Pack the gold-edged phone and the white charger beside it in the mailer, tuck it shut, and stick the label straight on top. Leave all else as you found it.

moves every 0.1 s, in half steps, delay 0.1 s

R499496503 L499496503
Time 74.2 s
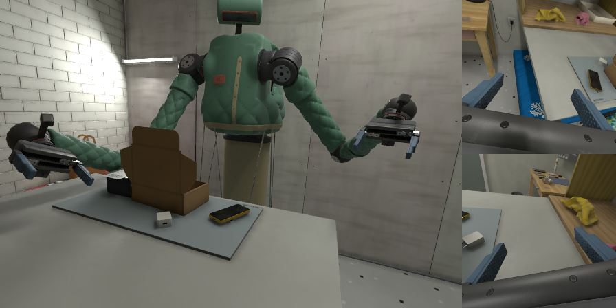C512 R412543369579530446457463418110e397566515 L600526402442550436425497566110e646551551

R499498503
R500500500497500503500
R502502495494500508500
R504504488490502514500
R507508483487502522500
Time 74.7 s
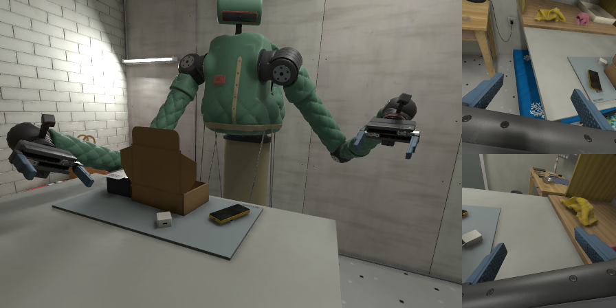C512 R412544368577532445459459419110e397566515 L600526402442550436425497566110e646551551

R511510477482500528500
R511510473480500533500
R512512468475500538500
R511512464472498546500
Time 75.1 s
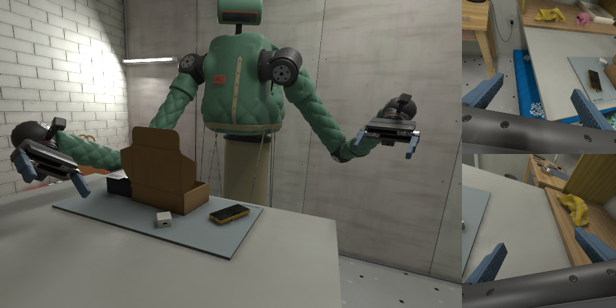C512 R415547361568541439472437427110e396564513 L600526402442550436425497566110e646551551

R512512462468496552500
R511510460466494559500
R512508457461492565500
R514500457459490570500e495486480
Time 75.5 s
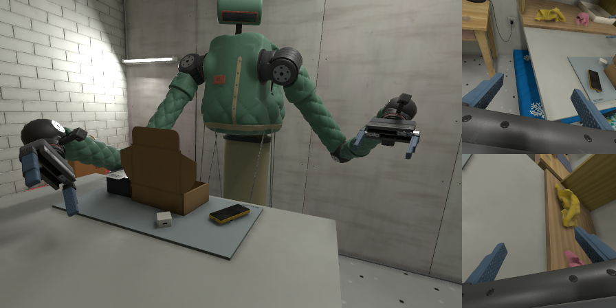C512 R417550352551550430508416446110e393561510 L600526402442550436425497566110e646551551

R517498458457486575500e497486480
R521490457456482584500e495484479
R523484458454480586500e490482478
R530476460452478591500e491482480
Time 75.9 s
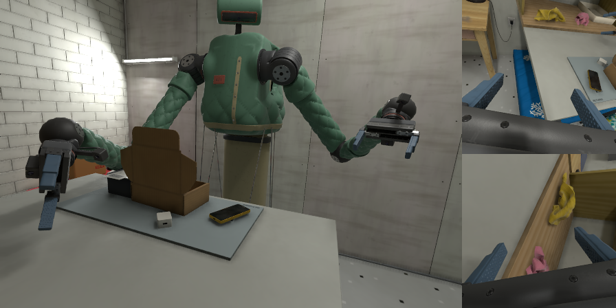C512 R420549343532550420556422473110e391559507 L600526402442550436425497566110e646551551

R496498501498500501500
hold
R499498503500500500500
hold
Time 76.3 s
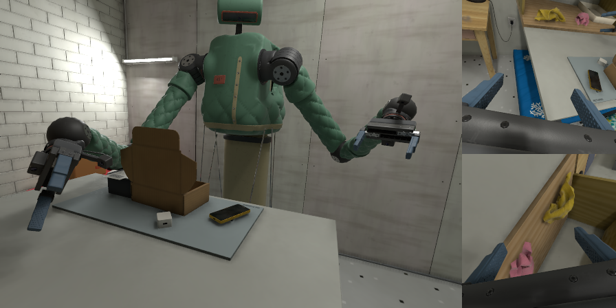C512 R421549343531550419559423475110e391559507 L600526402442550436425497566110e646551551

hold
hold
Re473482495
Re439462496
Re424448495
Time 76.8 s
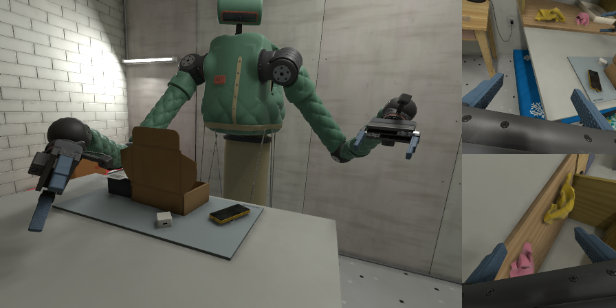C512 R421549342531550419559423475110e385555507 L600526402442550436425497566110e646551551

R498496505e427446492
Re428442489
Re434438487
Re440436485
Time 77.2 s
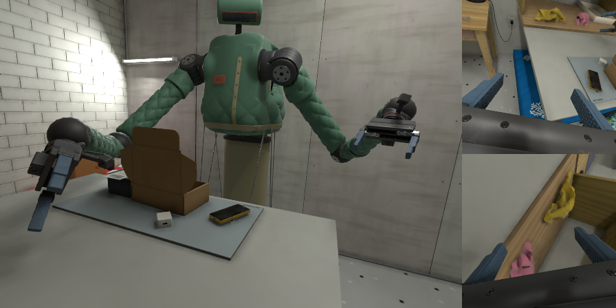C512 R421549343531550419558423475110e369543507 L600526402442550436425497566110e646551551

Re443434484
Re449434482
Re453432481
Re457430479
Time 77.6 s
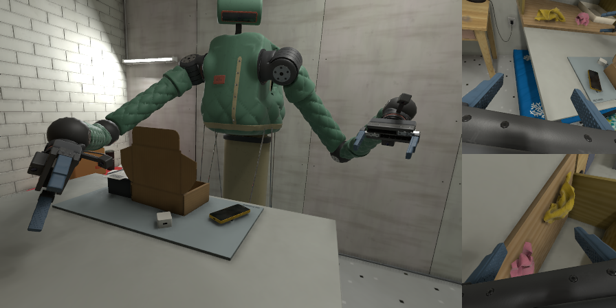C512 R421549343531550419558423475110e358530504 L600526402442550436425497566110e646551551

Re462430477
Re466430476
Re470430477
Re476432475
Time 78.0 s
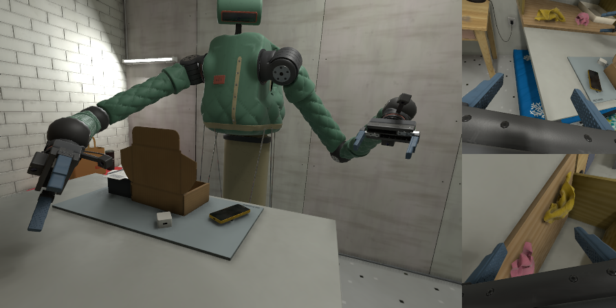C512 R421549343531550419558423475110e349515501 L600526402442550436425497566110e646551551

hold
Re498482488
hold
hold
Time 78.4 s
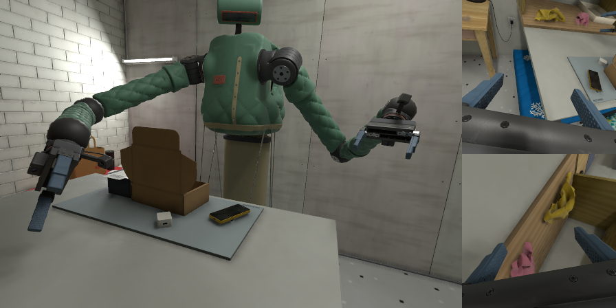C512 R421549343531550419558423475110e347510500 L600526402442550436425497566110e646551551

hold
R503500509506500498500 L484504503501500497500
R508504516511500496500 L464510506504500494500
R514508527521500493500 L438520509508502493500
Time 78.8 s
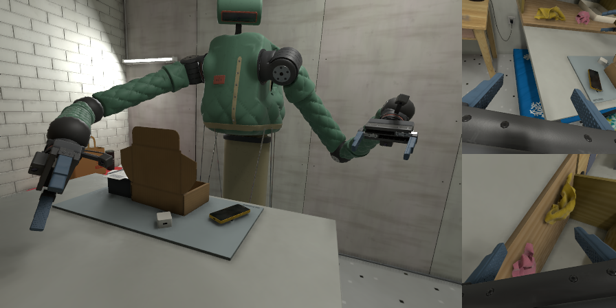C512 R422550345532554422556423470110e347509499 L595528402443553437425498566110e646551550

R520512538531500491463 L414530514511504490473
R523512541535498490500e498468482 L403534513512504487500
R524514544536498489500e500472481 L399536515512502487500
R524514544536500489500e504480482 L397538513514502486500
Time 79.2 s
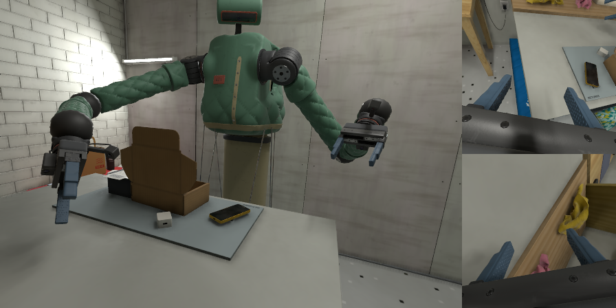C512 R426553352537567436551428454073e345503497 L577535405446562443426498567083e648551544

R525514546536500489500e508488482 L397536513514504486500
R524512544536498489500e511492483 L399536515512504487500
R525512546536498489500e513498483 L400534517512504487500
R525512546536500489500e513500483 L397534515514502486500e477528406
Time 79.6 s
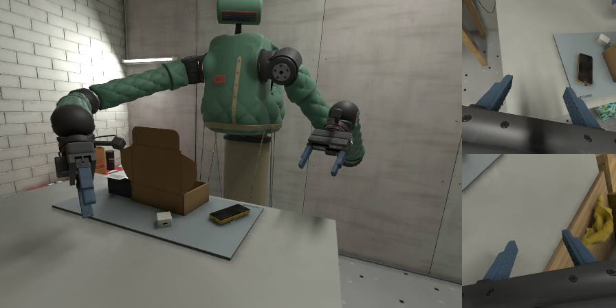C512 R432556361543579456546439436073e346501495 L556544407452572451428499569083e647554530

R523512547536500489500e515502482 L398536513514502485500e468532399
R523510547536500487500e517506481 L399536515514504486500e458534400
R525510546536498487500e517508483 L399534515512504487500
R525510546536498489500 L399534515512504487500
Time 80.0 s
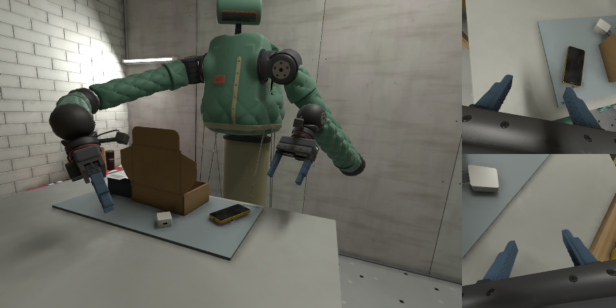C512 R437560370550583478541454421073e348501493 L534552410460582459429500570083e639561511

R525508546536500489500 L399534515514504486500
R525508546536500489500 L404534515514504486500
R525508546536498489500 L407530514513502489500e412540432
R525506546536498487500 L429522510510502492500e427530450
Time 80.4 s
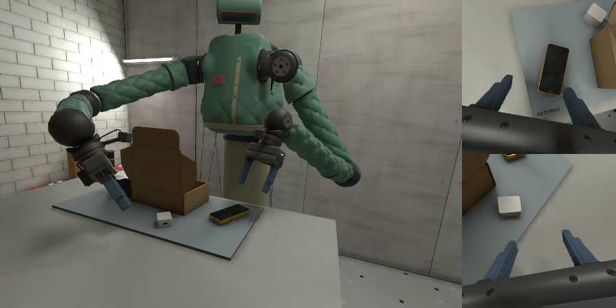C512 R443562380557582501539474412073e351503490 L513560412467589468430500571083e623569494

R522506545534500488500 L455512510504502494500e467506454
R522506543535500490500 L481506507e492494467
R524504543535500490500 L495500504502500499500e497498480
R520502533525500493500 L499498503
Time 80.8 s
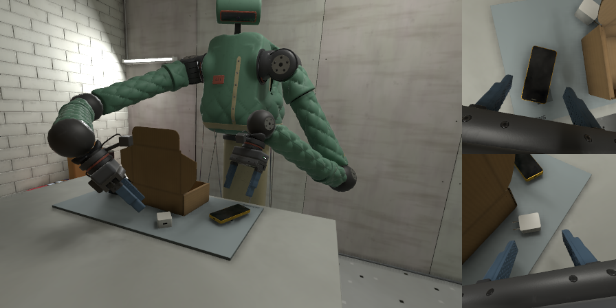C512 R448564389564574521537494407073e354507488 L507563413470591470431500572083e619569489

R510502522515500495500
R502500512508500497500
hold
hold
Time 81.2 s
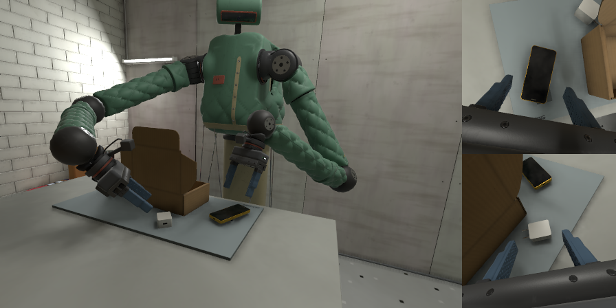C512 R449565391566571526537500407073e355508488 L507563413470591471431500572083e619569488

hold
hold
R499496503
R498494505 L499494504
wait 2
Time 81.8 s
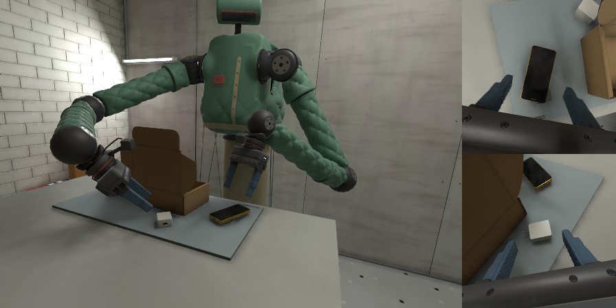C512 R449564391566571526537500407073e355508489 L507562413470591471431500572083e619569488

hold
R508506504 L496508499
R515516507 L490522495
R526528512500498500500 L483536489
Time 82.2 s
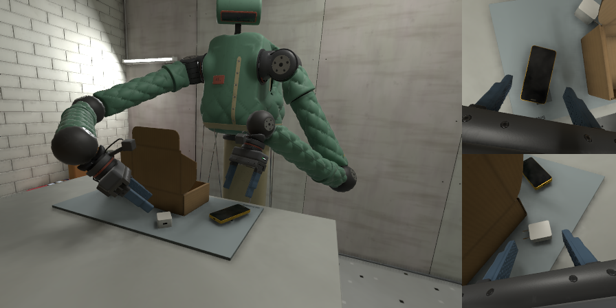C512 R452567392565571526537500407073e356509488 L505566412470591471431500572083e619570489

R531534516 L480546486498502501500
R531532516e521520493 L483544487
R526526514e518514491 L488536489
R520518510 L489526493
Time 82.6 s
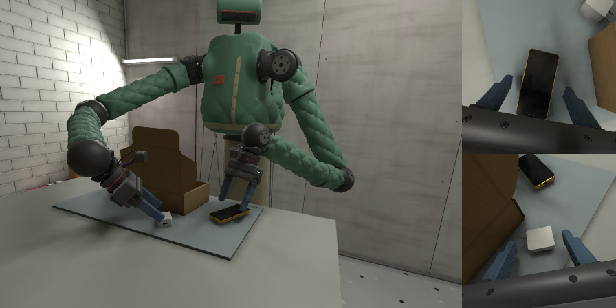C512 R457573394565571527538500407073e359512488 L502574410469590471431500573083e617571490

R516516509 L492522494
R509508507 L495512498
L498502501
hold
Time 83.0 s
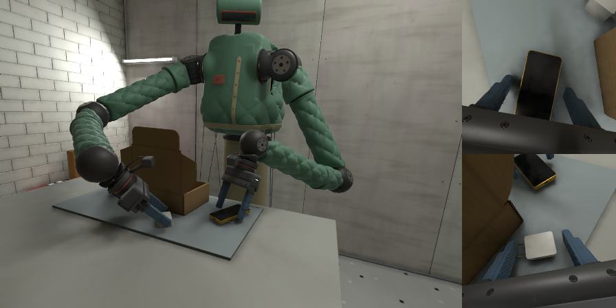C512 R460576395565571527538500407073e360514488 L501577408469590470431500573083e617571490

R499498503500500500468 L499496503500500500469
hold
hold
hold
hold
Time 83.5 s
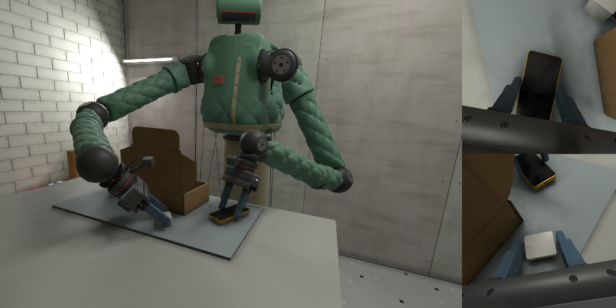C512 R460576395565571527538500407045e360514488 L501577408469590471431500573056e617571490

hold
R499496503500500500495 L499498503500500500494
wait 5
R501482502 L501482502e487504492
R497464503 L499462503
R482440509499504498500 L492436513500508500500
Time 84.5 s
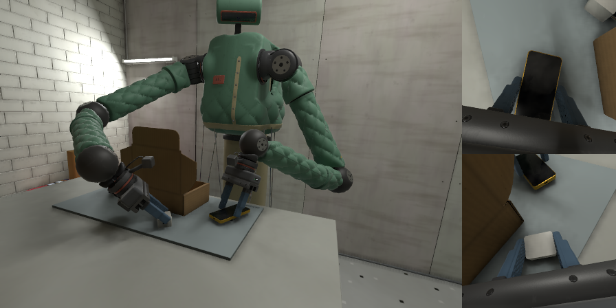C512 R460574395565571527538500407045e359513488 L501575408469591471431500573056e615571490

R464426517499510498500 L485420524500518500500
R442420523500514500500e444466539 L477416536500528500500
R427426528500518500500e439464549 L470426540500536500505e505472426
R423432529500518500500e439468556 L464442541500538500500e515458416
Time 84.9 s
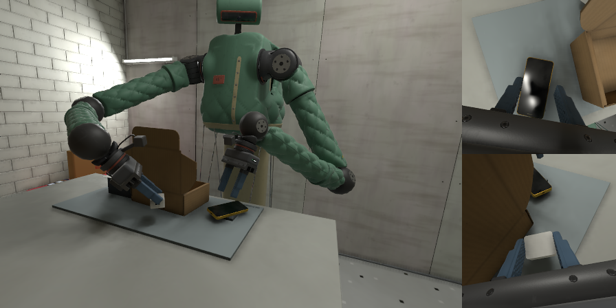C512 R451559399567571521531500405045e347506497 L498560414465590476443500582050e616568478

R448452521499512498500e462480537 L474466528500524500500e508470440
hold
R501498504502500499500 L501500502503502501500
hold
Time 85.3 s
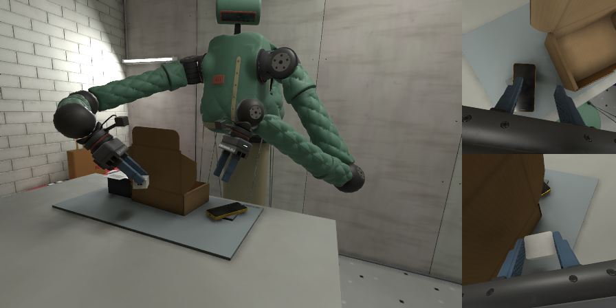C512 R442552402569570517524500403045e342503502 L494554418462590481455500589052e618564471

L501498502
L499496503500500500531
R492490507500502500500 L505502502500498500500
R480480509500504500500 L513510502500492500500
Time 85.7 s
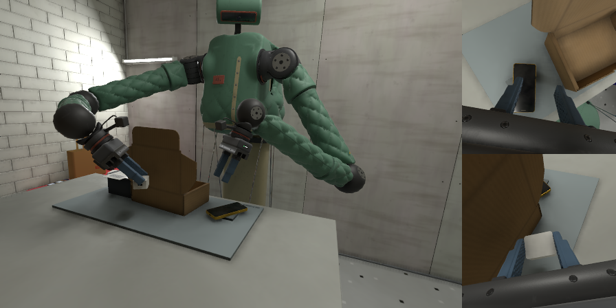C512 R442552402569570516523500403045e341502503 L494555418462590481455499589073e618564471

R461464516500510500500 L528526501500484500500
R443450525500514500500 L543544495497476499500
R428438530500518500500 L537560491497478499500
R422432530500520500500 L515566488499486498500e503512539
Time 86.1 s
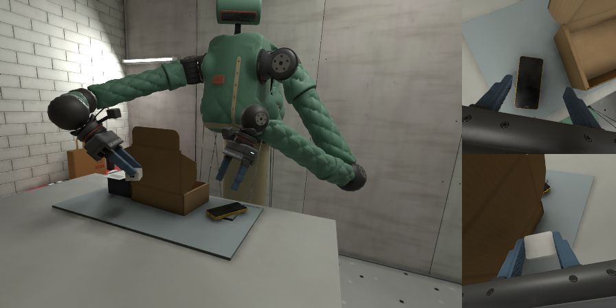C512 R433544406570571511515500401045e333497513 L501562417465590476444500583083e625564481

R425434533500520500500 L495558487500492500500
R425434539500522500500e454460574 L487548488
R439442556499524498500e454462586 L487534492
R451450572499526498500 L489524493500500500467
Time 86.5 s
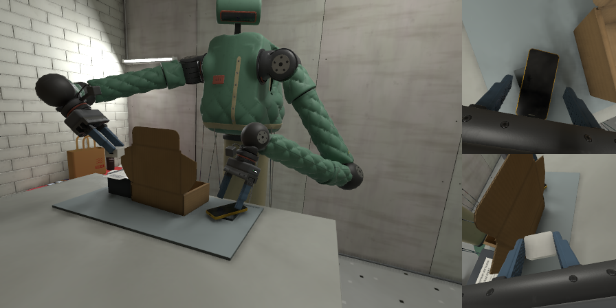C512 R417530413571571499499500400045e322489531 L500574414466591475440500580083e623566485

R471462587500528500500 L495516498
R492476596500530500500
R515498596500530500500
R532518590500528500500 L502498499
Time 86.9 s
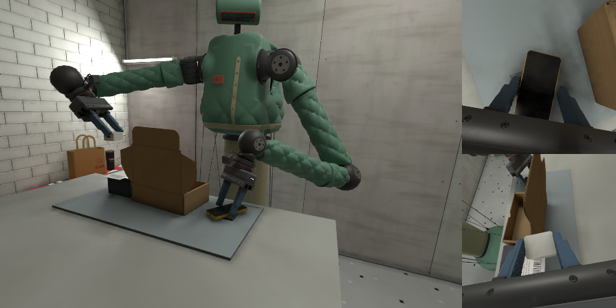C512 R412524432569571484477499403045e315483556 L498577413466591475440500580056e622567486

R545532579500526500500
R555544570502522499500
R549538553502516499500e500506523 L502498499500500500490
R536528536500512500500
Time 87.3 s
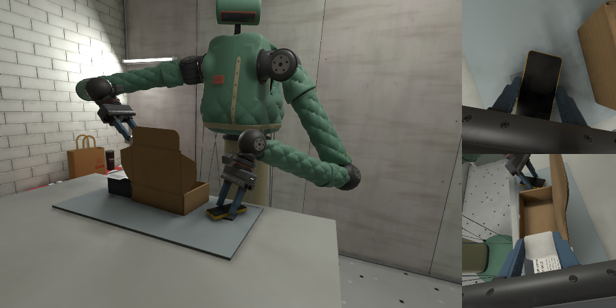C512 R423533449565571471459500409045e314484567 L498577413466591475440500580056e622567485

R520512520 L503498501
R510504509500502500500
hold
hold
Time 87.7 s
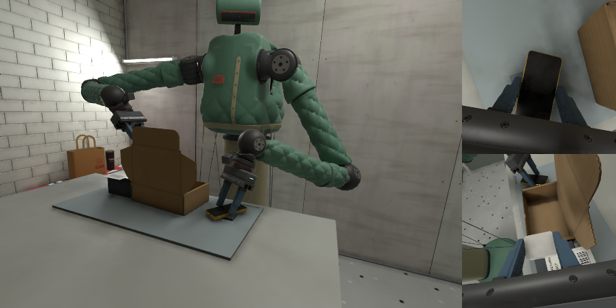C512 R425535452564571469456500410045e314484569 L498577413466591475440500580056e622567485

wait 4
R504498501 L504498501
R506498500
R506498500 L504498499
hold
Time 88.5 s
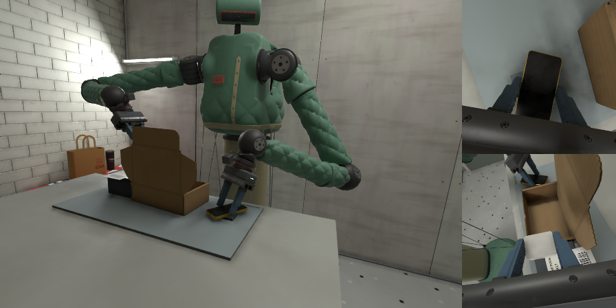C512 R425535452564571469456500410045e315484568 L499577413466591475440500580056e622567485

hold
hold
L503482501
L501462504500502500500
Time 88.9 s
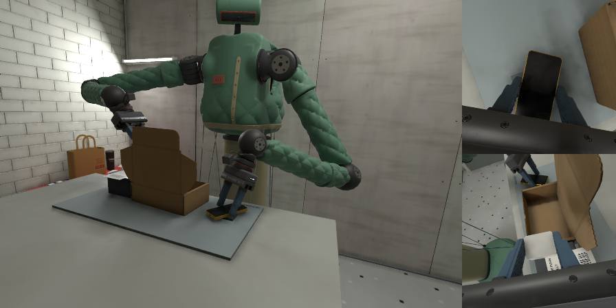C512 R425535452564571469456500410045e315484568 L499576413466591475440500580056e622566485

L500436513500510500500
L497416522498518501500
L492414531500528500500e494484447
L483426536500536500500
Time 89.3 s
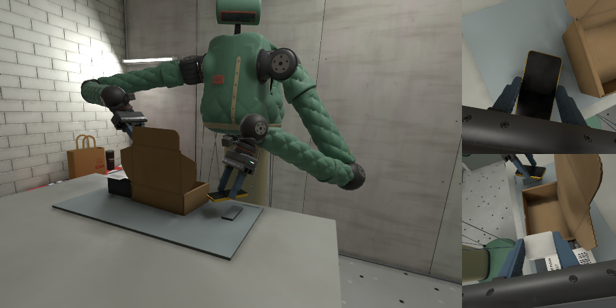C512 R425535452564571469456500410045e315484568 L497559418462591480454500589056e622563476

L466446535500538500500
L453468534500538500500
L437484533501538502500
L430494529503538501500e438512456
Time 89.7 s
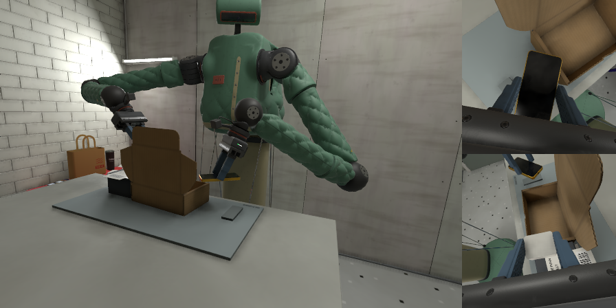C512 R425535452564571469456500410045e315484568 L488554424459591490476500597056e616562466

L425502527500536500500e428514458
L419506529500538500500e426512458
L419508529501538502500e426510460
L420510526501538502500e423508462
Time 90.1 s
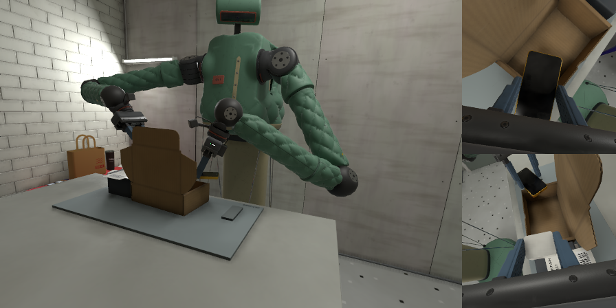C512 R425535452564571469456500410045e315484568 L471555430458591502504500600056e601564457

L420510526500536500500e421508462
L422508526500536500500e421504464
L422508526501536502500e422502466
L427508526501534502500e423500470
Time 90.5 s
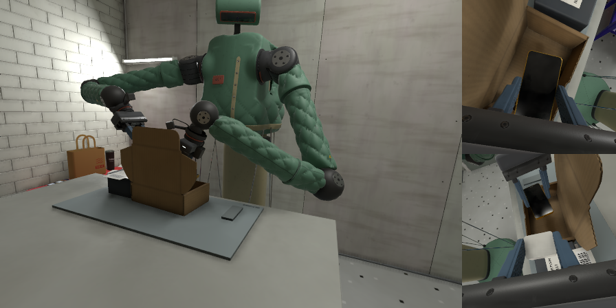C512 R425535452564571469456500410045e315484568 L453558435460591513531500595056e585565450

L445506519500526500500e441500477
L468502511500516500500
L486498507501508502500
hold
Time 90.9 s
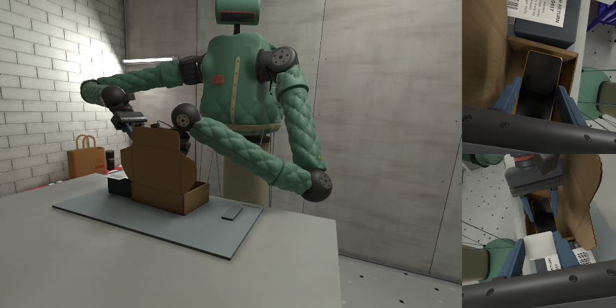C512 R425535452564571469456500410045e315484568 L444560438462591519544500590056e577565447

hold
hold
L503512501
L503532501
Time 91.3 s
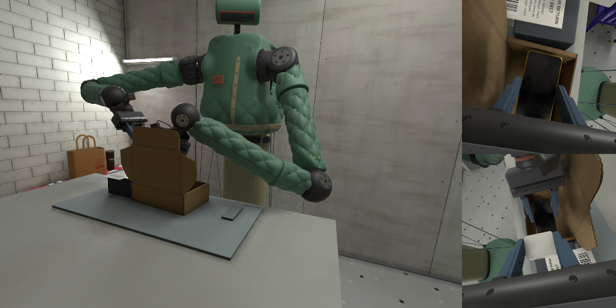C512 R425535452564571469456500410045e315484568 L444562438462590519544500590056e577565447

L503554501
L503568501e514514527
L503562503
L503542501
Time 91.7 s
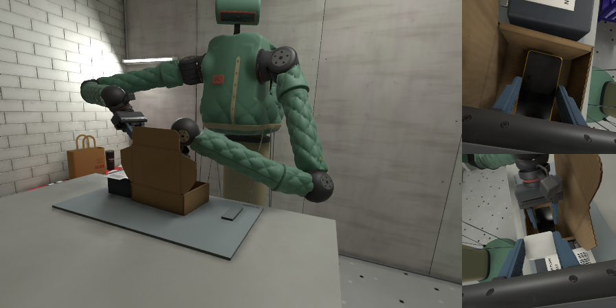C512 R425535452564571469456500410045e315484568 L444573439462590519544500590056e581568452

L503528501
L503518501498500501510
L503508501498500501509
hold
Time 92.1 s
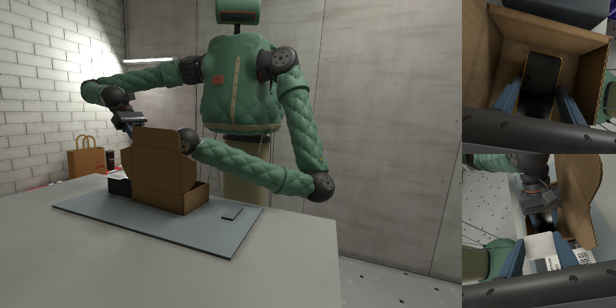C512 R425535452564571469456500410045e315484568 L444578439462591518544500590065e583568454

hold
hold
hold
R515502495 L503480501
R529508485 L503458501
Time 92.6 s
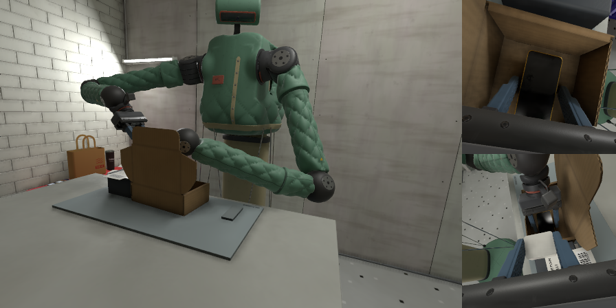C512 R426535451564571469456500410045e315485567 L444577439462591518544500590065e582568453

R549518472 L508428497e479490476
R567526461 L517408494e480486469
R578530455 L546414486499500498500e509478467
R581532452 L579432476499500496500e544470474
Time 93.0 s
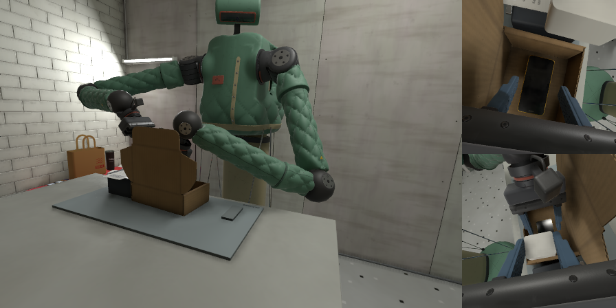C512 R441542442564571469457500410045e318493552 L451559436462591518543501590065e582565448

R583532453 L598446471e568466482
R583532453 L602452470499500498460e578464485
R579530455 L601456468499500496460e578462487
R572530457 L601458466499500496460e580460491
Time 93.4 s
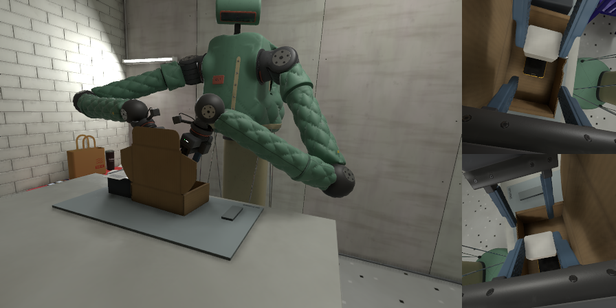C512 R456549433564571469456500410045e327503533 L470550430464592517543501590063e599557445

R553522470 L599458467499500496461e581456495
R534512482 L592460472e579454495
R516502492 L571468479499500498500e571446485
L548478487e560442477
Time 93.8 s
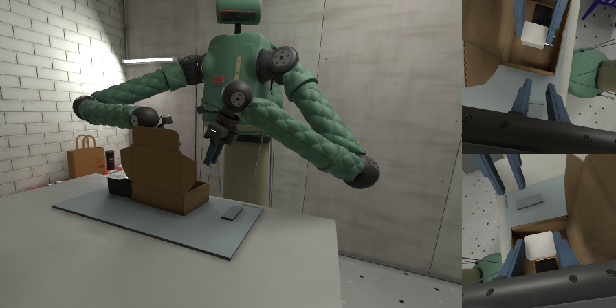C512 R464552427564571469456500410045e332508524 L490542423465592516543501590024e617546444

L521488495e529462481
hold
hold
hold
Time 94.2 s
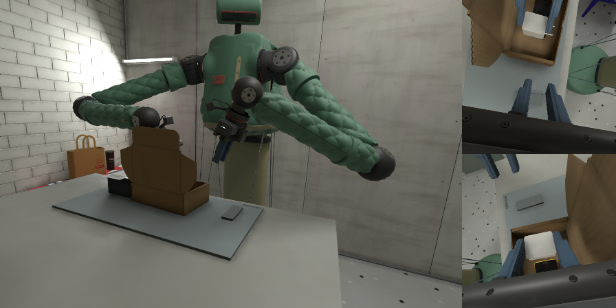C512 R464552427564571469456500410045e332508524 L491542422466593516543500590024e622541442

hold
hold
R498496505 L498498505
hold
hold
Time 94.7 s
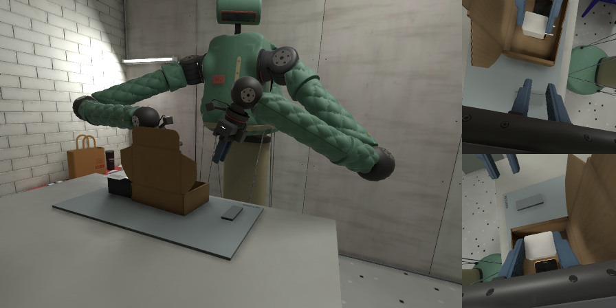C512 R464552428564571469456500410045e332508525 L491542422466592516543500590024e622542442

R499498503 L499496503
hold
hold
R501508502
R503524501
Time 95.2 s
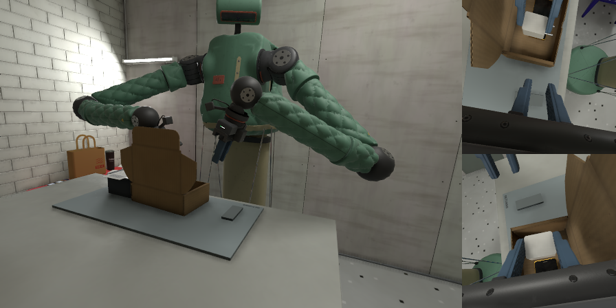C512 R464553427564571469456500410045e332508525 L491542423466592516543500590024e622542442

R506550500
R509568497e519530493
R511570496e520530491
R509558497e518526491
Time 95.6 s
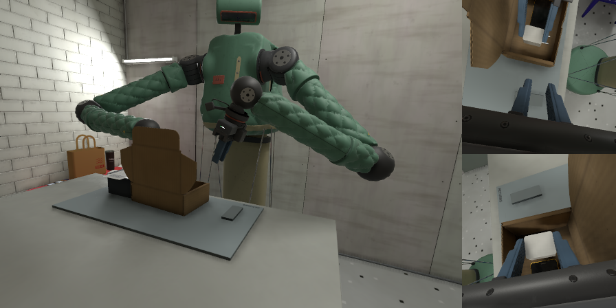C512 R466566426564571469456500410045e335514524 L491542422466592516543500590024e622542442

R506546500
R505528502
R503520503
R503514501501500502510
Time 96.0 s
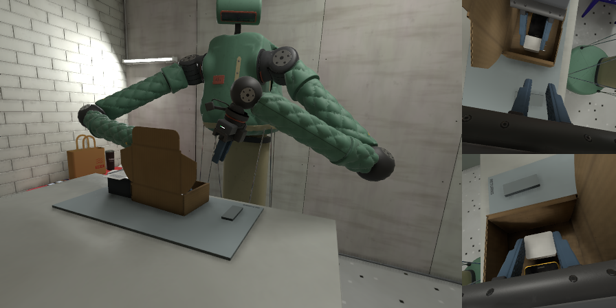C512 R467574426564571469456500410045e337518525 L491542423466592516543500590024e622542442

R503508501
R501500502
hold
hold
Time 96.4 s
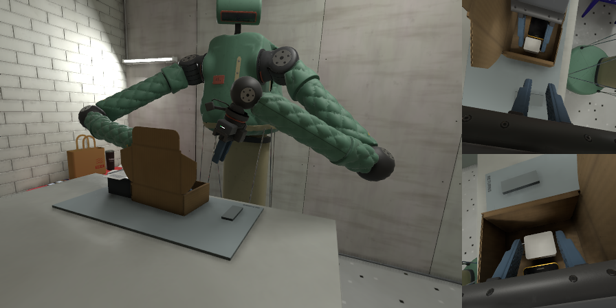C512 R467575426563571469456500410055e338518524 L491542422466592516543500590024e622542442

hold
R497482503
R495464504
R490436508e484468497
R485414512e477456500
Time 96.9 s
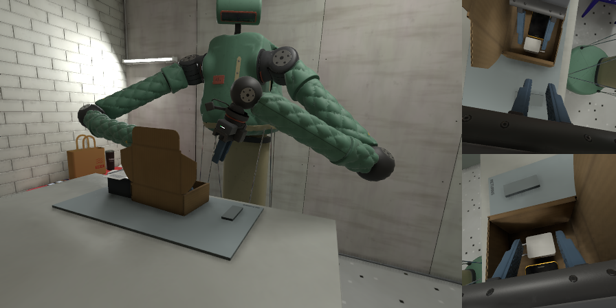C512 R466568426563571469456500410055e336515524 L491542422466592516543500590024e622542442

R473404518e470450511
R463406528e464448524 L499498503
R451418541e458448543
R447432547e458452555
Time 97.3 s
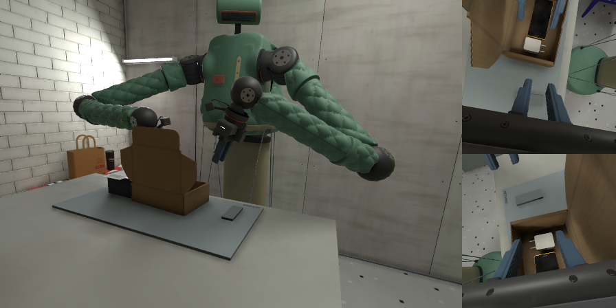C512 R458549432563571469456500410055e328504530 L491542422466592516543500590024e621542442

R457454539e470464547
R471470525
R488486513
hold
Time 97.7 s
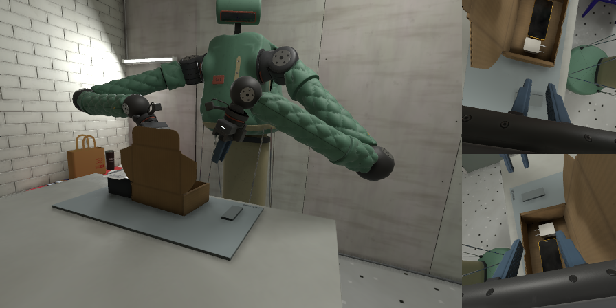C512 R451542438563571469456500410055e323498538 L491542423466593516543500590024e622542442

hold
R501498502
hold
B494498502
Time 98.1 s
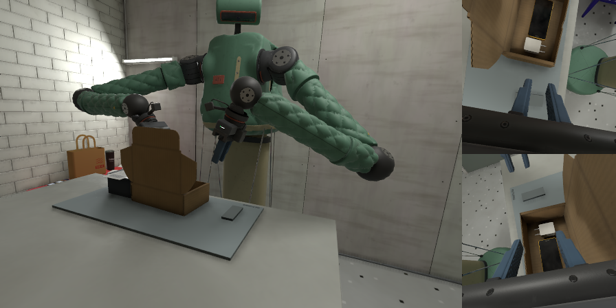C512 R451542438563571469456500410055e323498538 L491542423466592516543500590024e621542442

B484494504
B472490508
B461486511
B453483513
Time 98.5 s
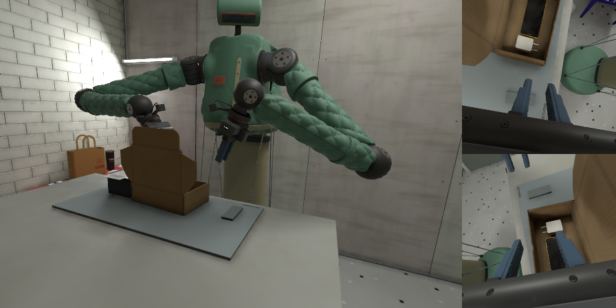C512 R455543447564571471458500409055e324498546 L495542433465592516542500591024e625541455

B445480514
B442478515
B439477516
B439478517
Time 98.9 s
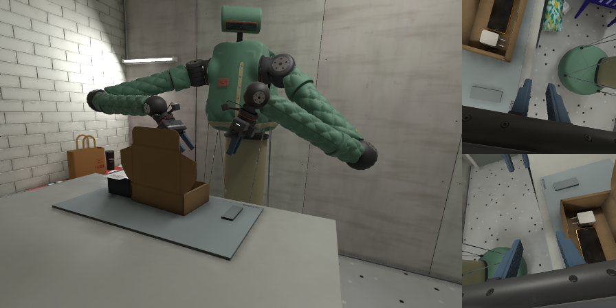C512 R463542475565571474463500407055e327498564 L503542463465592514537500593024e631542487

B440478516
B446480515
B452483513
B461486510
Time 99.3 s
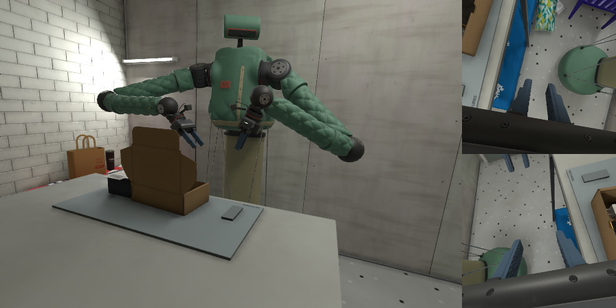C512 R468542495566571476466500406055e330498580 L509541484464593512533501594024e637542517

B471489507
B483494505
hold
hold
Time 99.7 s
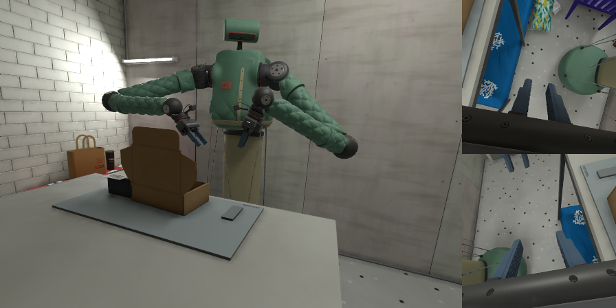C512 R470542503567571477468500405055e330498586 L511542493464593512532500595024e638542528

hold
hold
hold
hold
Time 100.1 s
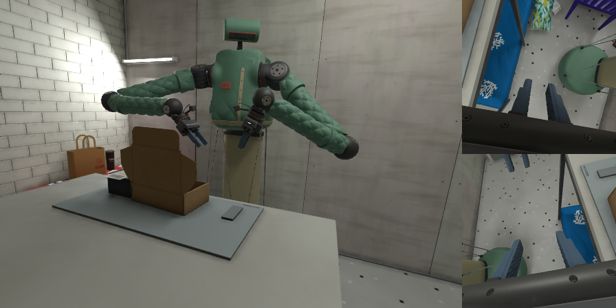C512 R470543502566571478468500405055e330498587 L511542492464592512532500595024e638542528

hold
hold
hold
hold
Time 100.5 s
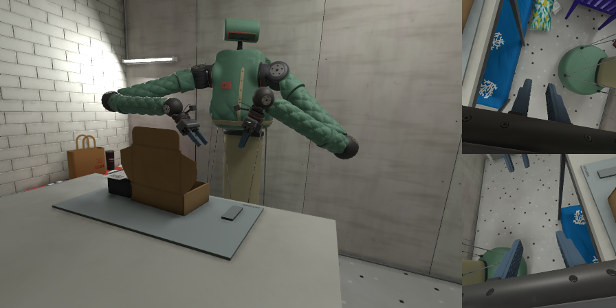C512 R470543503566571478468500405055e330498586 L511542493464593512532500595024e638542528

hold
hold
hold
R501496502e502506495 L501496502e493510492
Re500510494 Le492514488
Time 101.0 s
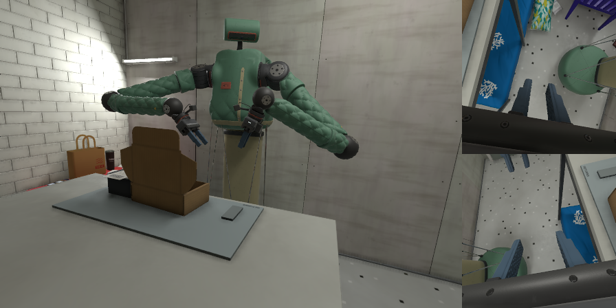C512 R470542503566571477468500405055e330498586 L511542493464593512532500595024e638542528

Re500512494 Le490518484
Re500512494 Le488518485
Re500516494 Le488520485
Re500518494 Le488522483
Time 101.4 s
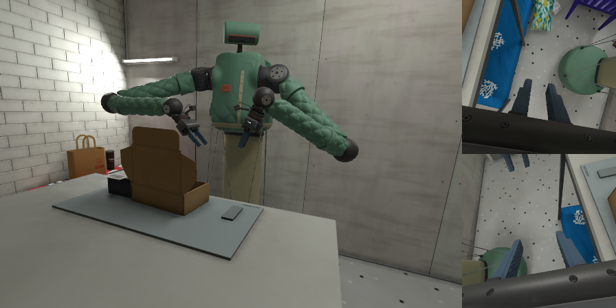C512 R470542502566571478468500405055e329501586 L511542492464593512532500595024e637546525

Re499518492 Le486526479
Re499520492 L499496503e486528478
Re499522492 Le485528476
Re499524490 L501496502e485530476
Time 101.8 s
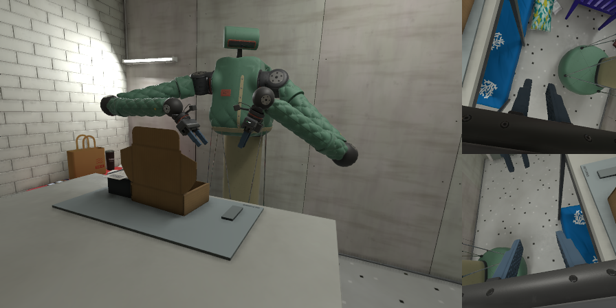C512 R470542503566571478468500405055e329505585 L511542493464593512532500595024e635551522

R501494502e499524490 Le484530474
Re499526490 Le484532474
Re499526490 Le482532473
Re499526490 Le482530473
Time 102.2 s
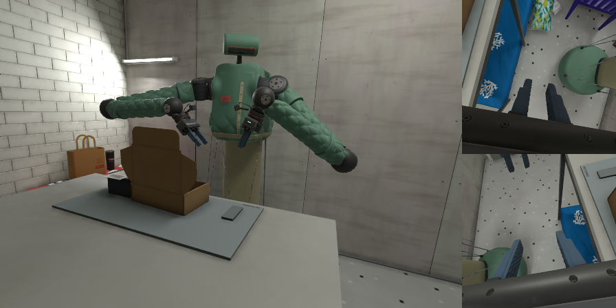C512 R470542503566571477468500405055e328510583 L511541493464592512532500595024e633557517

Re500526489 Le482530473
Re500526489 Le482530474
Re501526491 Le482528474
R501498502e501526491 Le482528474
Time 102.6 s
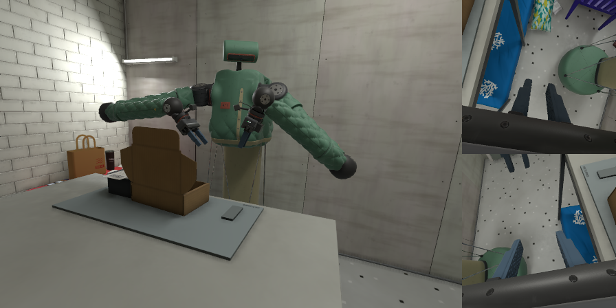C512 R470542503566571477468500405055e328514582 L511541493464593512532500595024e630563511

Re501526491 Le480528473
Re501526491 Le481528475
Re501524491 Le482524474
Re501524491 Le482526474
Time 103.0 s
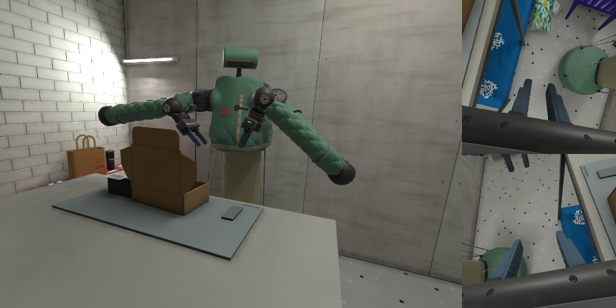C512 R470542502566571477468500405055e327519580 L511541493464593512532500595024e627568506

R501498502e501526491 Le482526474
Re501526491 Le481526475
Re501524491 Le481524477
Re501524491 Le484522478
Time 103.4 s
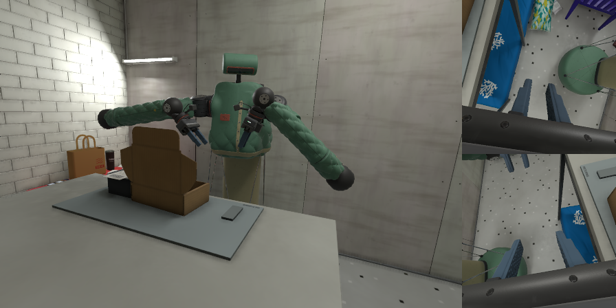C512 R470542502566571478468500405055e327523579 L511541493464593512532500595024e623573501

R501498504e502520493 Le488518483
Re502518493 L501498502e489514487
Re502514495 Le490512491
R501500502
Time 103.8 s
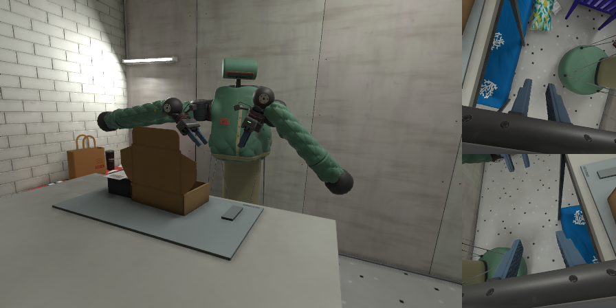C512 R470542503566571478468500405055e327526578 L511542493464593512532500595024e621576498

Re502510495 Le494508496
L501500502
hold
hold
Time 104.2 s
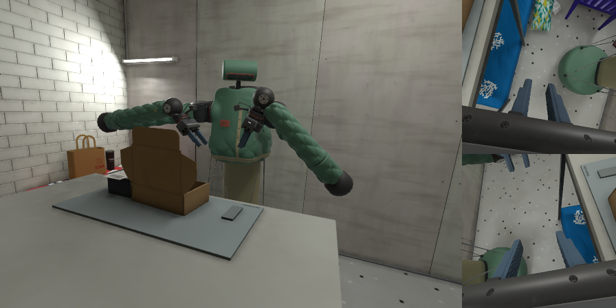C512 R470542503566571478468500405055e327527577 L511542492464593512532500595024e621577497

hold
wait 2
R499496498496500499500
R499494492490498501500
R497492486485496501500
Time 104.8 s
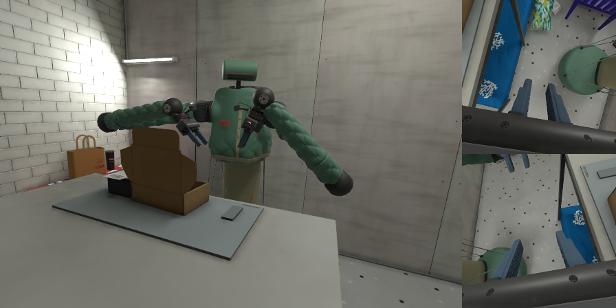C512 R470542502566571476468497405055e327527578 L511542492464593512532500595024e621577497

R496488478480494503500
R494484472473492503500e498494501
R495480468467492503500e497494503
R493478462460490506500e499498503
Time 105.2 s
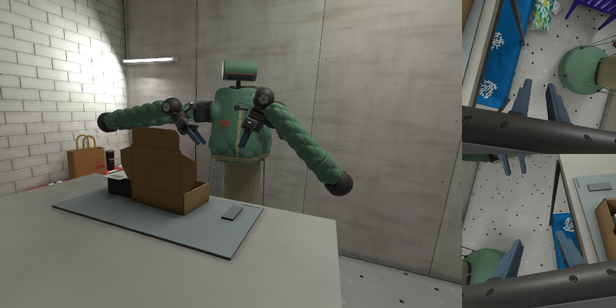C512 R469540497566568468473482405055e327526578 L511542492464593512532500595024e621577497

R492474458455488510500e500498500
R491468457451488511500e500494500
R488462453445486513500e496496506
R486456454442484516500e496494506
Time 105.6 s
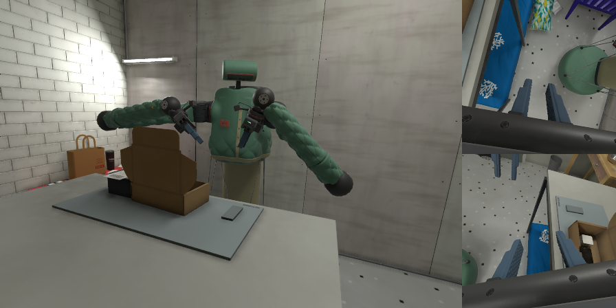C512 R466533486565557450486445418055e326524579 L511542492464593512532500595024e621577497

R486450454435484521500e496496506
R486444456432484524500e499494503
R485440459429482527500e498494505
R485434463424482531500e494492508
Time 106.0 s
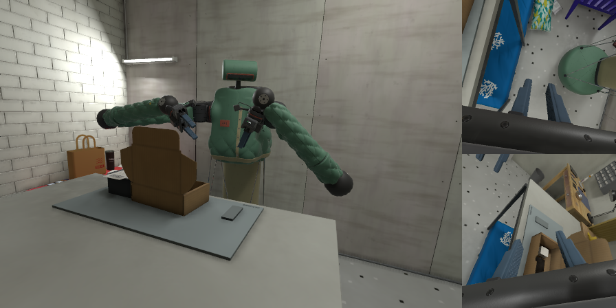C512 R463522476564540434508412454055e325522581 L511542492464593512532500595024e621577497

R487430469419482535500e494490508
R489428476417482540500e498490505
R491428482416484545500e496490506
R492428490413486548500e494490508
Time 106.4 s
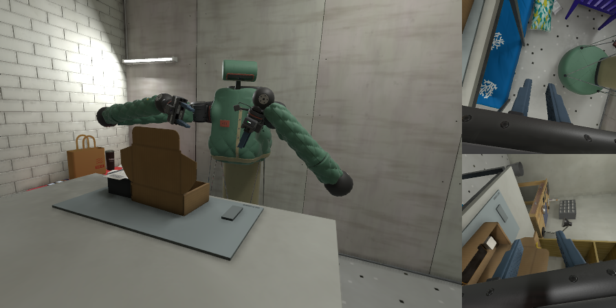C512 R460507470565516426539409514055e324519583 L511542492464593512532500595024e621577497

R496428499410486551500e494492508
R499432509411486553500
R501440515409488556500
R504446522406488559500 L501496502
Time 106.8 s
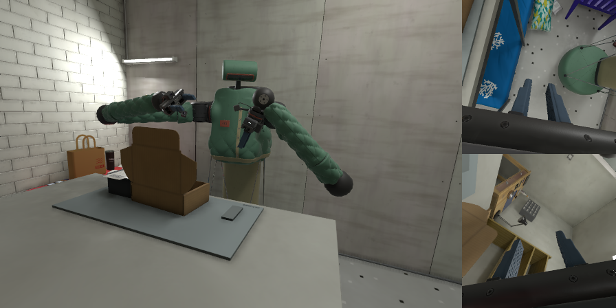C512 R459495470570497428561450561055e323516586 L511542493464593512532500595024e621577497

R506454528405490561500
R507464531407490561500
R508474535408490563500
R509486537410492562500
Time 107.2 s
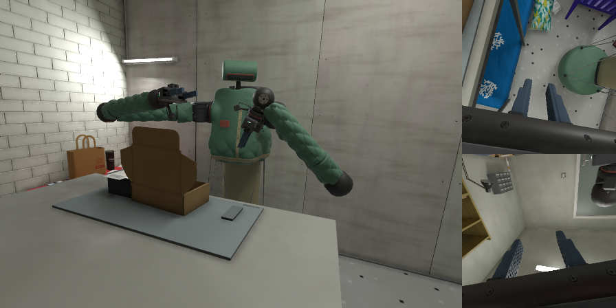C512 R461486477581485443558539572055e321512588 L511542493464593512532500595024e621577497

R509496537408490563500
R506506536411490561500e499492504
R503516533413488561500e498492507
R500522530417488559500e496492506
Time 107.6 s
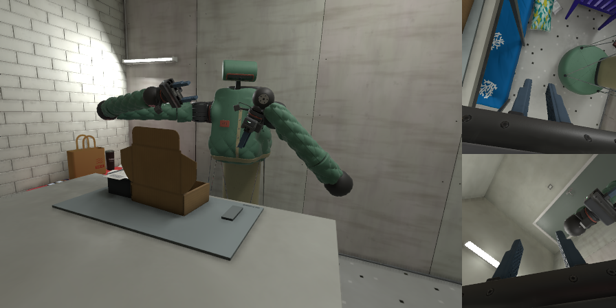C512 R462487483589491456527590535055e320509591 L511542492464593512532500595024e621577497

R496530525420486556500e496496506
R491536522423486557500e498498505
R487538517428484555500e499498503 L501496502
R483542512432484554500e499498503
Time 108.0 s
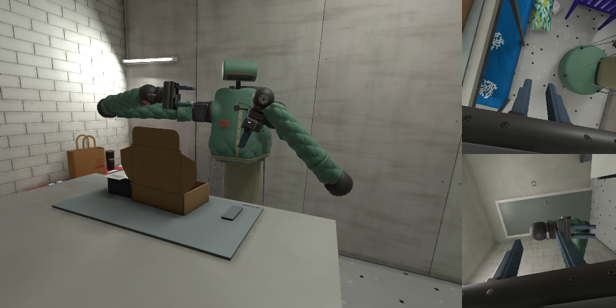C512 R460495488594510467480594473055e319507594 L511542493464593512532500595024e621577497

R478544510436482553500e498494505
R474542505442484551500
R473538501447484547500
R472536499452482545500
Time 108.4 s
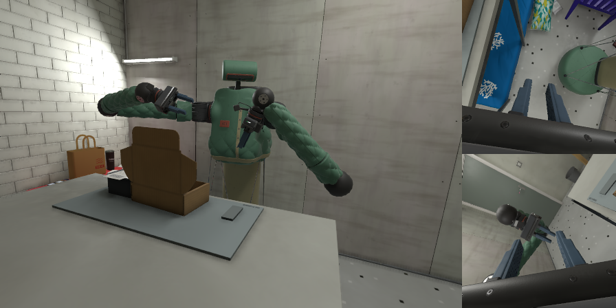C512 R455504489591529469458565437055e319505596 L511542493464593512532500595024e621577497

R471534497459484540500
R471532496461484539500
R471528497468486535500
R473522497473488531500
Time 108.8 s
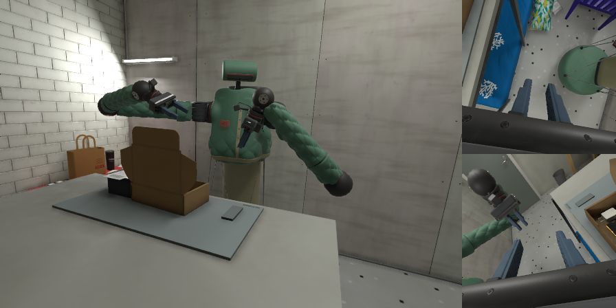C512 R449511488583545468453529417055e318505598 L511542493464593512532500595024e621577497

R475518496476490528500
R480514497482492521500
R484510497487492517500
R489506498489494512500
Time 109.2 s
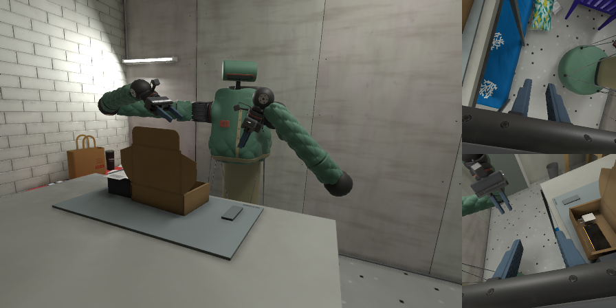C512 R443516487576556466457505410055e318504599 L511542493464593512532500595024e621577497

R493502498493496509500
hold
hold
hold
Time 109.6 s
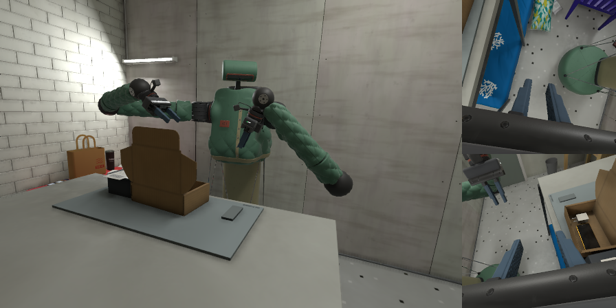C512 R442517487574557466458500409055e318504599 L511542493464593512532500595024e621577497

hold
hold
R504498501
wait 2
R501498504
hold
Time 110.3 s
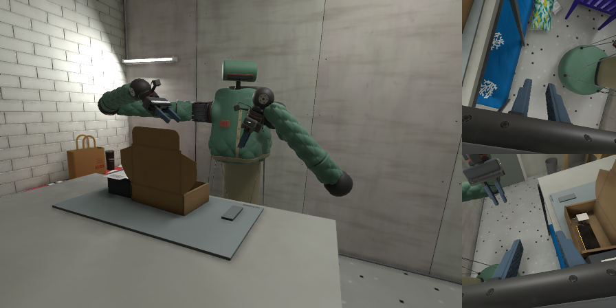C512 R442517487574557466458500409055e318504598 L511542493464593512532500595024e621577497

R500498500 L502498499
R493502487502500506500e507492483 L499496485e516478498
R484506474505500513500 L499496466e533452492
R471512449508500523500 L499494437499502498500e547424483
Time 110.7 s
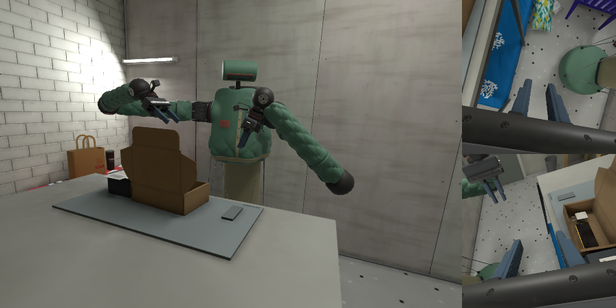C512 R440518484572561467458500409055e319502596 L510541489464593512532500595024e625572496

R460522429513502529469 L497496414e548408479
R452524419517502534500 L495494398e543398476
R448524419517502536500 L497494395497502499500e527408475
R448522419515502537500 L497492395e495442474
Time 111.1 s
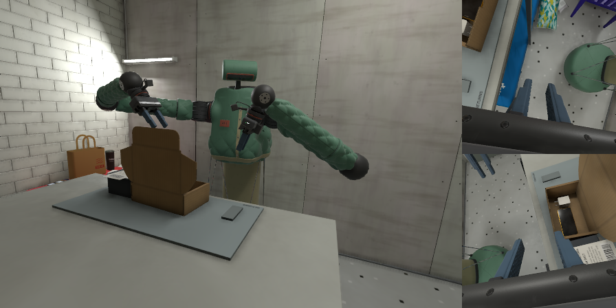C512 R430524467555579475458501409029e325495582 L509541468466593512534500594024e633551491

R447520421515500537500 L493490396497502499500e471470472
R446522419515500537500 L487492397497502499500e467460467
R446520419515502535500 L480492397497504499500e459462464
R446520419515502537500 L474490397497504497500
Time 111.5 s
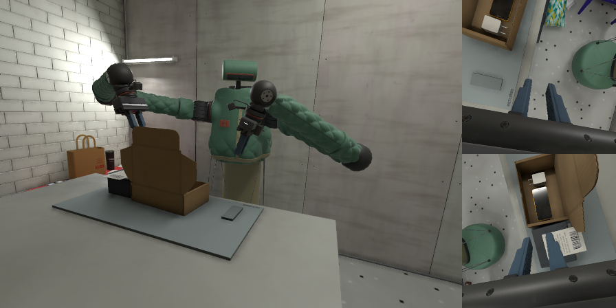C512 R416529447530594487457501410024e334488566 L506540443468594512536500593024e628542485

R448518425515502535500 L468492399499504496500
R460514442510500528500 L463492401496504495500e434460458
R473508465505500520500 L459492402496504495500e432452458
R485498486 L456488407496506495500e417462457
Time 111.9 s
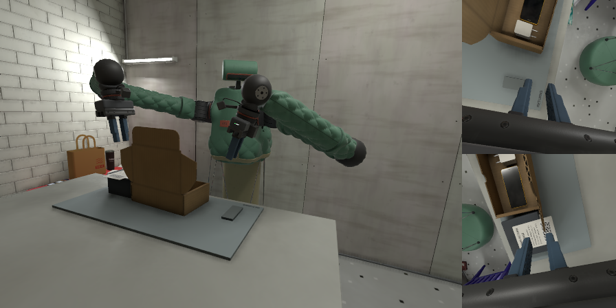C512 R409533436513599494457500410024e344483554 L498540421472595513539499592024e616535477

L451492411496506495500
R499496503500500500500 L448490408496506495500
R501498502 L452494413496504495500
L464494434497504497500
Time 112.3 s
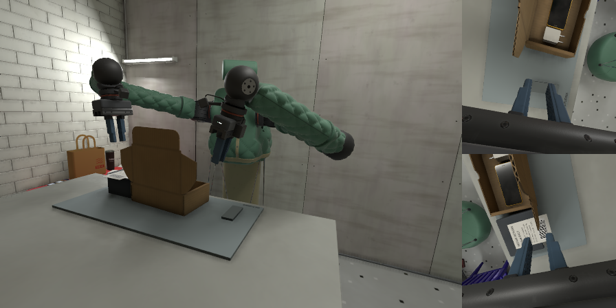C512 R409532436512599494457500410024e344482553 L490539404475596512542499591024e598529470

L477494459
L488494483497502499500
hold
L499496503
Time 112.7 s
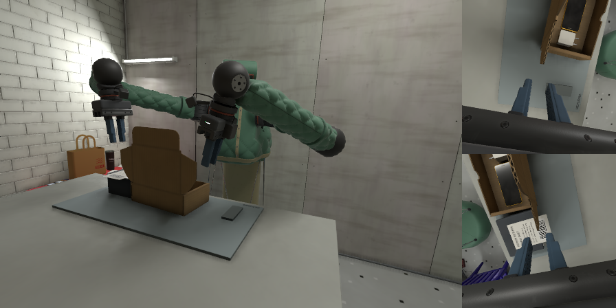C512 R409532436512599494457500410024e344482553 L486539398477597512544500590024e592526468

hold
hold
hold
R501498502 L501496502
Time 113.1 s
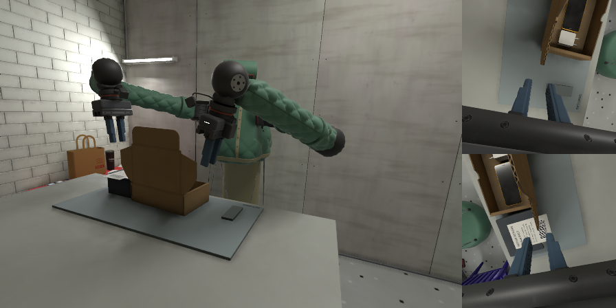C512 R408533436513599494457500410024e344482553 L486539398477597511544500590024e592526468

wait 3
R504506501 L494504506
R509518497 L484512510
R517530494 L475522513
R521534493 L472526516
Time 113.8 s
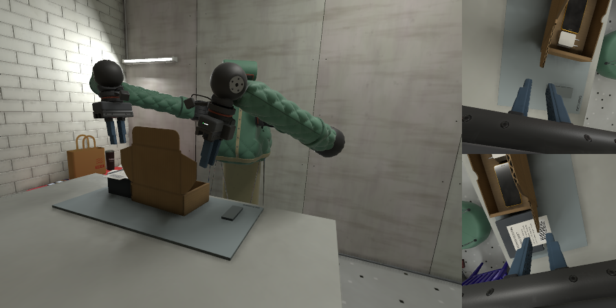C512 R410536435513599494457500410024e345484552 L483541399477597511543500590024e591528468

R517528494 L478522514
R514518497e517512477 L485514512
R508510499 L490506508
R506504500 L494502506
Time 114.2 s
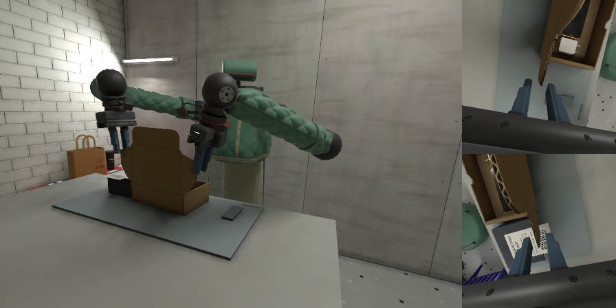C512 R413541433513599494457500410024e346485550 L480546401477597511544500590024e589530468

R503502501500502500500 L497500503
L499500503
hold
R501496502500500500476 L501496502500500500476
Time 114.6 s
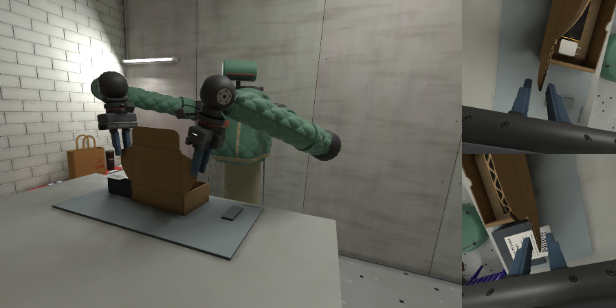C512 R414542433512599494456500410024e347486549 L479546402477597511544500590024e589531468

hold
hold
hold
L501496504500498500500
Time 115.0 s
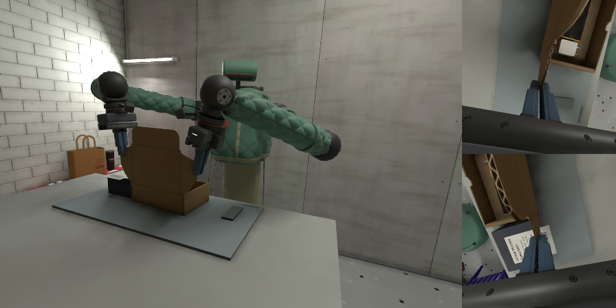C512 R414542433513599494456500410002e347486549 L479546402477597511544500590002e589530468

R502496506498506501500 L502496506498494501500
R503496508498512501500 L503496509498488501500
R506498511498522501500 L505496513498478501500
R507498514498530501500 L506496517498470501500
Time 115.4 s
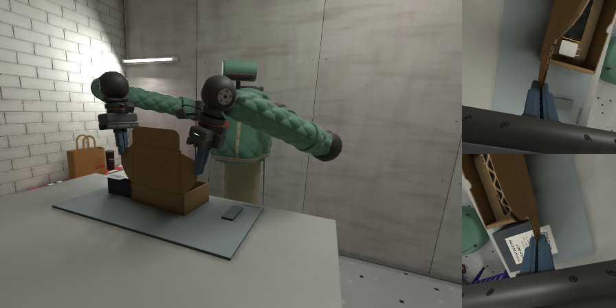C512 R414542434512599492451499413002e346485550 L479546403476597509537501593002e592531469

R510498516496534501500 L505498520499466503500
R510498516496536501500 L505498521497464503500
R512498515496538501500 L504498522497462503500
R511498513498538501500 L501498521499462503500
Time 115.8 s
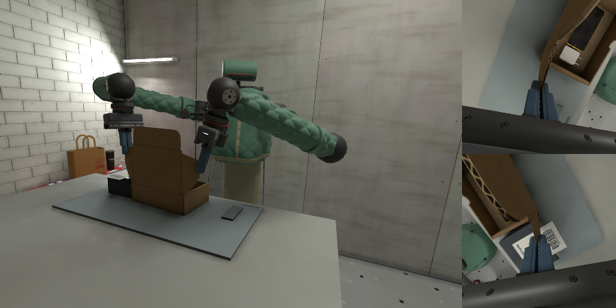C512 R416542437508599487430497428002e344483553 L480546407473596500513503599002e598534471

R513498512498538501500e508492493 L499498522499462503500
R513498512496538501500e511490490 L499498522499464503500
R515498512497536499500e511498488 L499498522499464503500
R514500510497536499500e511498488 L497500520497464503500
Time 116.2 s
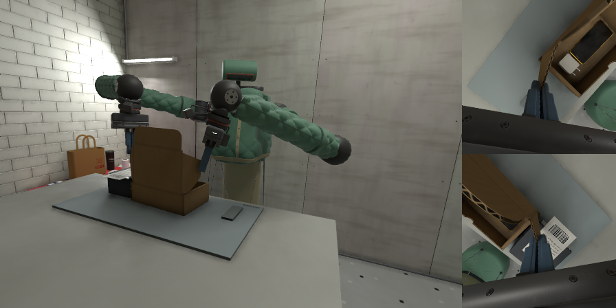C512 R418543439504598483413495451002e344480554 L481547411471595491485504599002e602536472

R514498510496536499500 L495500521497464503500
R516500509496538499500 L495500521497464503500
R516500509494536500500 L495500521497464503500
R516500509494536500500 L492500520496464506500
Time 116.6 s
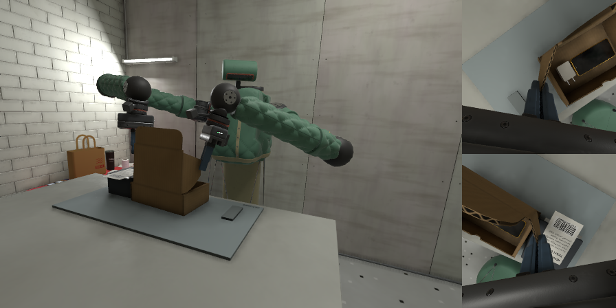C512 R421543441499598479403494477002e345478553 L480547415472594482459505591002e604538473

R515500507494536500500 L492500520496464506500
R517500507493536498500 L490500520496464506500e485522501
R517502507491536499500 L490502520494464506500
R518504508487534500500 L490504520493466509500
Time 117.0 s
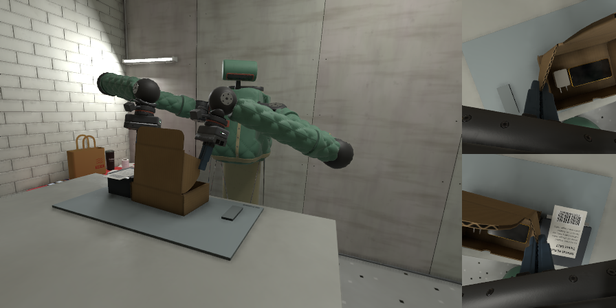C512 R424544442494596474400495504002e347476552 L478548418474592472435505576002e604541474

R518504508487534500500 L490504519493468509500
R518504508487534500500e517500481 L490504519491468510500
R518506508483532500500e515498484 L490506519489468512500
R516510509479528501500e514502485 L492510518486470515500
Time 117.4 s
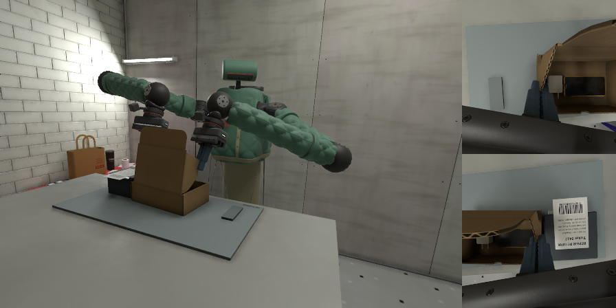C512 R429545443485593466406497533002e348474551 L476550422475587458416503555002e604545475

R515514514474524505500 L496514518480476516500
R514518516470518506500 L498518518476482517500
R513520519468510511500 L502522516472490516500
R511524519467504514500 L505522513467496516500
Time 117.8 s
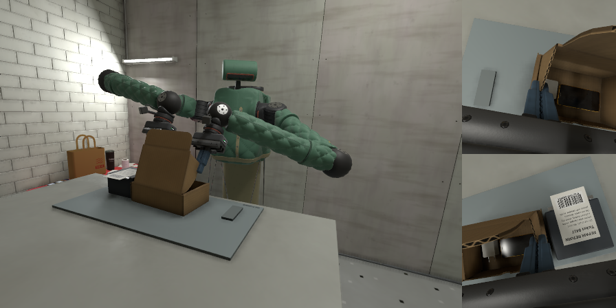C512 R431549446475583450411500545002e349474550 L475554426471575441410499543002e609553479

R509526518467500516500e506516487 L506524511467498514500
R506526517469500515500 L503524509469500513500
R504518511477500512500 L503518508476500511500
R503514508484500508512 L502512506485500505500
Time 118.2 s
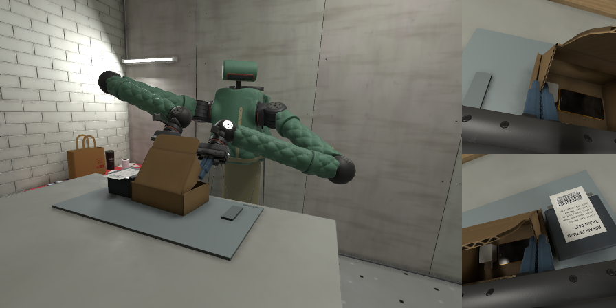C512 R433554449467569435411501546002e350477549 L476559427464558427410499543002e616561486

L499502504494498502500
R499502504
hold
hold
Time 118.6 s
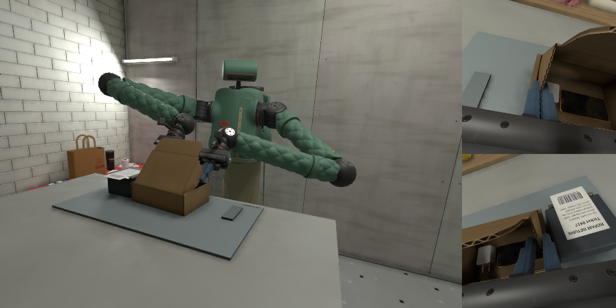C512 R433555449466565432411501545014e350478548 L476560428464555425410498543002e617562486

L499498503498500501500
hold
hold
hold
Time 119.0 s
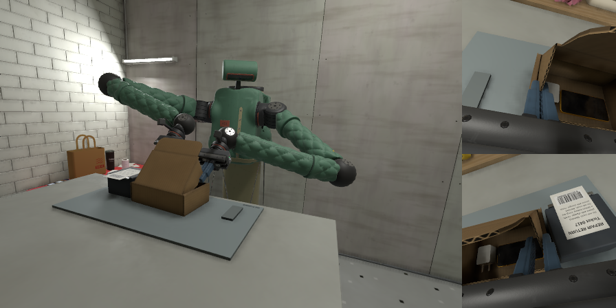C512 R433555449466565432411501545014e350478548 L476560428464554424410498543002e617562486

hold
hold
R497496503
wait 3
R505492515
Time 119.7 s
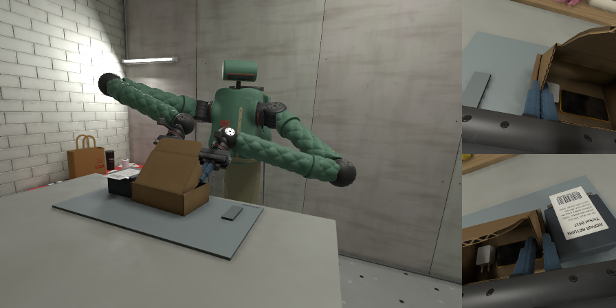C512 R433555449466565432411501545014e350478548 L476560428463554424410498543002e617562486

R513484531e502494499
R523468553e503482503
R534452564500498500500e504476505 L501496502
R541430555502492499500e505468509
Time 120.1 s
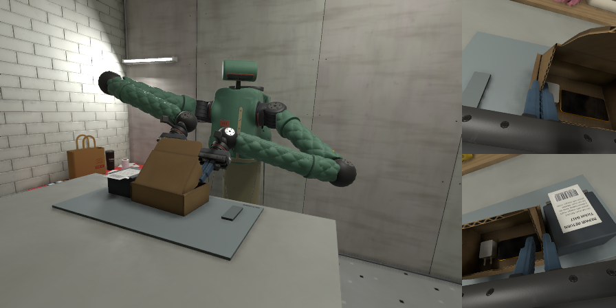C512 R437551457466565432411501545014e350473550 L476560428463554424410498543002e617562487

R546414533504486499486e507456513
R548406509508478499500e510456511
R548410485510472499500e510462509
R547422464512468498500e511472502
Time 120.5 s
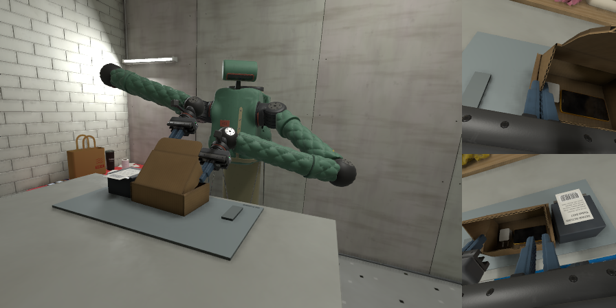C512 R448531461477568431405499531000e351463553 L477560428464555425410499543002e617562486

R542448451512466498500e512490492
R538478433510464499500e513510478
R530506428510466499500e515526469
R523524441508472497500e514536467 L498498501
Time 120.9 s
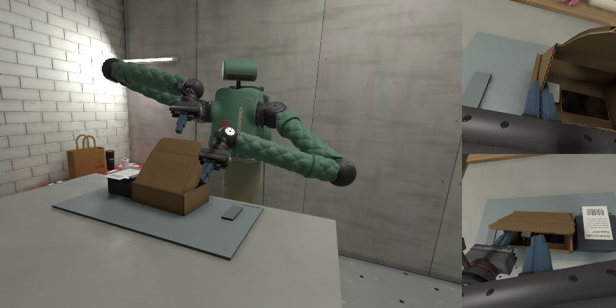C512 R455525450493574433400499509000e354462551 L477560428464555425410499543002e617562486

R520528461506478498500
R517530494499486498500
R513530519493490498500
R511538526489490500500
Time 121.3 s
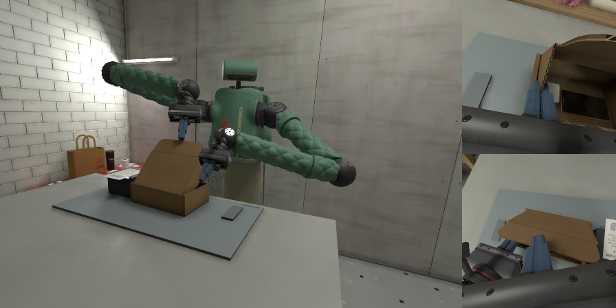C512 R460530444503575434400500495000e354467548 L477560427464554424409499542002e617562487

R509542524487490498500e485540499
R503546516487490498500e483544500
R501546508487488498500e481548500
R495546498489488498500 L499494503
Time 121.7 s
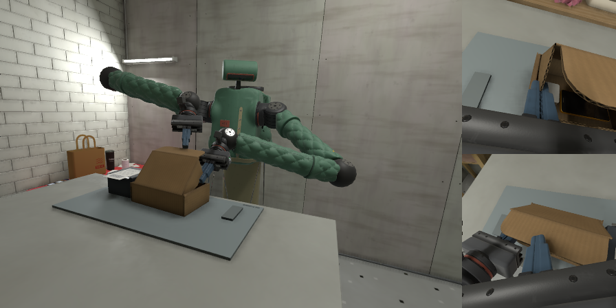C512 R461539447509569428401499487000e350474549 L477560428464554424410499543002e617562487

R490544489488488496500
R488536485489490498500
R488524485491492499500
R493512492495496498500
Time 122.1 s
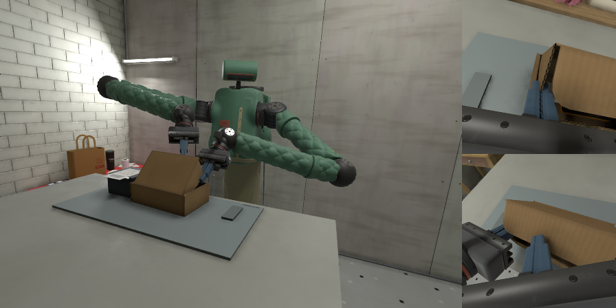C512 R460546444516562423402499479000e346483551 L476560427464554424409499542002e617562486

R496506499
hold
hold
R499498504 L499496504501502502510
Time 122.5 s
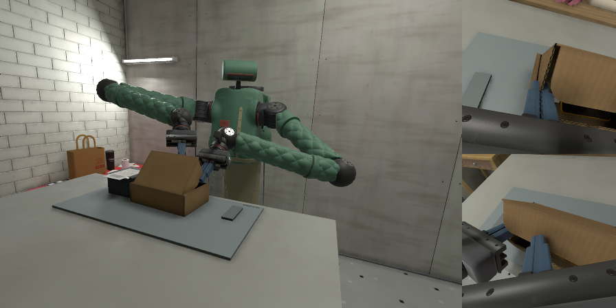C512 R459547443518561422403500478000e345485551 L476560428464554424409499542002e616562486

R499496504503502501500e508488493
R502492506e510484492
R502492506504502501500e511496490 L501496504
R502496506504502501500e507500491 L507498514500498500500
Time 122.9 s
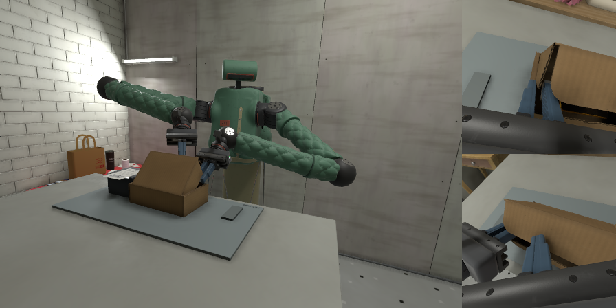C512 R460546444516563424402500479000e346482551 L477560428464554424410499543012e617562487

R501494504 L515498524
R501494504503500501500 L540498518509504501500
L564492501520510501500
R501498502500500500500 L569470480528514501500
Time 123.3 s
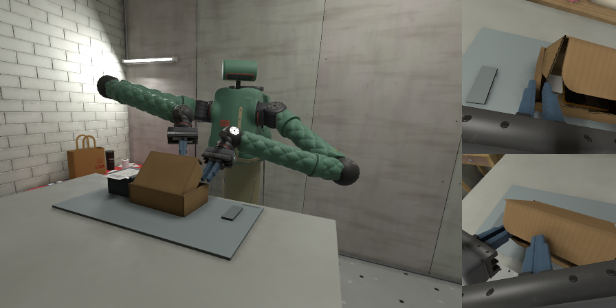C512 R460546444516564425402499479000e347480550 L487559430461561431411494546012e626559490

L558450467532518499488e549438502
L539440461532518501500
L520440461532518501500
L490450465532518501500
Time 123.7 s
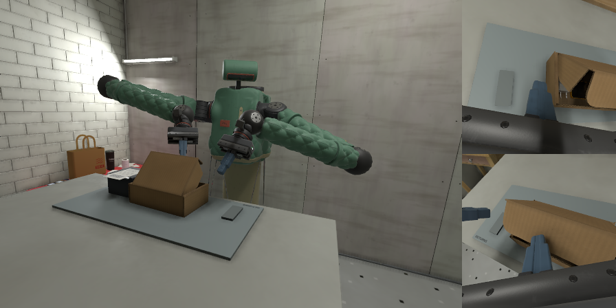C512 R460546444516563424402500479000e347480551 L494547421453574453418482554000e632547489

L463460467530520502500
L437470467530520502500
L422476471530518502500
L412486478532518499500
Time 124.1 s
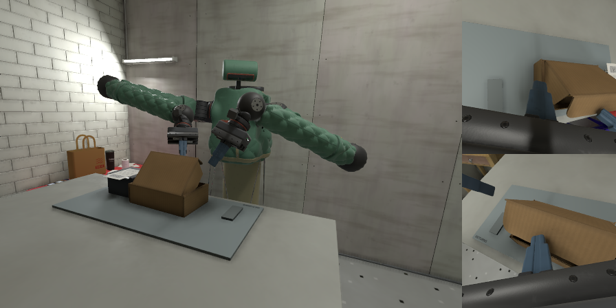C512 R460546444516563424402500479000e347480551 L482542415447581476425469559000e617543479

L409498488532518499500
L405514502530518502500
L405528513529516503500
L408536522526516501500
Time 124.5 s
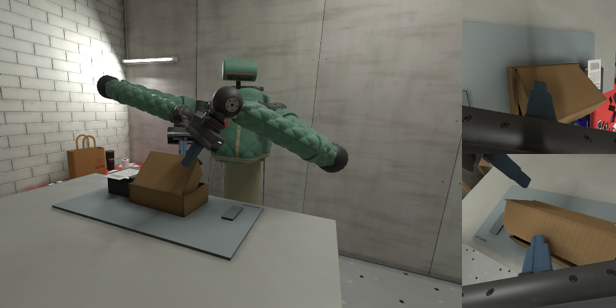C512 R460546444516563424402500479000e347480550 L462546414445584502434455560000e594544472

L418540525523514500500
L438534522517512500500
L460520514511506500500
L482506509504502501500
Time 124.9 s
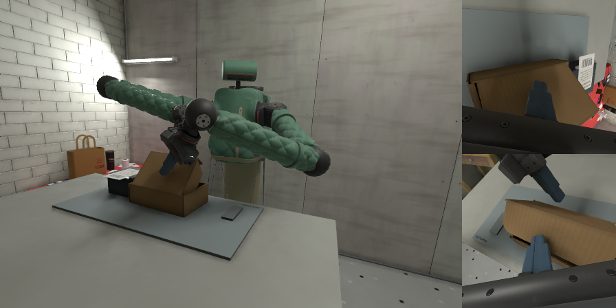C512 R460546444516563424402500479000e347480551 L449553418446582518439447558000e581547471

hold
hold
L501496502500500500500
L501498502
L501502504
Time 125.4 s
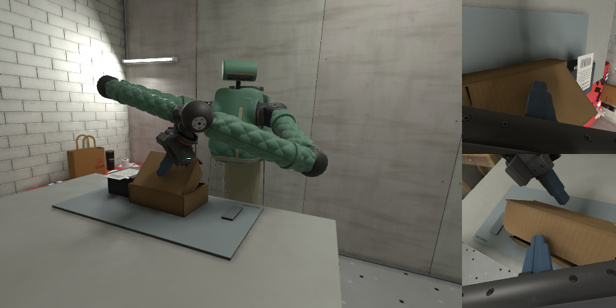C512 R460546444516563424402500479000e347480551 L448553418446582519439447558000e580548470

L504506505501500502500
L505508509
L505508509
R500506500498498501500
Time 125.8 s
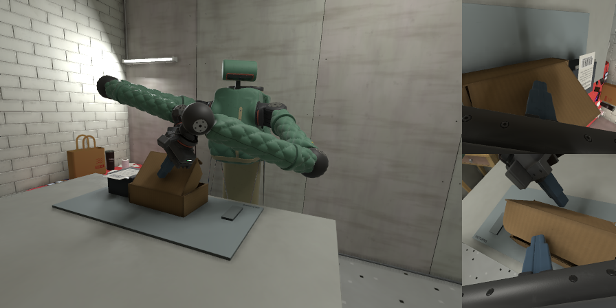C512 R460546444516563424402500479000e347480551 L448555419446582519439446558000e581549471

R497516497496496499500 L501500504
R495522491495494498500
R493522487493492498500 L501500504
R494520489489490498500 L502500506
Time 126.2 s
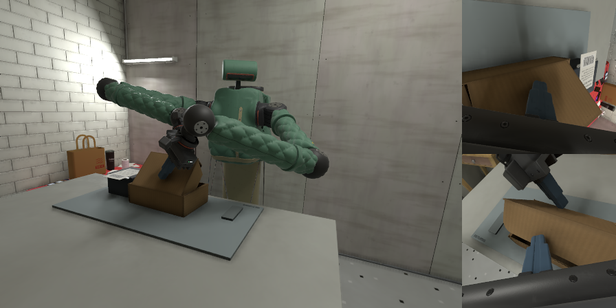C512 R459549443519561423403500476000e345486551 L449556420446582519439446558000e582550471

R497518492488490496500e489540504 L503502508
R499522498492494496500 L503504509
R501524504 L505506509
R503528508 L506508511
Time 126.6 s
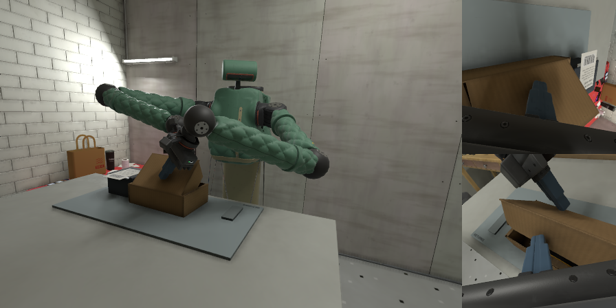C512 R458554442525555421405500470000e342492553 L449556421445582519439446558000e583550472

R503528508 L506508511
R503528508e505524490 L504510511
R503526508e507520489 L503512509
R506514511 L503510509
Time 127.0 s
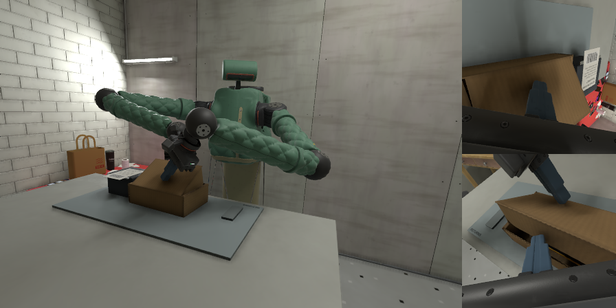C512 R459560444525555421405500470000e342497552 L450558422445582519439446558000e584551472

R507504519 L503510509502500499500
R502490523 L503508508
R495484523
R497486516
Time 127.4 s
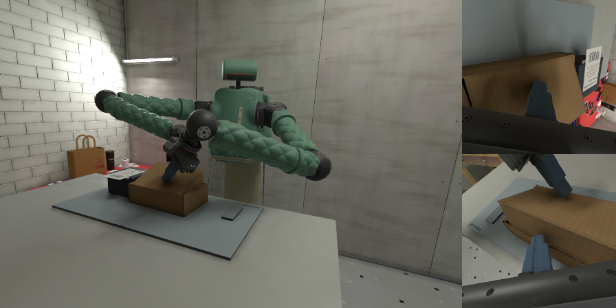C512 R459560447525555420405500470000e341497554 L450559423445581519439446558000e585552473

hold
hold
hold
hold
hold
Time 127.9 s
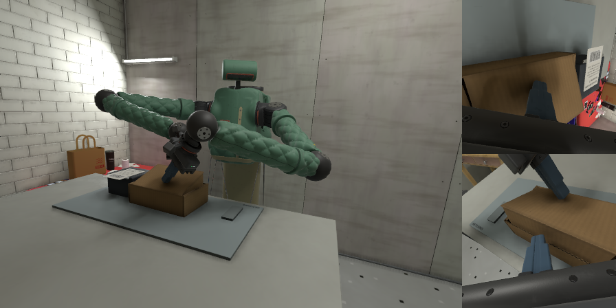C512 R459559448525555420405500470000e341497554 L450559423445581519439445558000e585552473

R503498503
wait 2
R503496501
hold
R499494503500500500525
R493488511e496492506 L499494503
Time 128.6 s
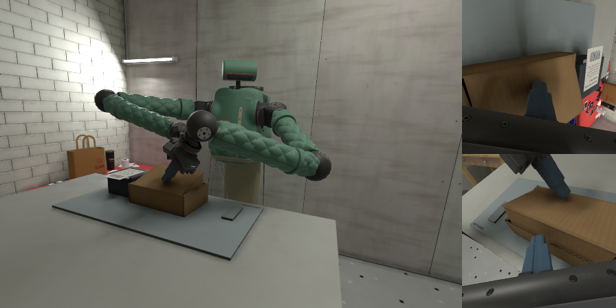C512 R459559449525555420405500470006e341497554 L450559423445581519439445558000e585552473

R482476521502498495500e483482525 L498486501
R462458524510494486500e466466553 L499476503500498500500
R442444521517490477500e460448572 L503470509
R432438518520490472500e464434577 L513466531
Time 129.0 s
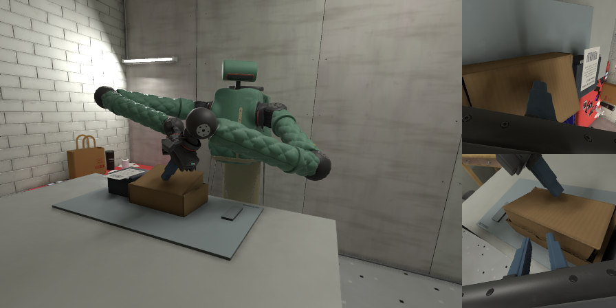C512 R452552453533558425406512467025e334489566 L450556423445581519439445557000e585551472

R434442517520490474500e472432571 L521470554
R441448513518490474500e483434559 L526480555
R445460507515492478500e486464545 L522494543
R448468504514492480500e479516537 L517504534
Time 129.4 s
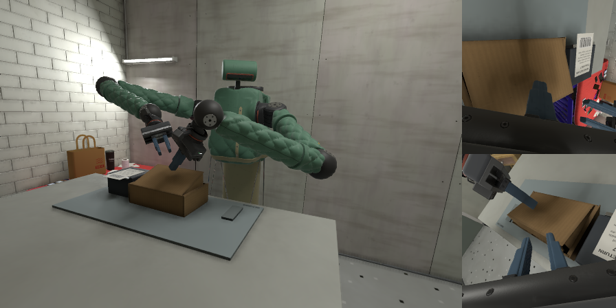C512 R437541455550559437414535464025e328477581 L455552434445582519439446557000e591551474

R445474500516492479500e470568534 L512516528
R439478501517492477500e470590530 L509528518
R430482500518490474500 L508536516
R423486493518488474500 L507534513
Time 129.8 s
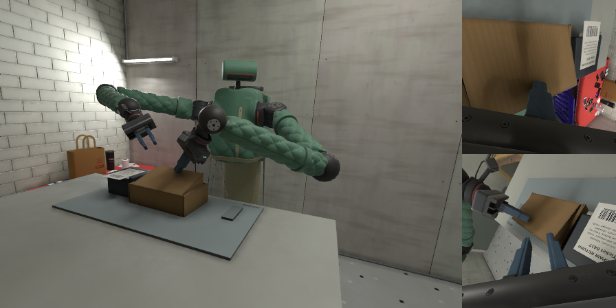C512 R424537455562557446422551464025e322492590 L456557438445582519439446557000e595555476

R414490486522488471500 L506530511
R409498482521490469500 L505522507
R405504479521490469500 L503514501
R409508477521488469500 L497492491
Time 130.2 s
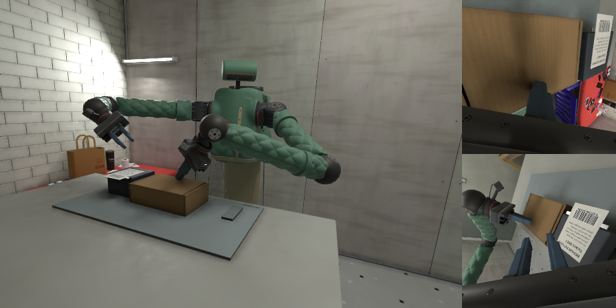C512 R401537450580547462441574469025e320507593 L457563439445582519439445557000e597557477

R415510475523488469500 L496470478502498499500
R432518475521488469500e520544450 L499446460511492500500
R449524476521490469500e525542440 L507430449519484500500
R468532475522490471500e530548436 L514422444523480500500
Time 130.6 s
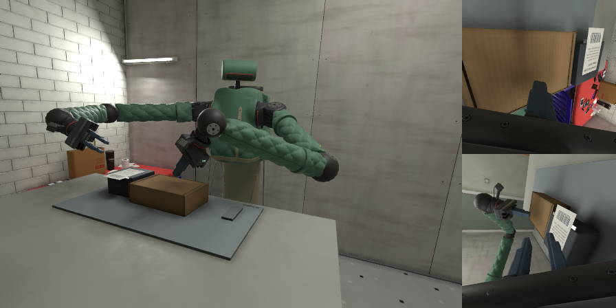C512 R388541446590534474460588476025e322516586 L456553431444580522435442549000e592552474

R481542477522488471500e536552428 L517428447524478502500
R498550475521488469500 L515446459520482501500
R512552474521490469500 L511468477513488500500
R521558476522490471500 L505480490
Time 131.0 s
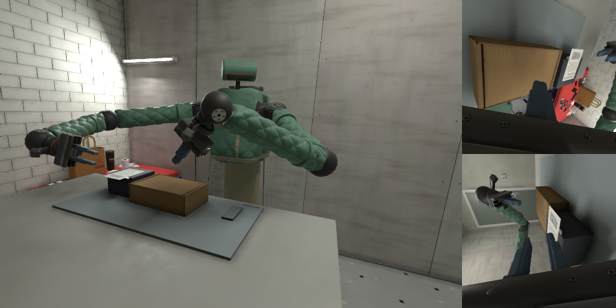C512 R386552440598515486483598489025e329527575 L459542422441577526430436532000e590547472

R522554479520490474500 L502492499
R518540485514492480500
R512524492508496487500
R505508496504498494500
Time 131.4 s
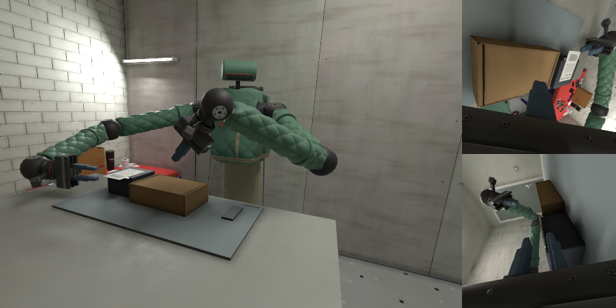C512 R389562436600501493499600499025e335536566 L458542421441576526430436531000e590546472

hold
hold
hold
hold
hold
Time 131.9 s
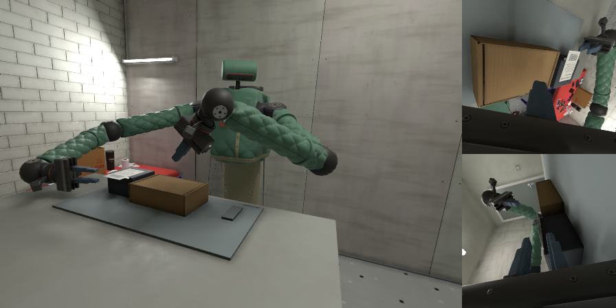C512 R389562436600500493500600500025e336537565 L459542421441577526430436531000e590546472

L504498501
hold
L504496501
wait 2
R505496502
R517496500
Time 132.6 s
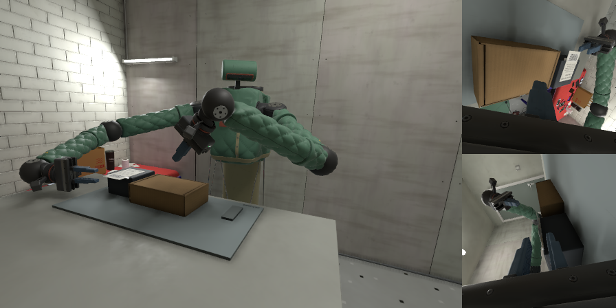C512 R389562436600500493500600500025e336537565 L459542421441577526430436531000e590546472

R532496499
R542496498
R544496499e516506479
R540496499500502500500e515506478
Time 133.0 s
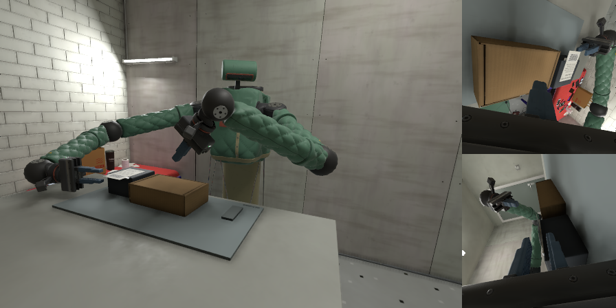C512 R396562435600500493500600500025e336537564 L459542421441577526430436531000e590546472

R532496499e515508482
R517498500
hold
hold
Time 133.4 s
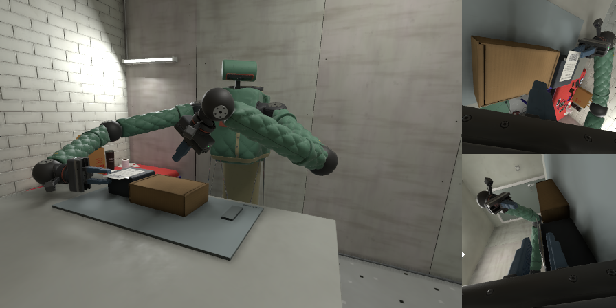C512 R401562435600500492500600500025e337537564 L459542421441577526430436531000e590546472

R503496503500500500475
hold
hold
hold
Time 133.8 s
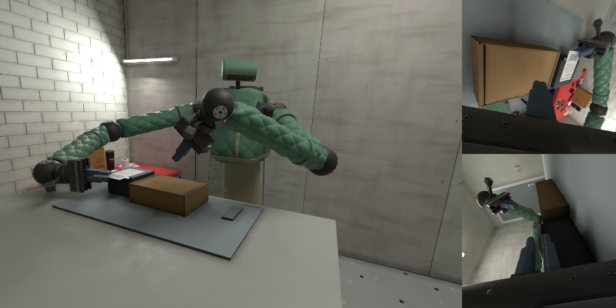C512 R401562435600500492500600500000e337537564 L459542421441577526430436531000e590546472

hold
hold
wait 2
R503480501
R503460503498502501500
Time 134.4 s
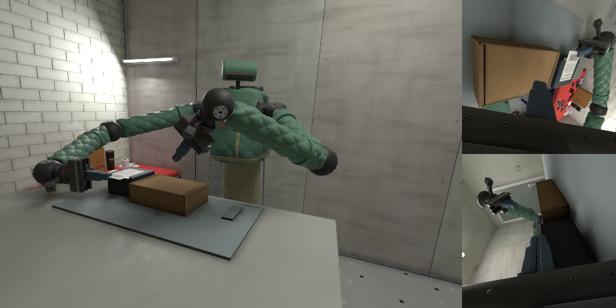C512 R401561435600500492500600500000e336537564 L459542421441577526430436531000e590546472

R505434509498510501500
R510424517500520500500
R516430526500530500500 L503496503
R521450531500536500500e462486567
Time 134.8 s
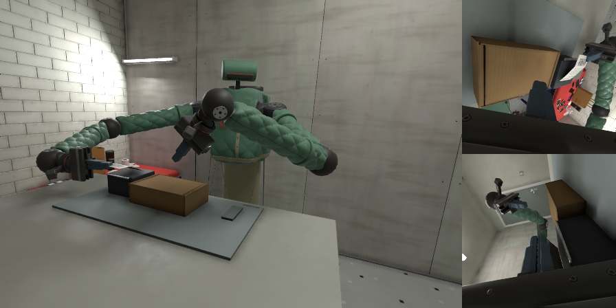C512 R402549437598500482500600500000e329532575 L459542421441576526430436531000e590546472

R531464527500540500500e468494565
R542470523500540500500e475498556
R552480520500538500500
R557484518500538500500
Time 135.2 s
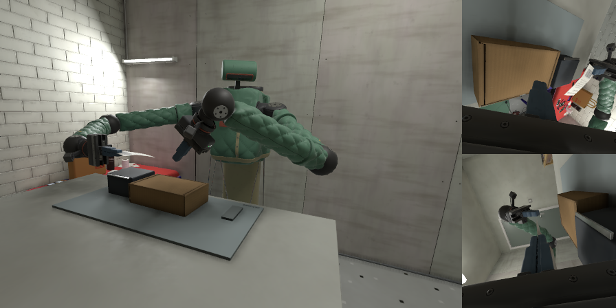C512 R409542442589500455500600500000e323529589 L459542421441577526430436531000e590546472

R562488518500540500500
R564490518500540500500
R566492517500540500500
R565492515500538500500
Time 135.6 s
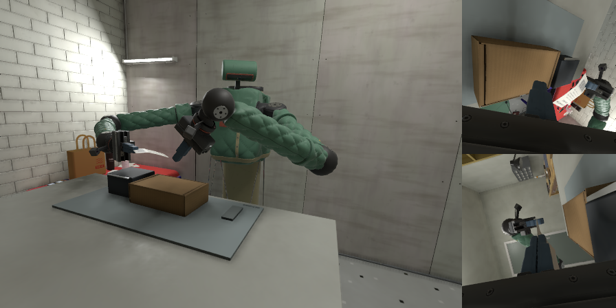C512 R422540446573500431500600500000e321533595 L459542421441576526430436531000e590546472

R562496514500538500500
R558496513498540501500
R554500508500540500500
R545506501500540500500
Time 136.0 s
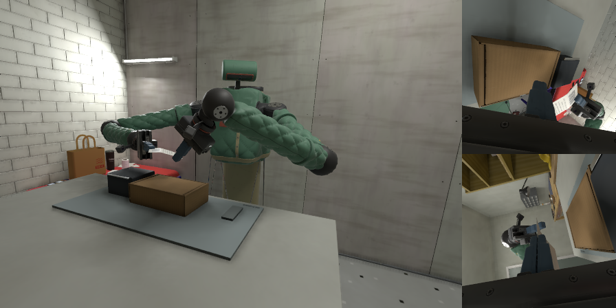C512 R435540449550500414500600500000e325543590 L459542421441577526430436531000e590546472

R538514495500540500500
R528522488500540500500
R518528479498540501500
R512534474498540501500
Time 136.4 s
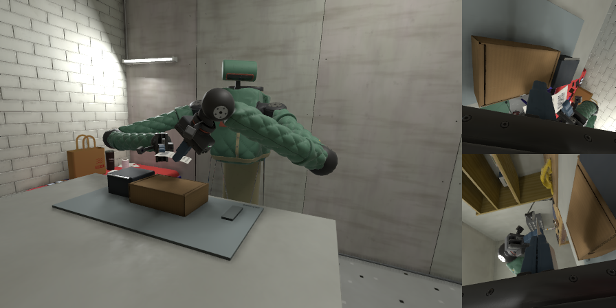C512 R442543447524500403500600500000e334556579 L459542421441577526430436531000e590546472

R506538470500540500500
R503536471500536500500
R503528478500528500500
R502518487500520500500
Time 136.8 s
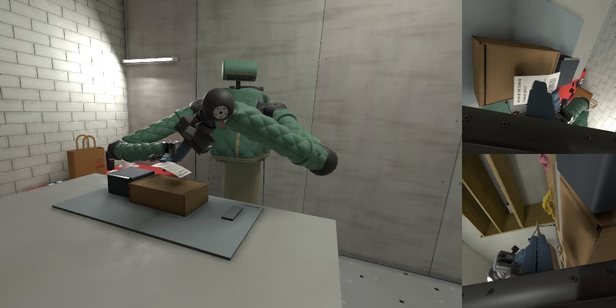C512 R443553440495501400500600501000e346568570 L459542421441576526430436531000e590546472

R501506496
R500500500500504500500
hold
hold
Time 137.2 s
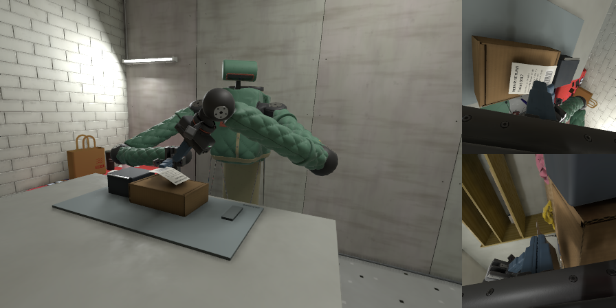C512 R443554439490500400500600501000e348570568 L459542421441576526430436531000e590546472

hold
hold
R499498503
hold
hold
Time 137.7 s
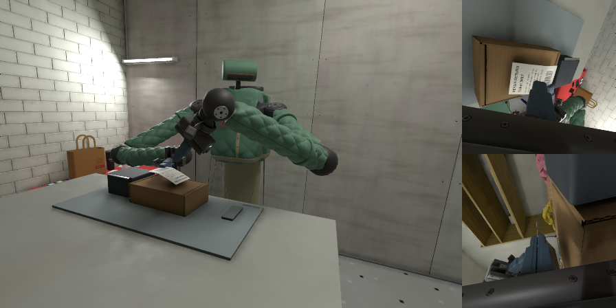C512 R443554439490501400500600501000e348570568 L459542421441576526430436531000e590546472

hold
R501510502 L503508508
R499522504498498501500 L505520513
R499524504501498508500 L506532517
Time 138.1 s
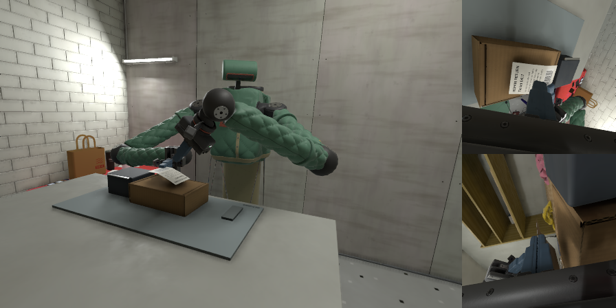C512 R443556439490500400500600501000e348571569 L460543422441576526430436531000e591548472

R498518505505500515500e495488498 L507538521
R499512503507500514500e495482491 L510542522500498500500
R499508503507500513500e497486492 L510540522
R499504503503500508500e501494496 L502536518
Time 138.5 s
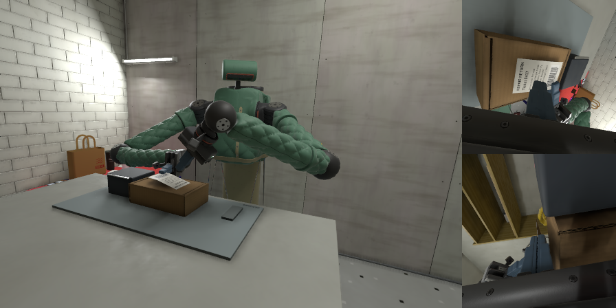C512 R442560439491503400491600504000e347568569 L461552426441576525430436530000e595553475

L494532513
L491528510
L489524506
L493522505
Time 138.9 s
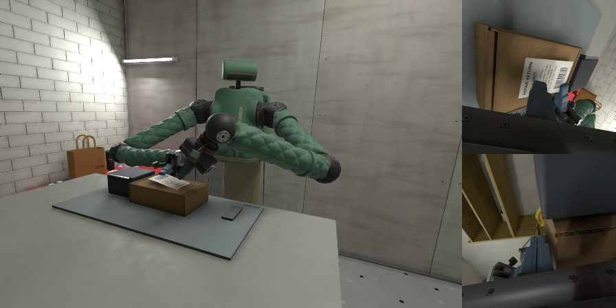C512 R442560440491504401489599505000e346568569 L460559428441576525430435530000e595556476

L497516503
L501512502
L501508502
R501496502
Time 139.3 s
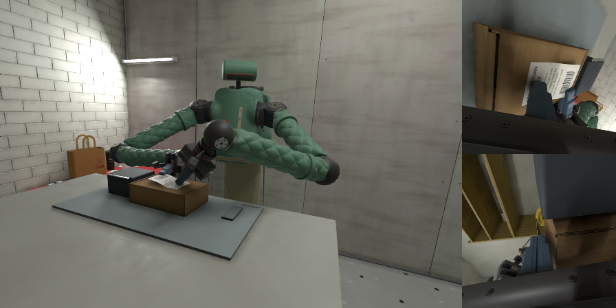C512 R442560440491504401489599505000e346568569 L459563428441576526430435530000e595558477

hold
hold
R499494503500500500512
R499492503
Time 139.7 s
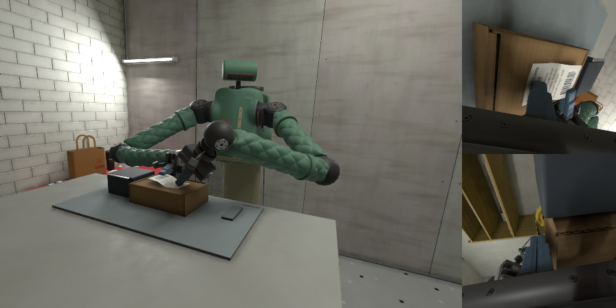C512 R442560440491504400488599505000e346568569 L459563428440576526430435530000e595558477

R499490503
R501490502
hold
R500496506 L501498502
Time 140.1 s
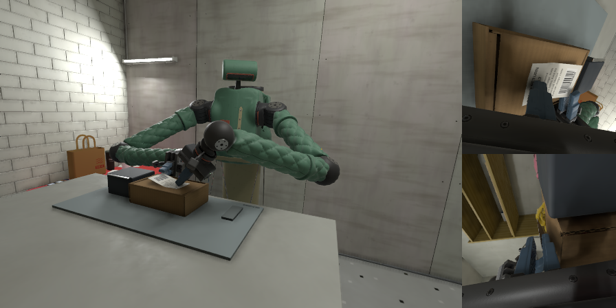C512 R442559440491504400489599505012e346567568 L459563428440576526430435530000e595558477

R500496519 L501490502
R503494537 L497480503
R504490554 L477476512
R506486566 L459480521500500500500
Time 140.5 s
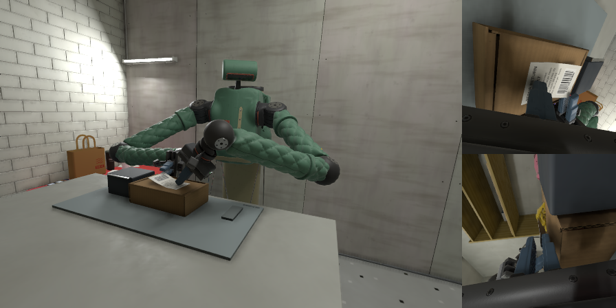C512 R443559445491504400489599505012e344568572 L459561428441576526430435530000e594557476

R505480568e488496519 L457496522
R506472566500500500540e485490516 L469508513
R507462561500500500540e486490514 L484516508
R507458555500500500540e489490510 L497516503
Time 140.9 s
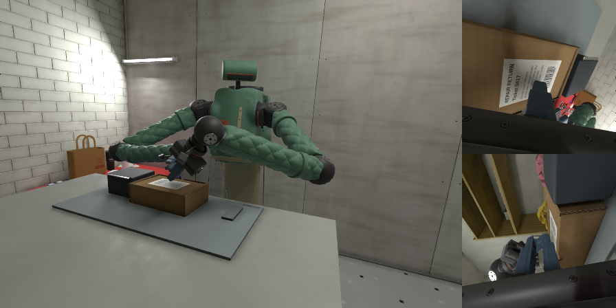C512 R444554459491504401489599505012e341566576 L451561432441576526430435530000e589558475

R505460545498500501540e491486505 L503510501
R506466534498500501540e494490502
R504480518 L501490502
R502492506 L498480505
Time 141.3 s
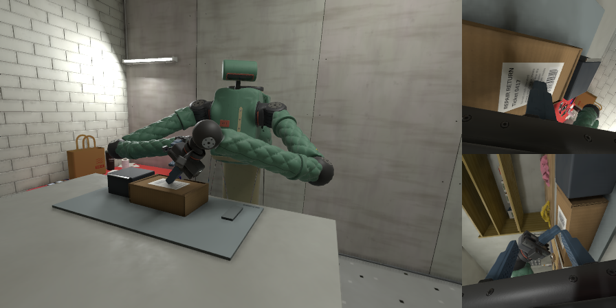C512 R445547467491503400488599504080e339564577 L451563432441576526430435530000e589558476

L479476512
L462482520
L458496519
L467506516
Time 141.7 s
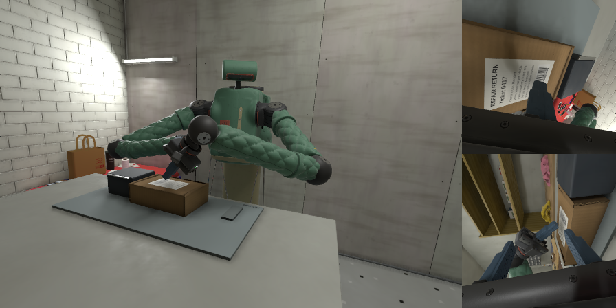C512 R445547467491503400488599504080e339564577 L444560435441576526430435530000e584557474

L484514508
L497516503
L503510501
L503500501
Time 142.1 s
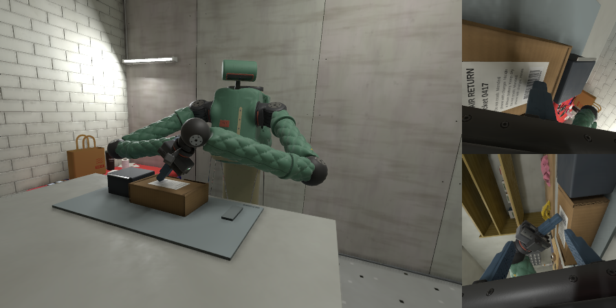C512 R445547467491503400488599504080e339564577 L442563436441576526430435530000e583559475

L503488501
L504474501500500500540
L511448500500500500540
L520430497500500500540
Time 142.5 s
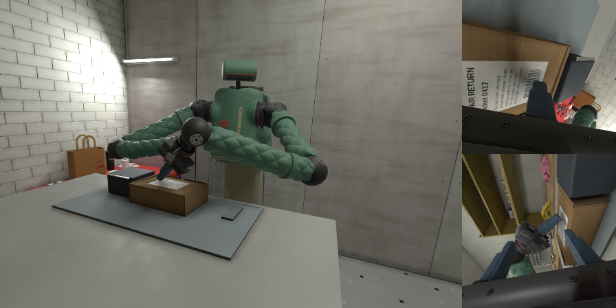C512 R445547467491503400488599504080e339564577 L442558436441576526430435530026e583556474

L540424488500500500540
L557432482500500500536
L566438477
L560448479
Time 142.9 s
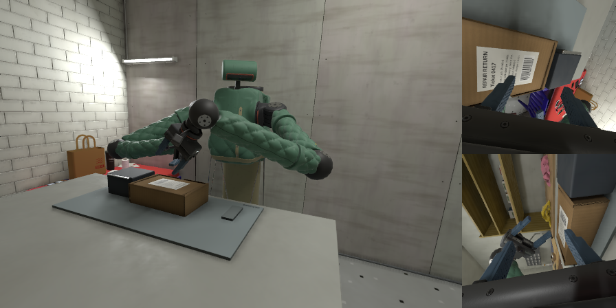C512 R445547467491503400488599504080e339564577 L451545433441576525430435530080e589549472

L547458483e513490500
L529474492
L512488498
hold
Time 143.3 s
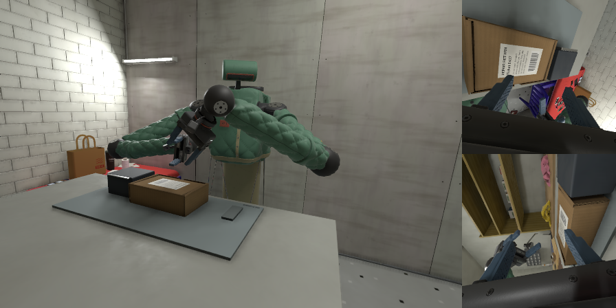C512 R445547467491503400488599504080e339564577 L460538429441576526430435530080e593547472

hold
hold
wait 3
R503496501
hold
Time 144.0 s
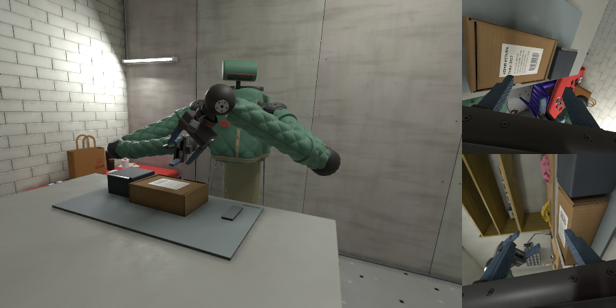C512 R445547467491503400488599504080e339564577 L460538429441576526430435530080e593547472

hold
hold
hold
hold
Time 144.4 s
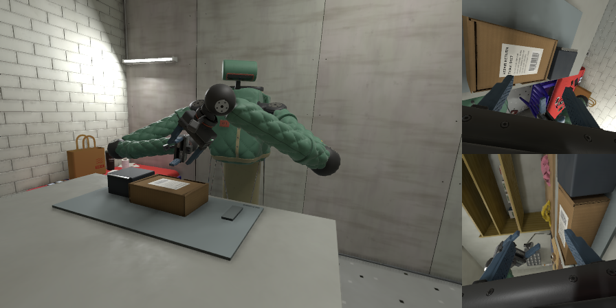C512 R445547467491503400488599504080e339564577 L460538429441576526430435530080e592547472

hold
hold
hold
hold
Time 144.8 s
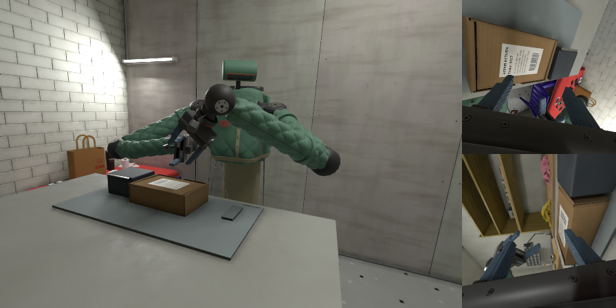C512 R445547467491503400488599504080e339564577 L460538429441576526430435530080e592547472

done
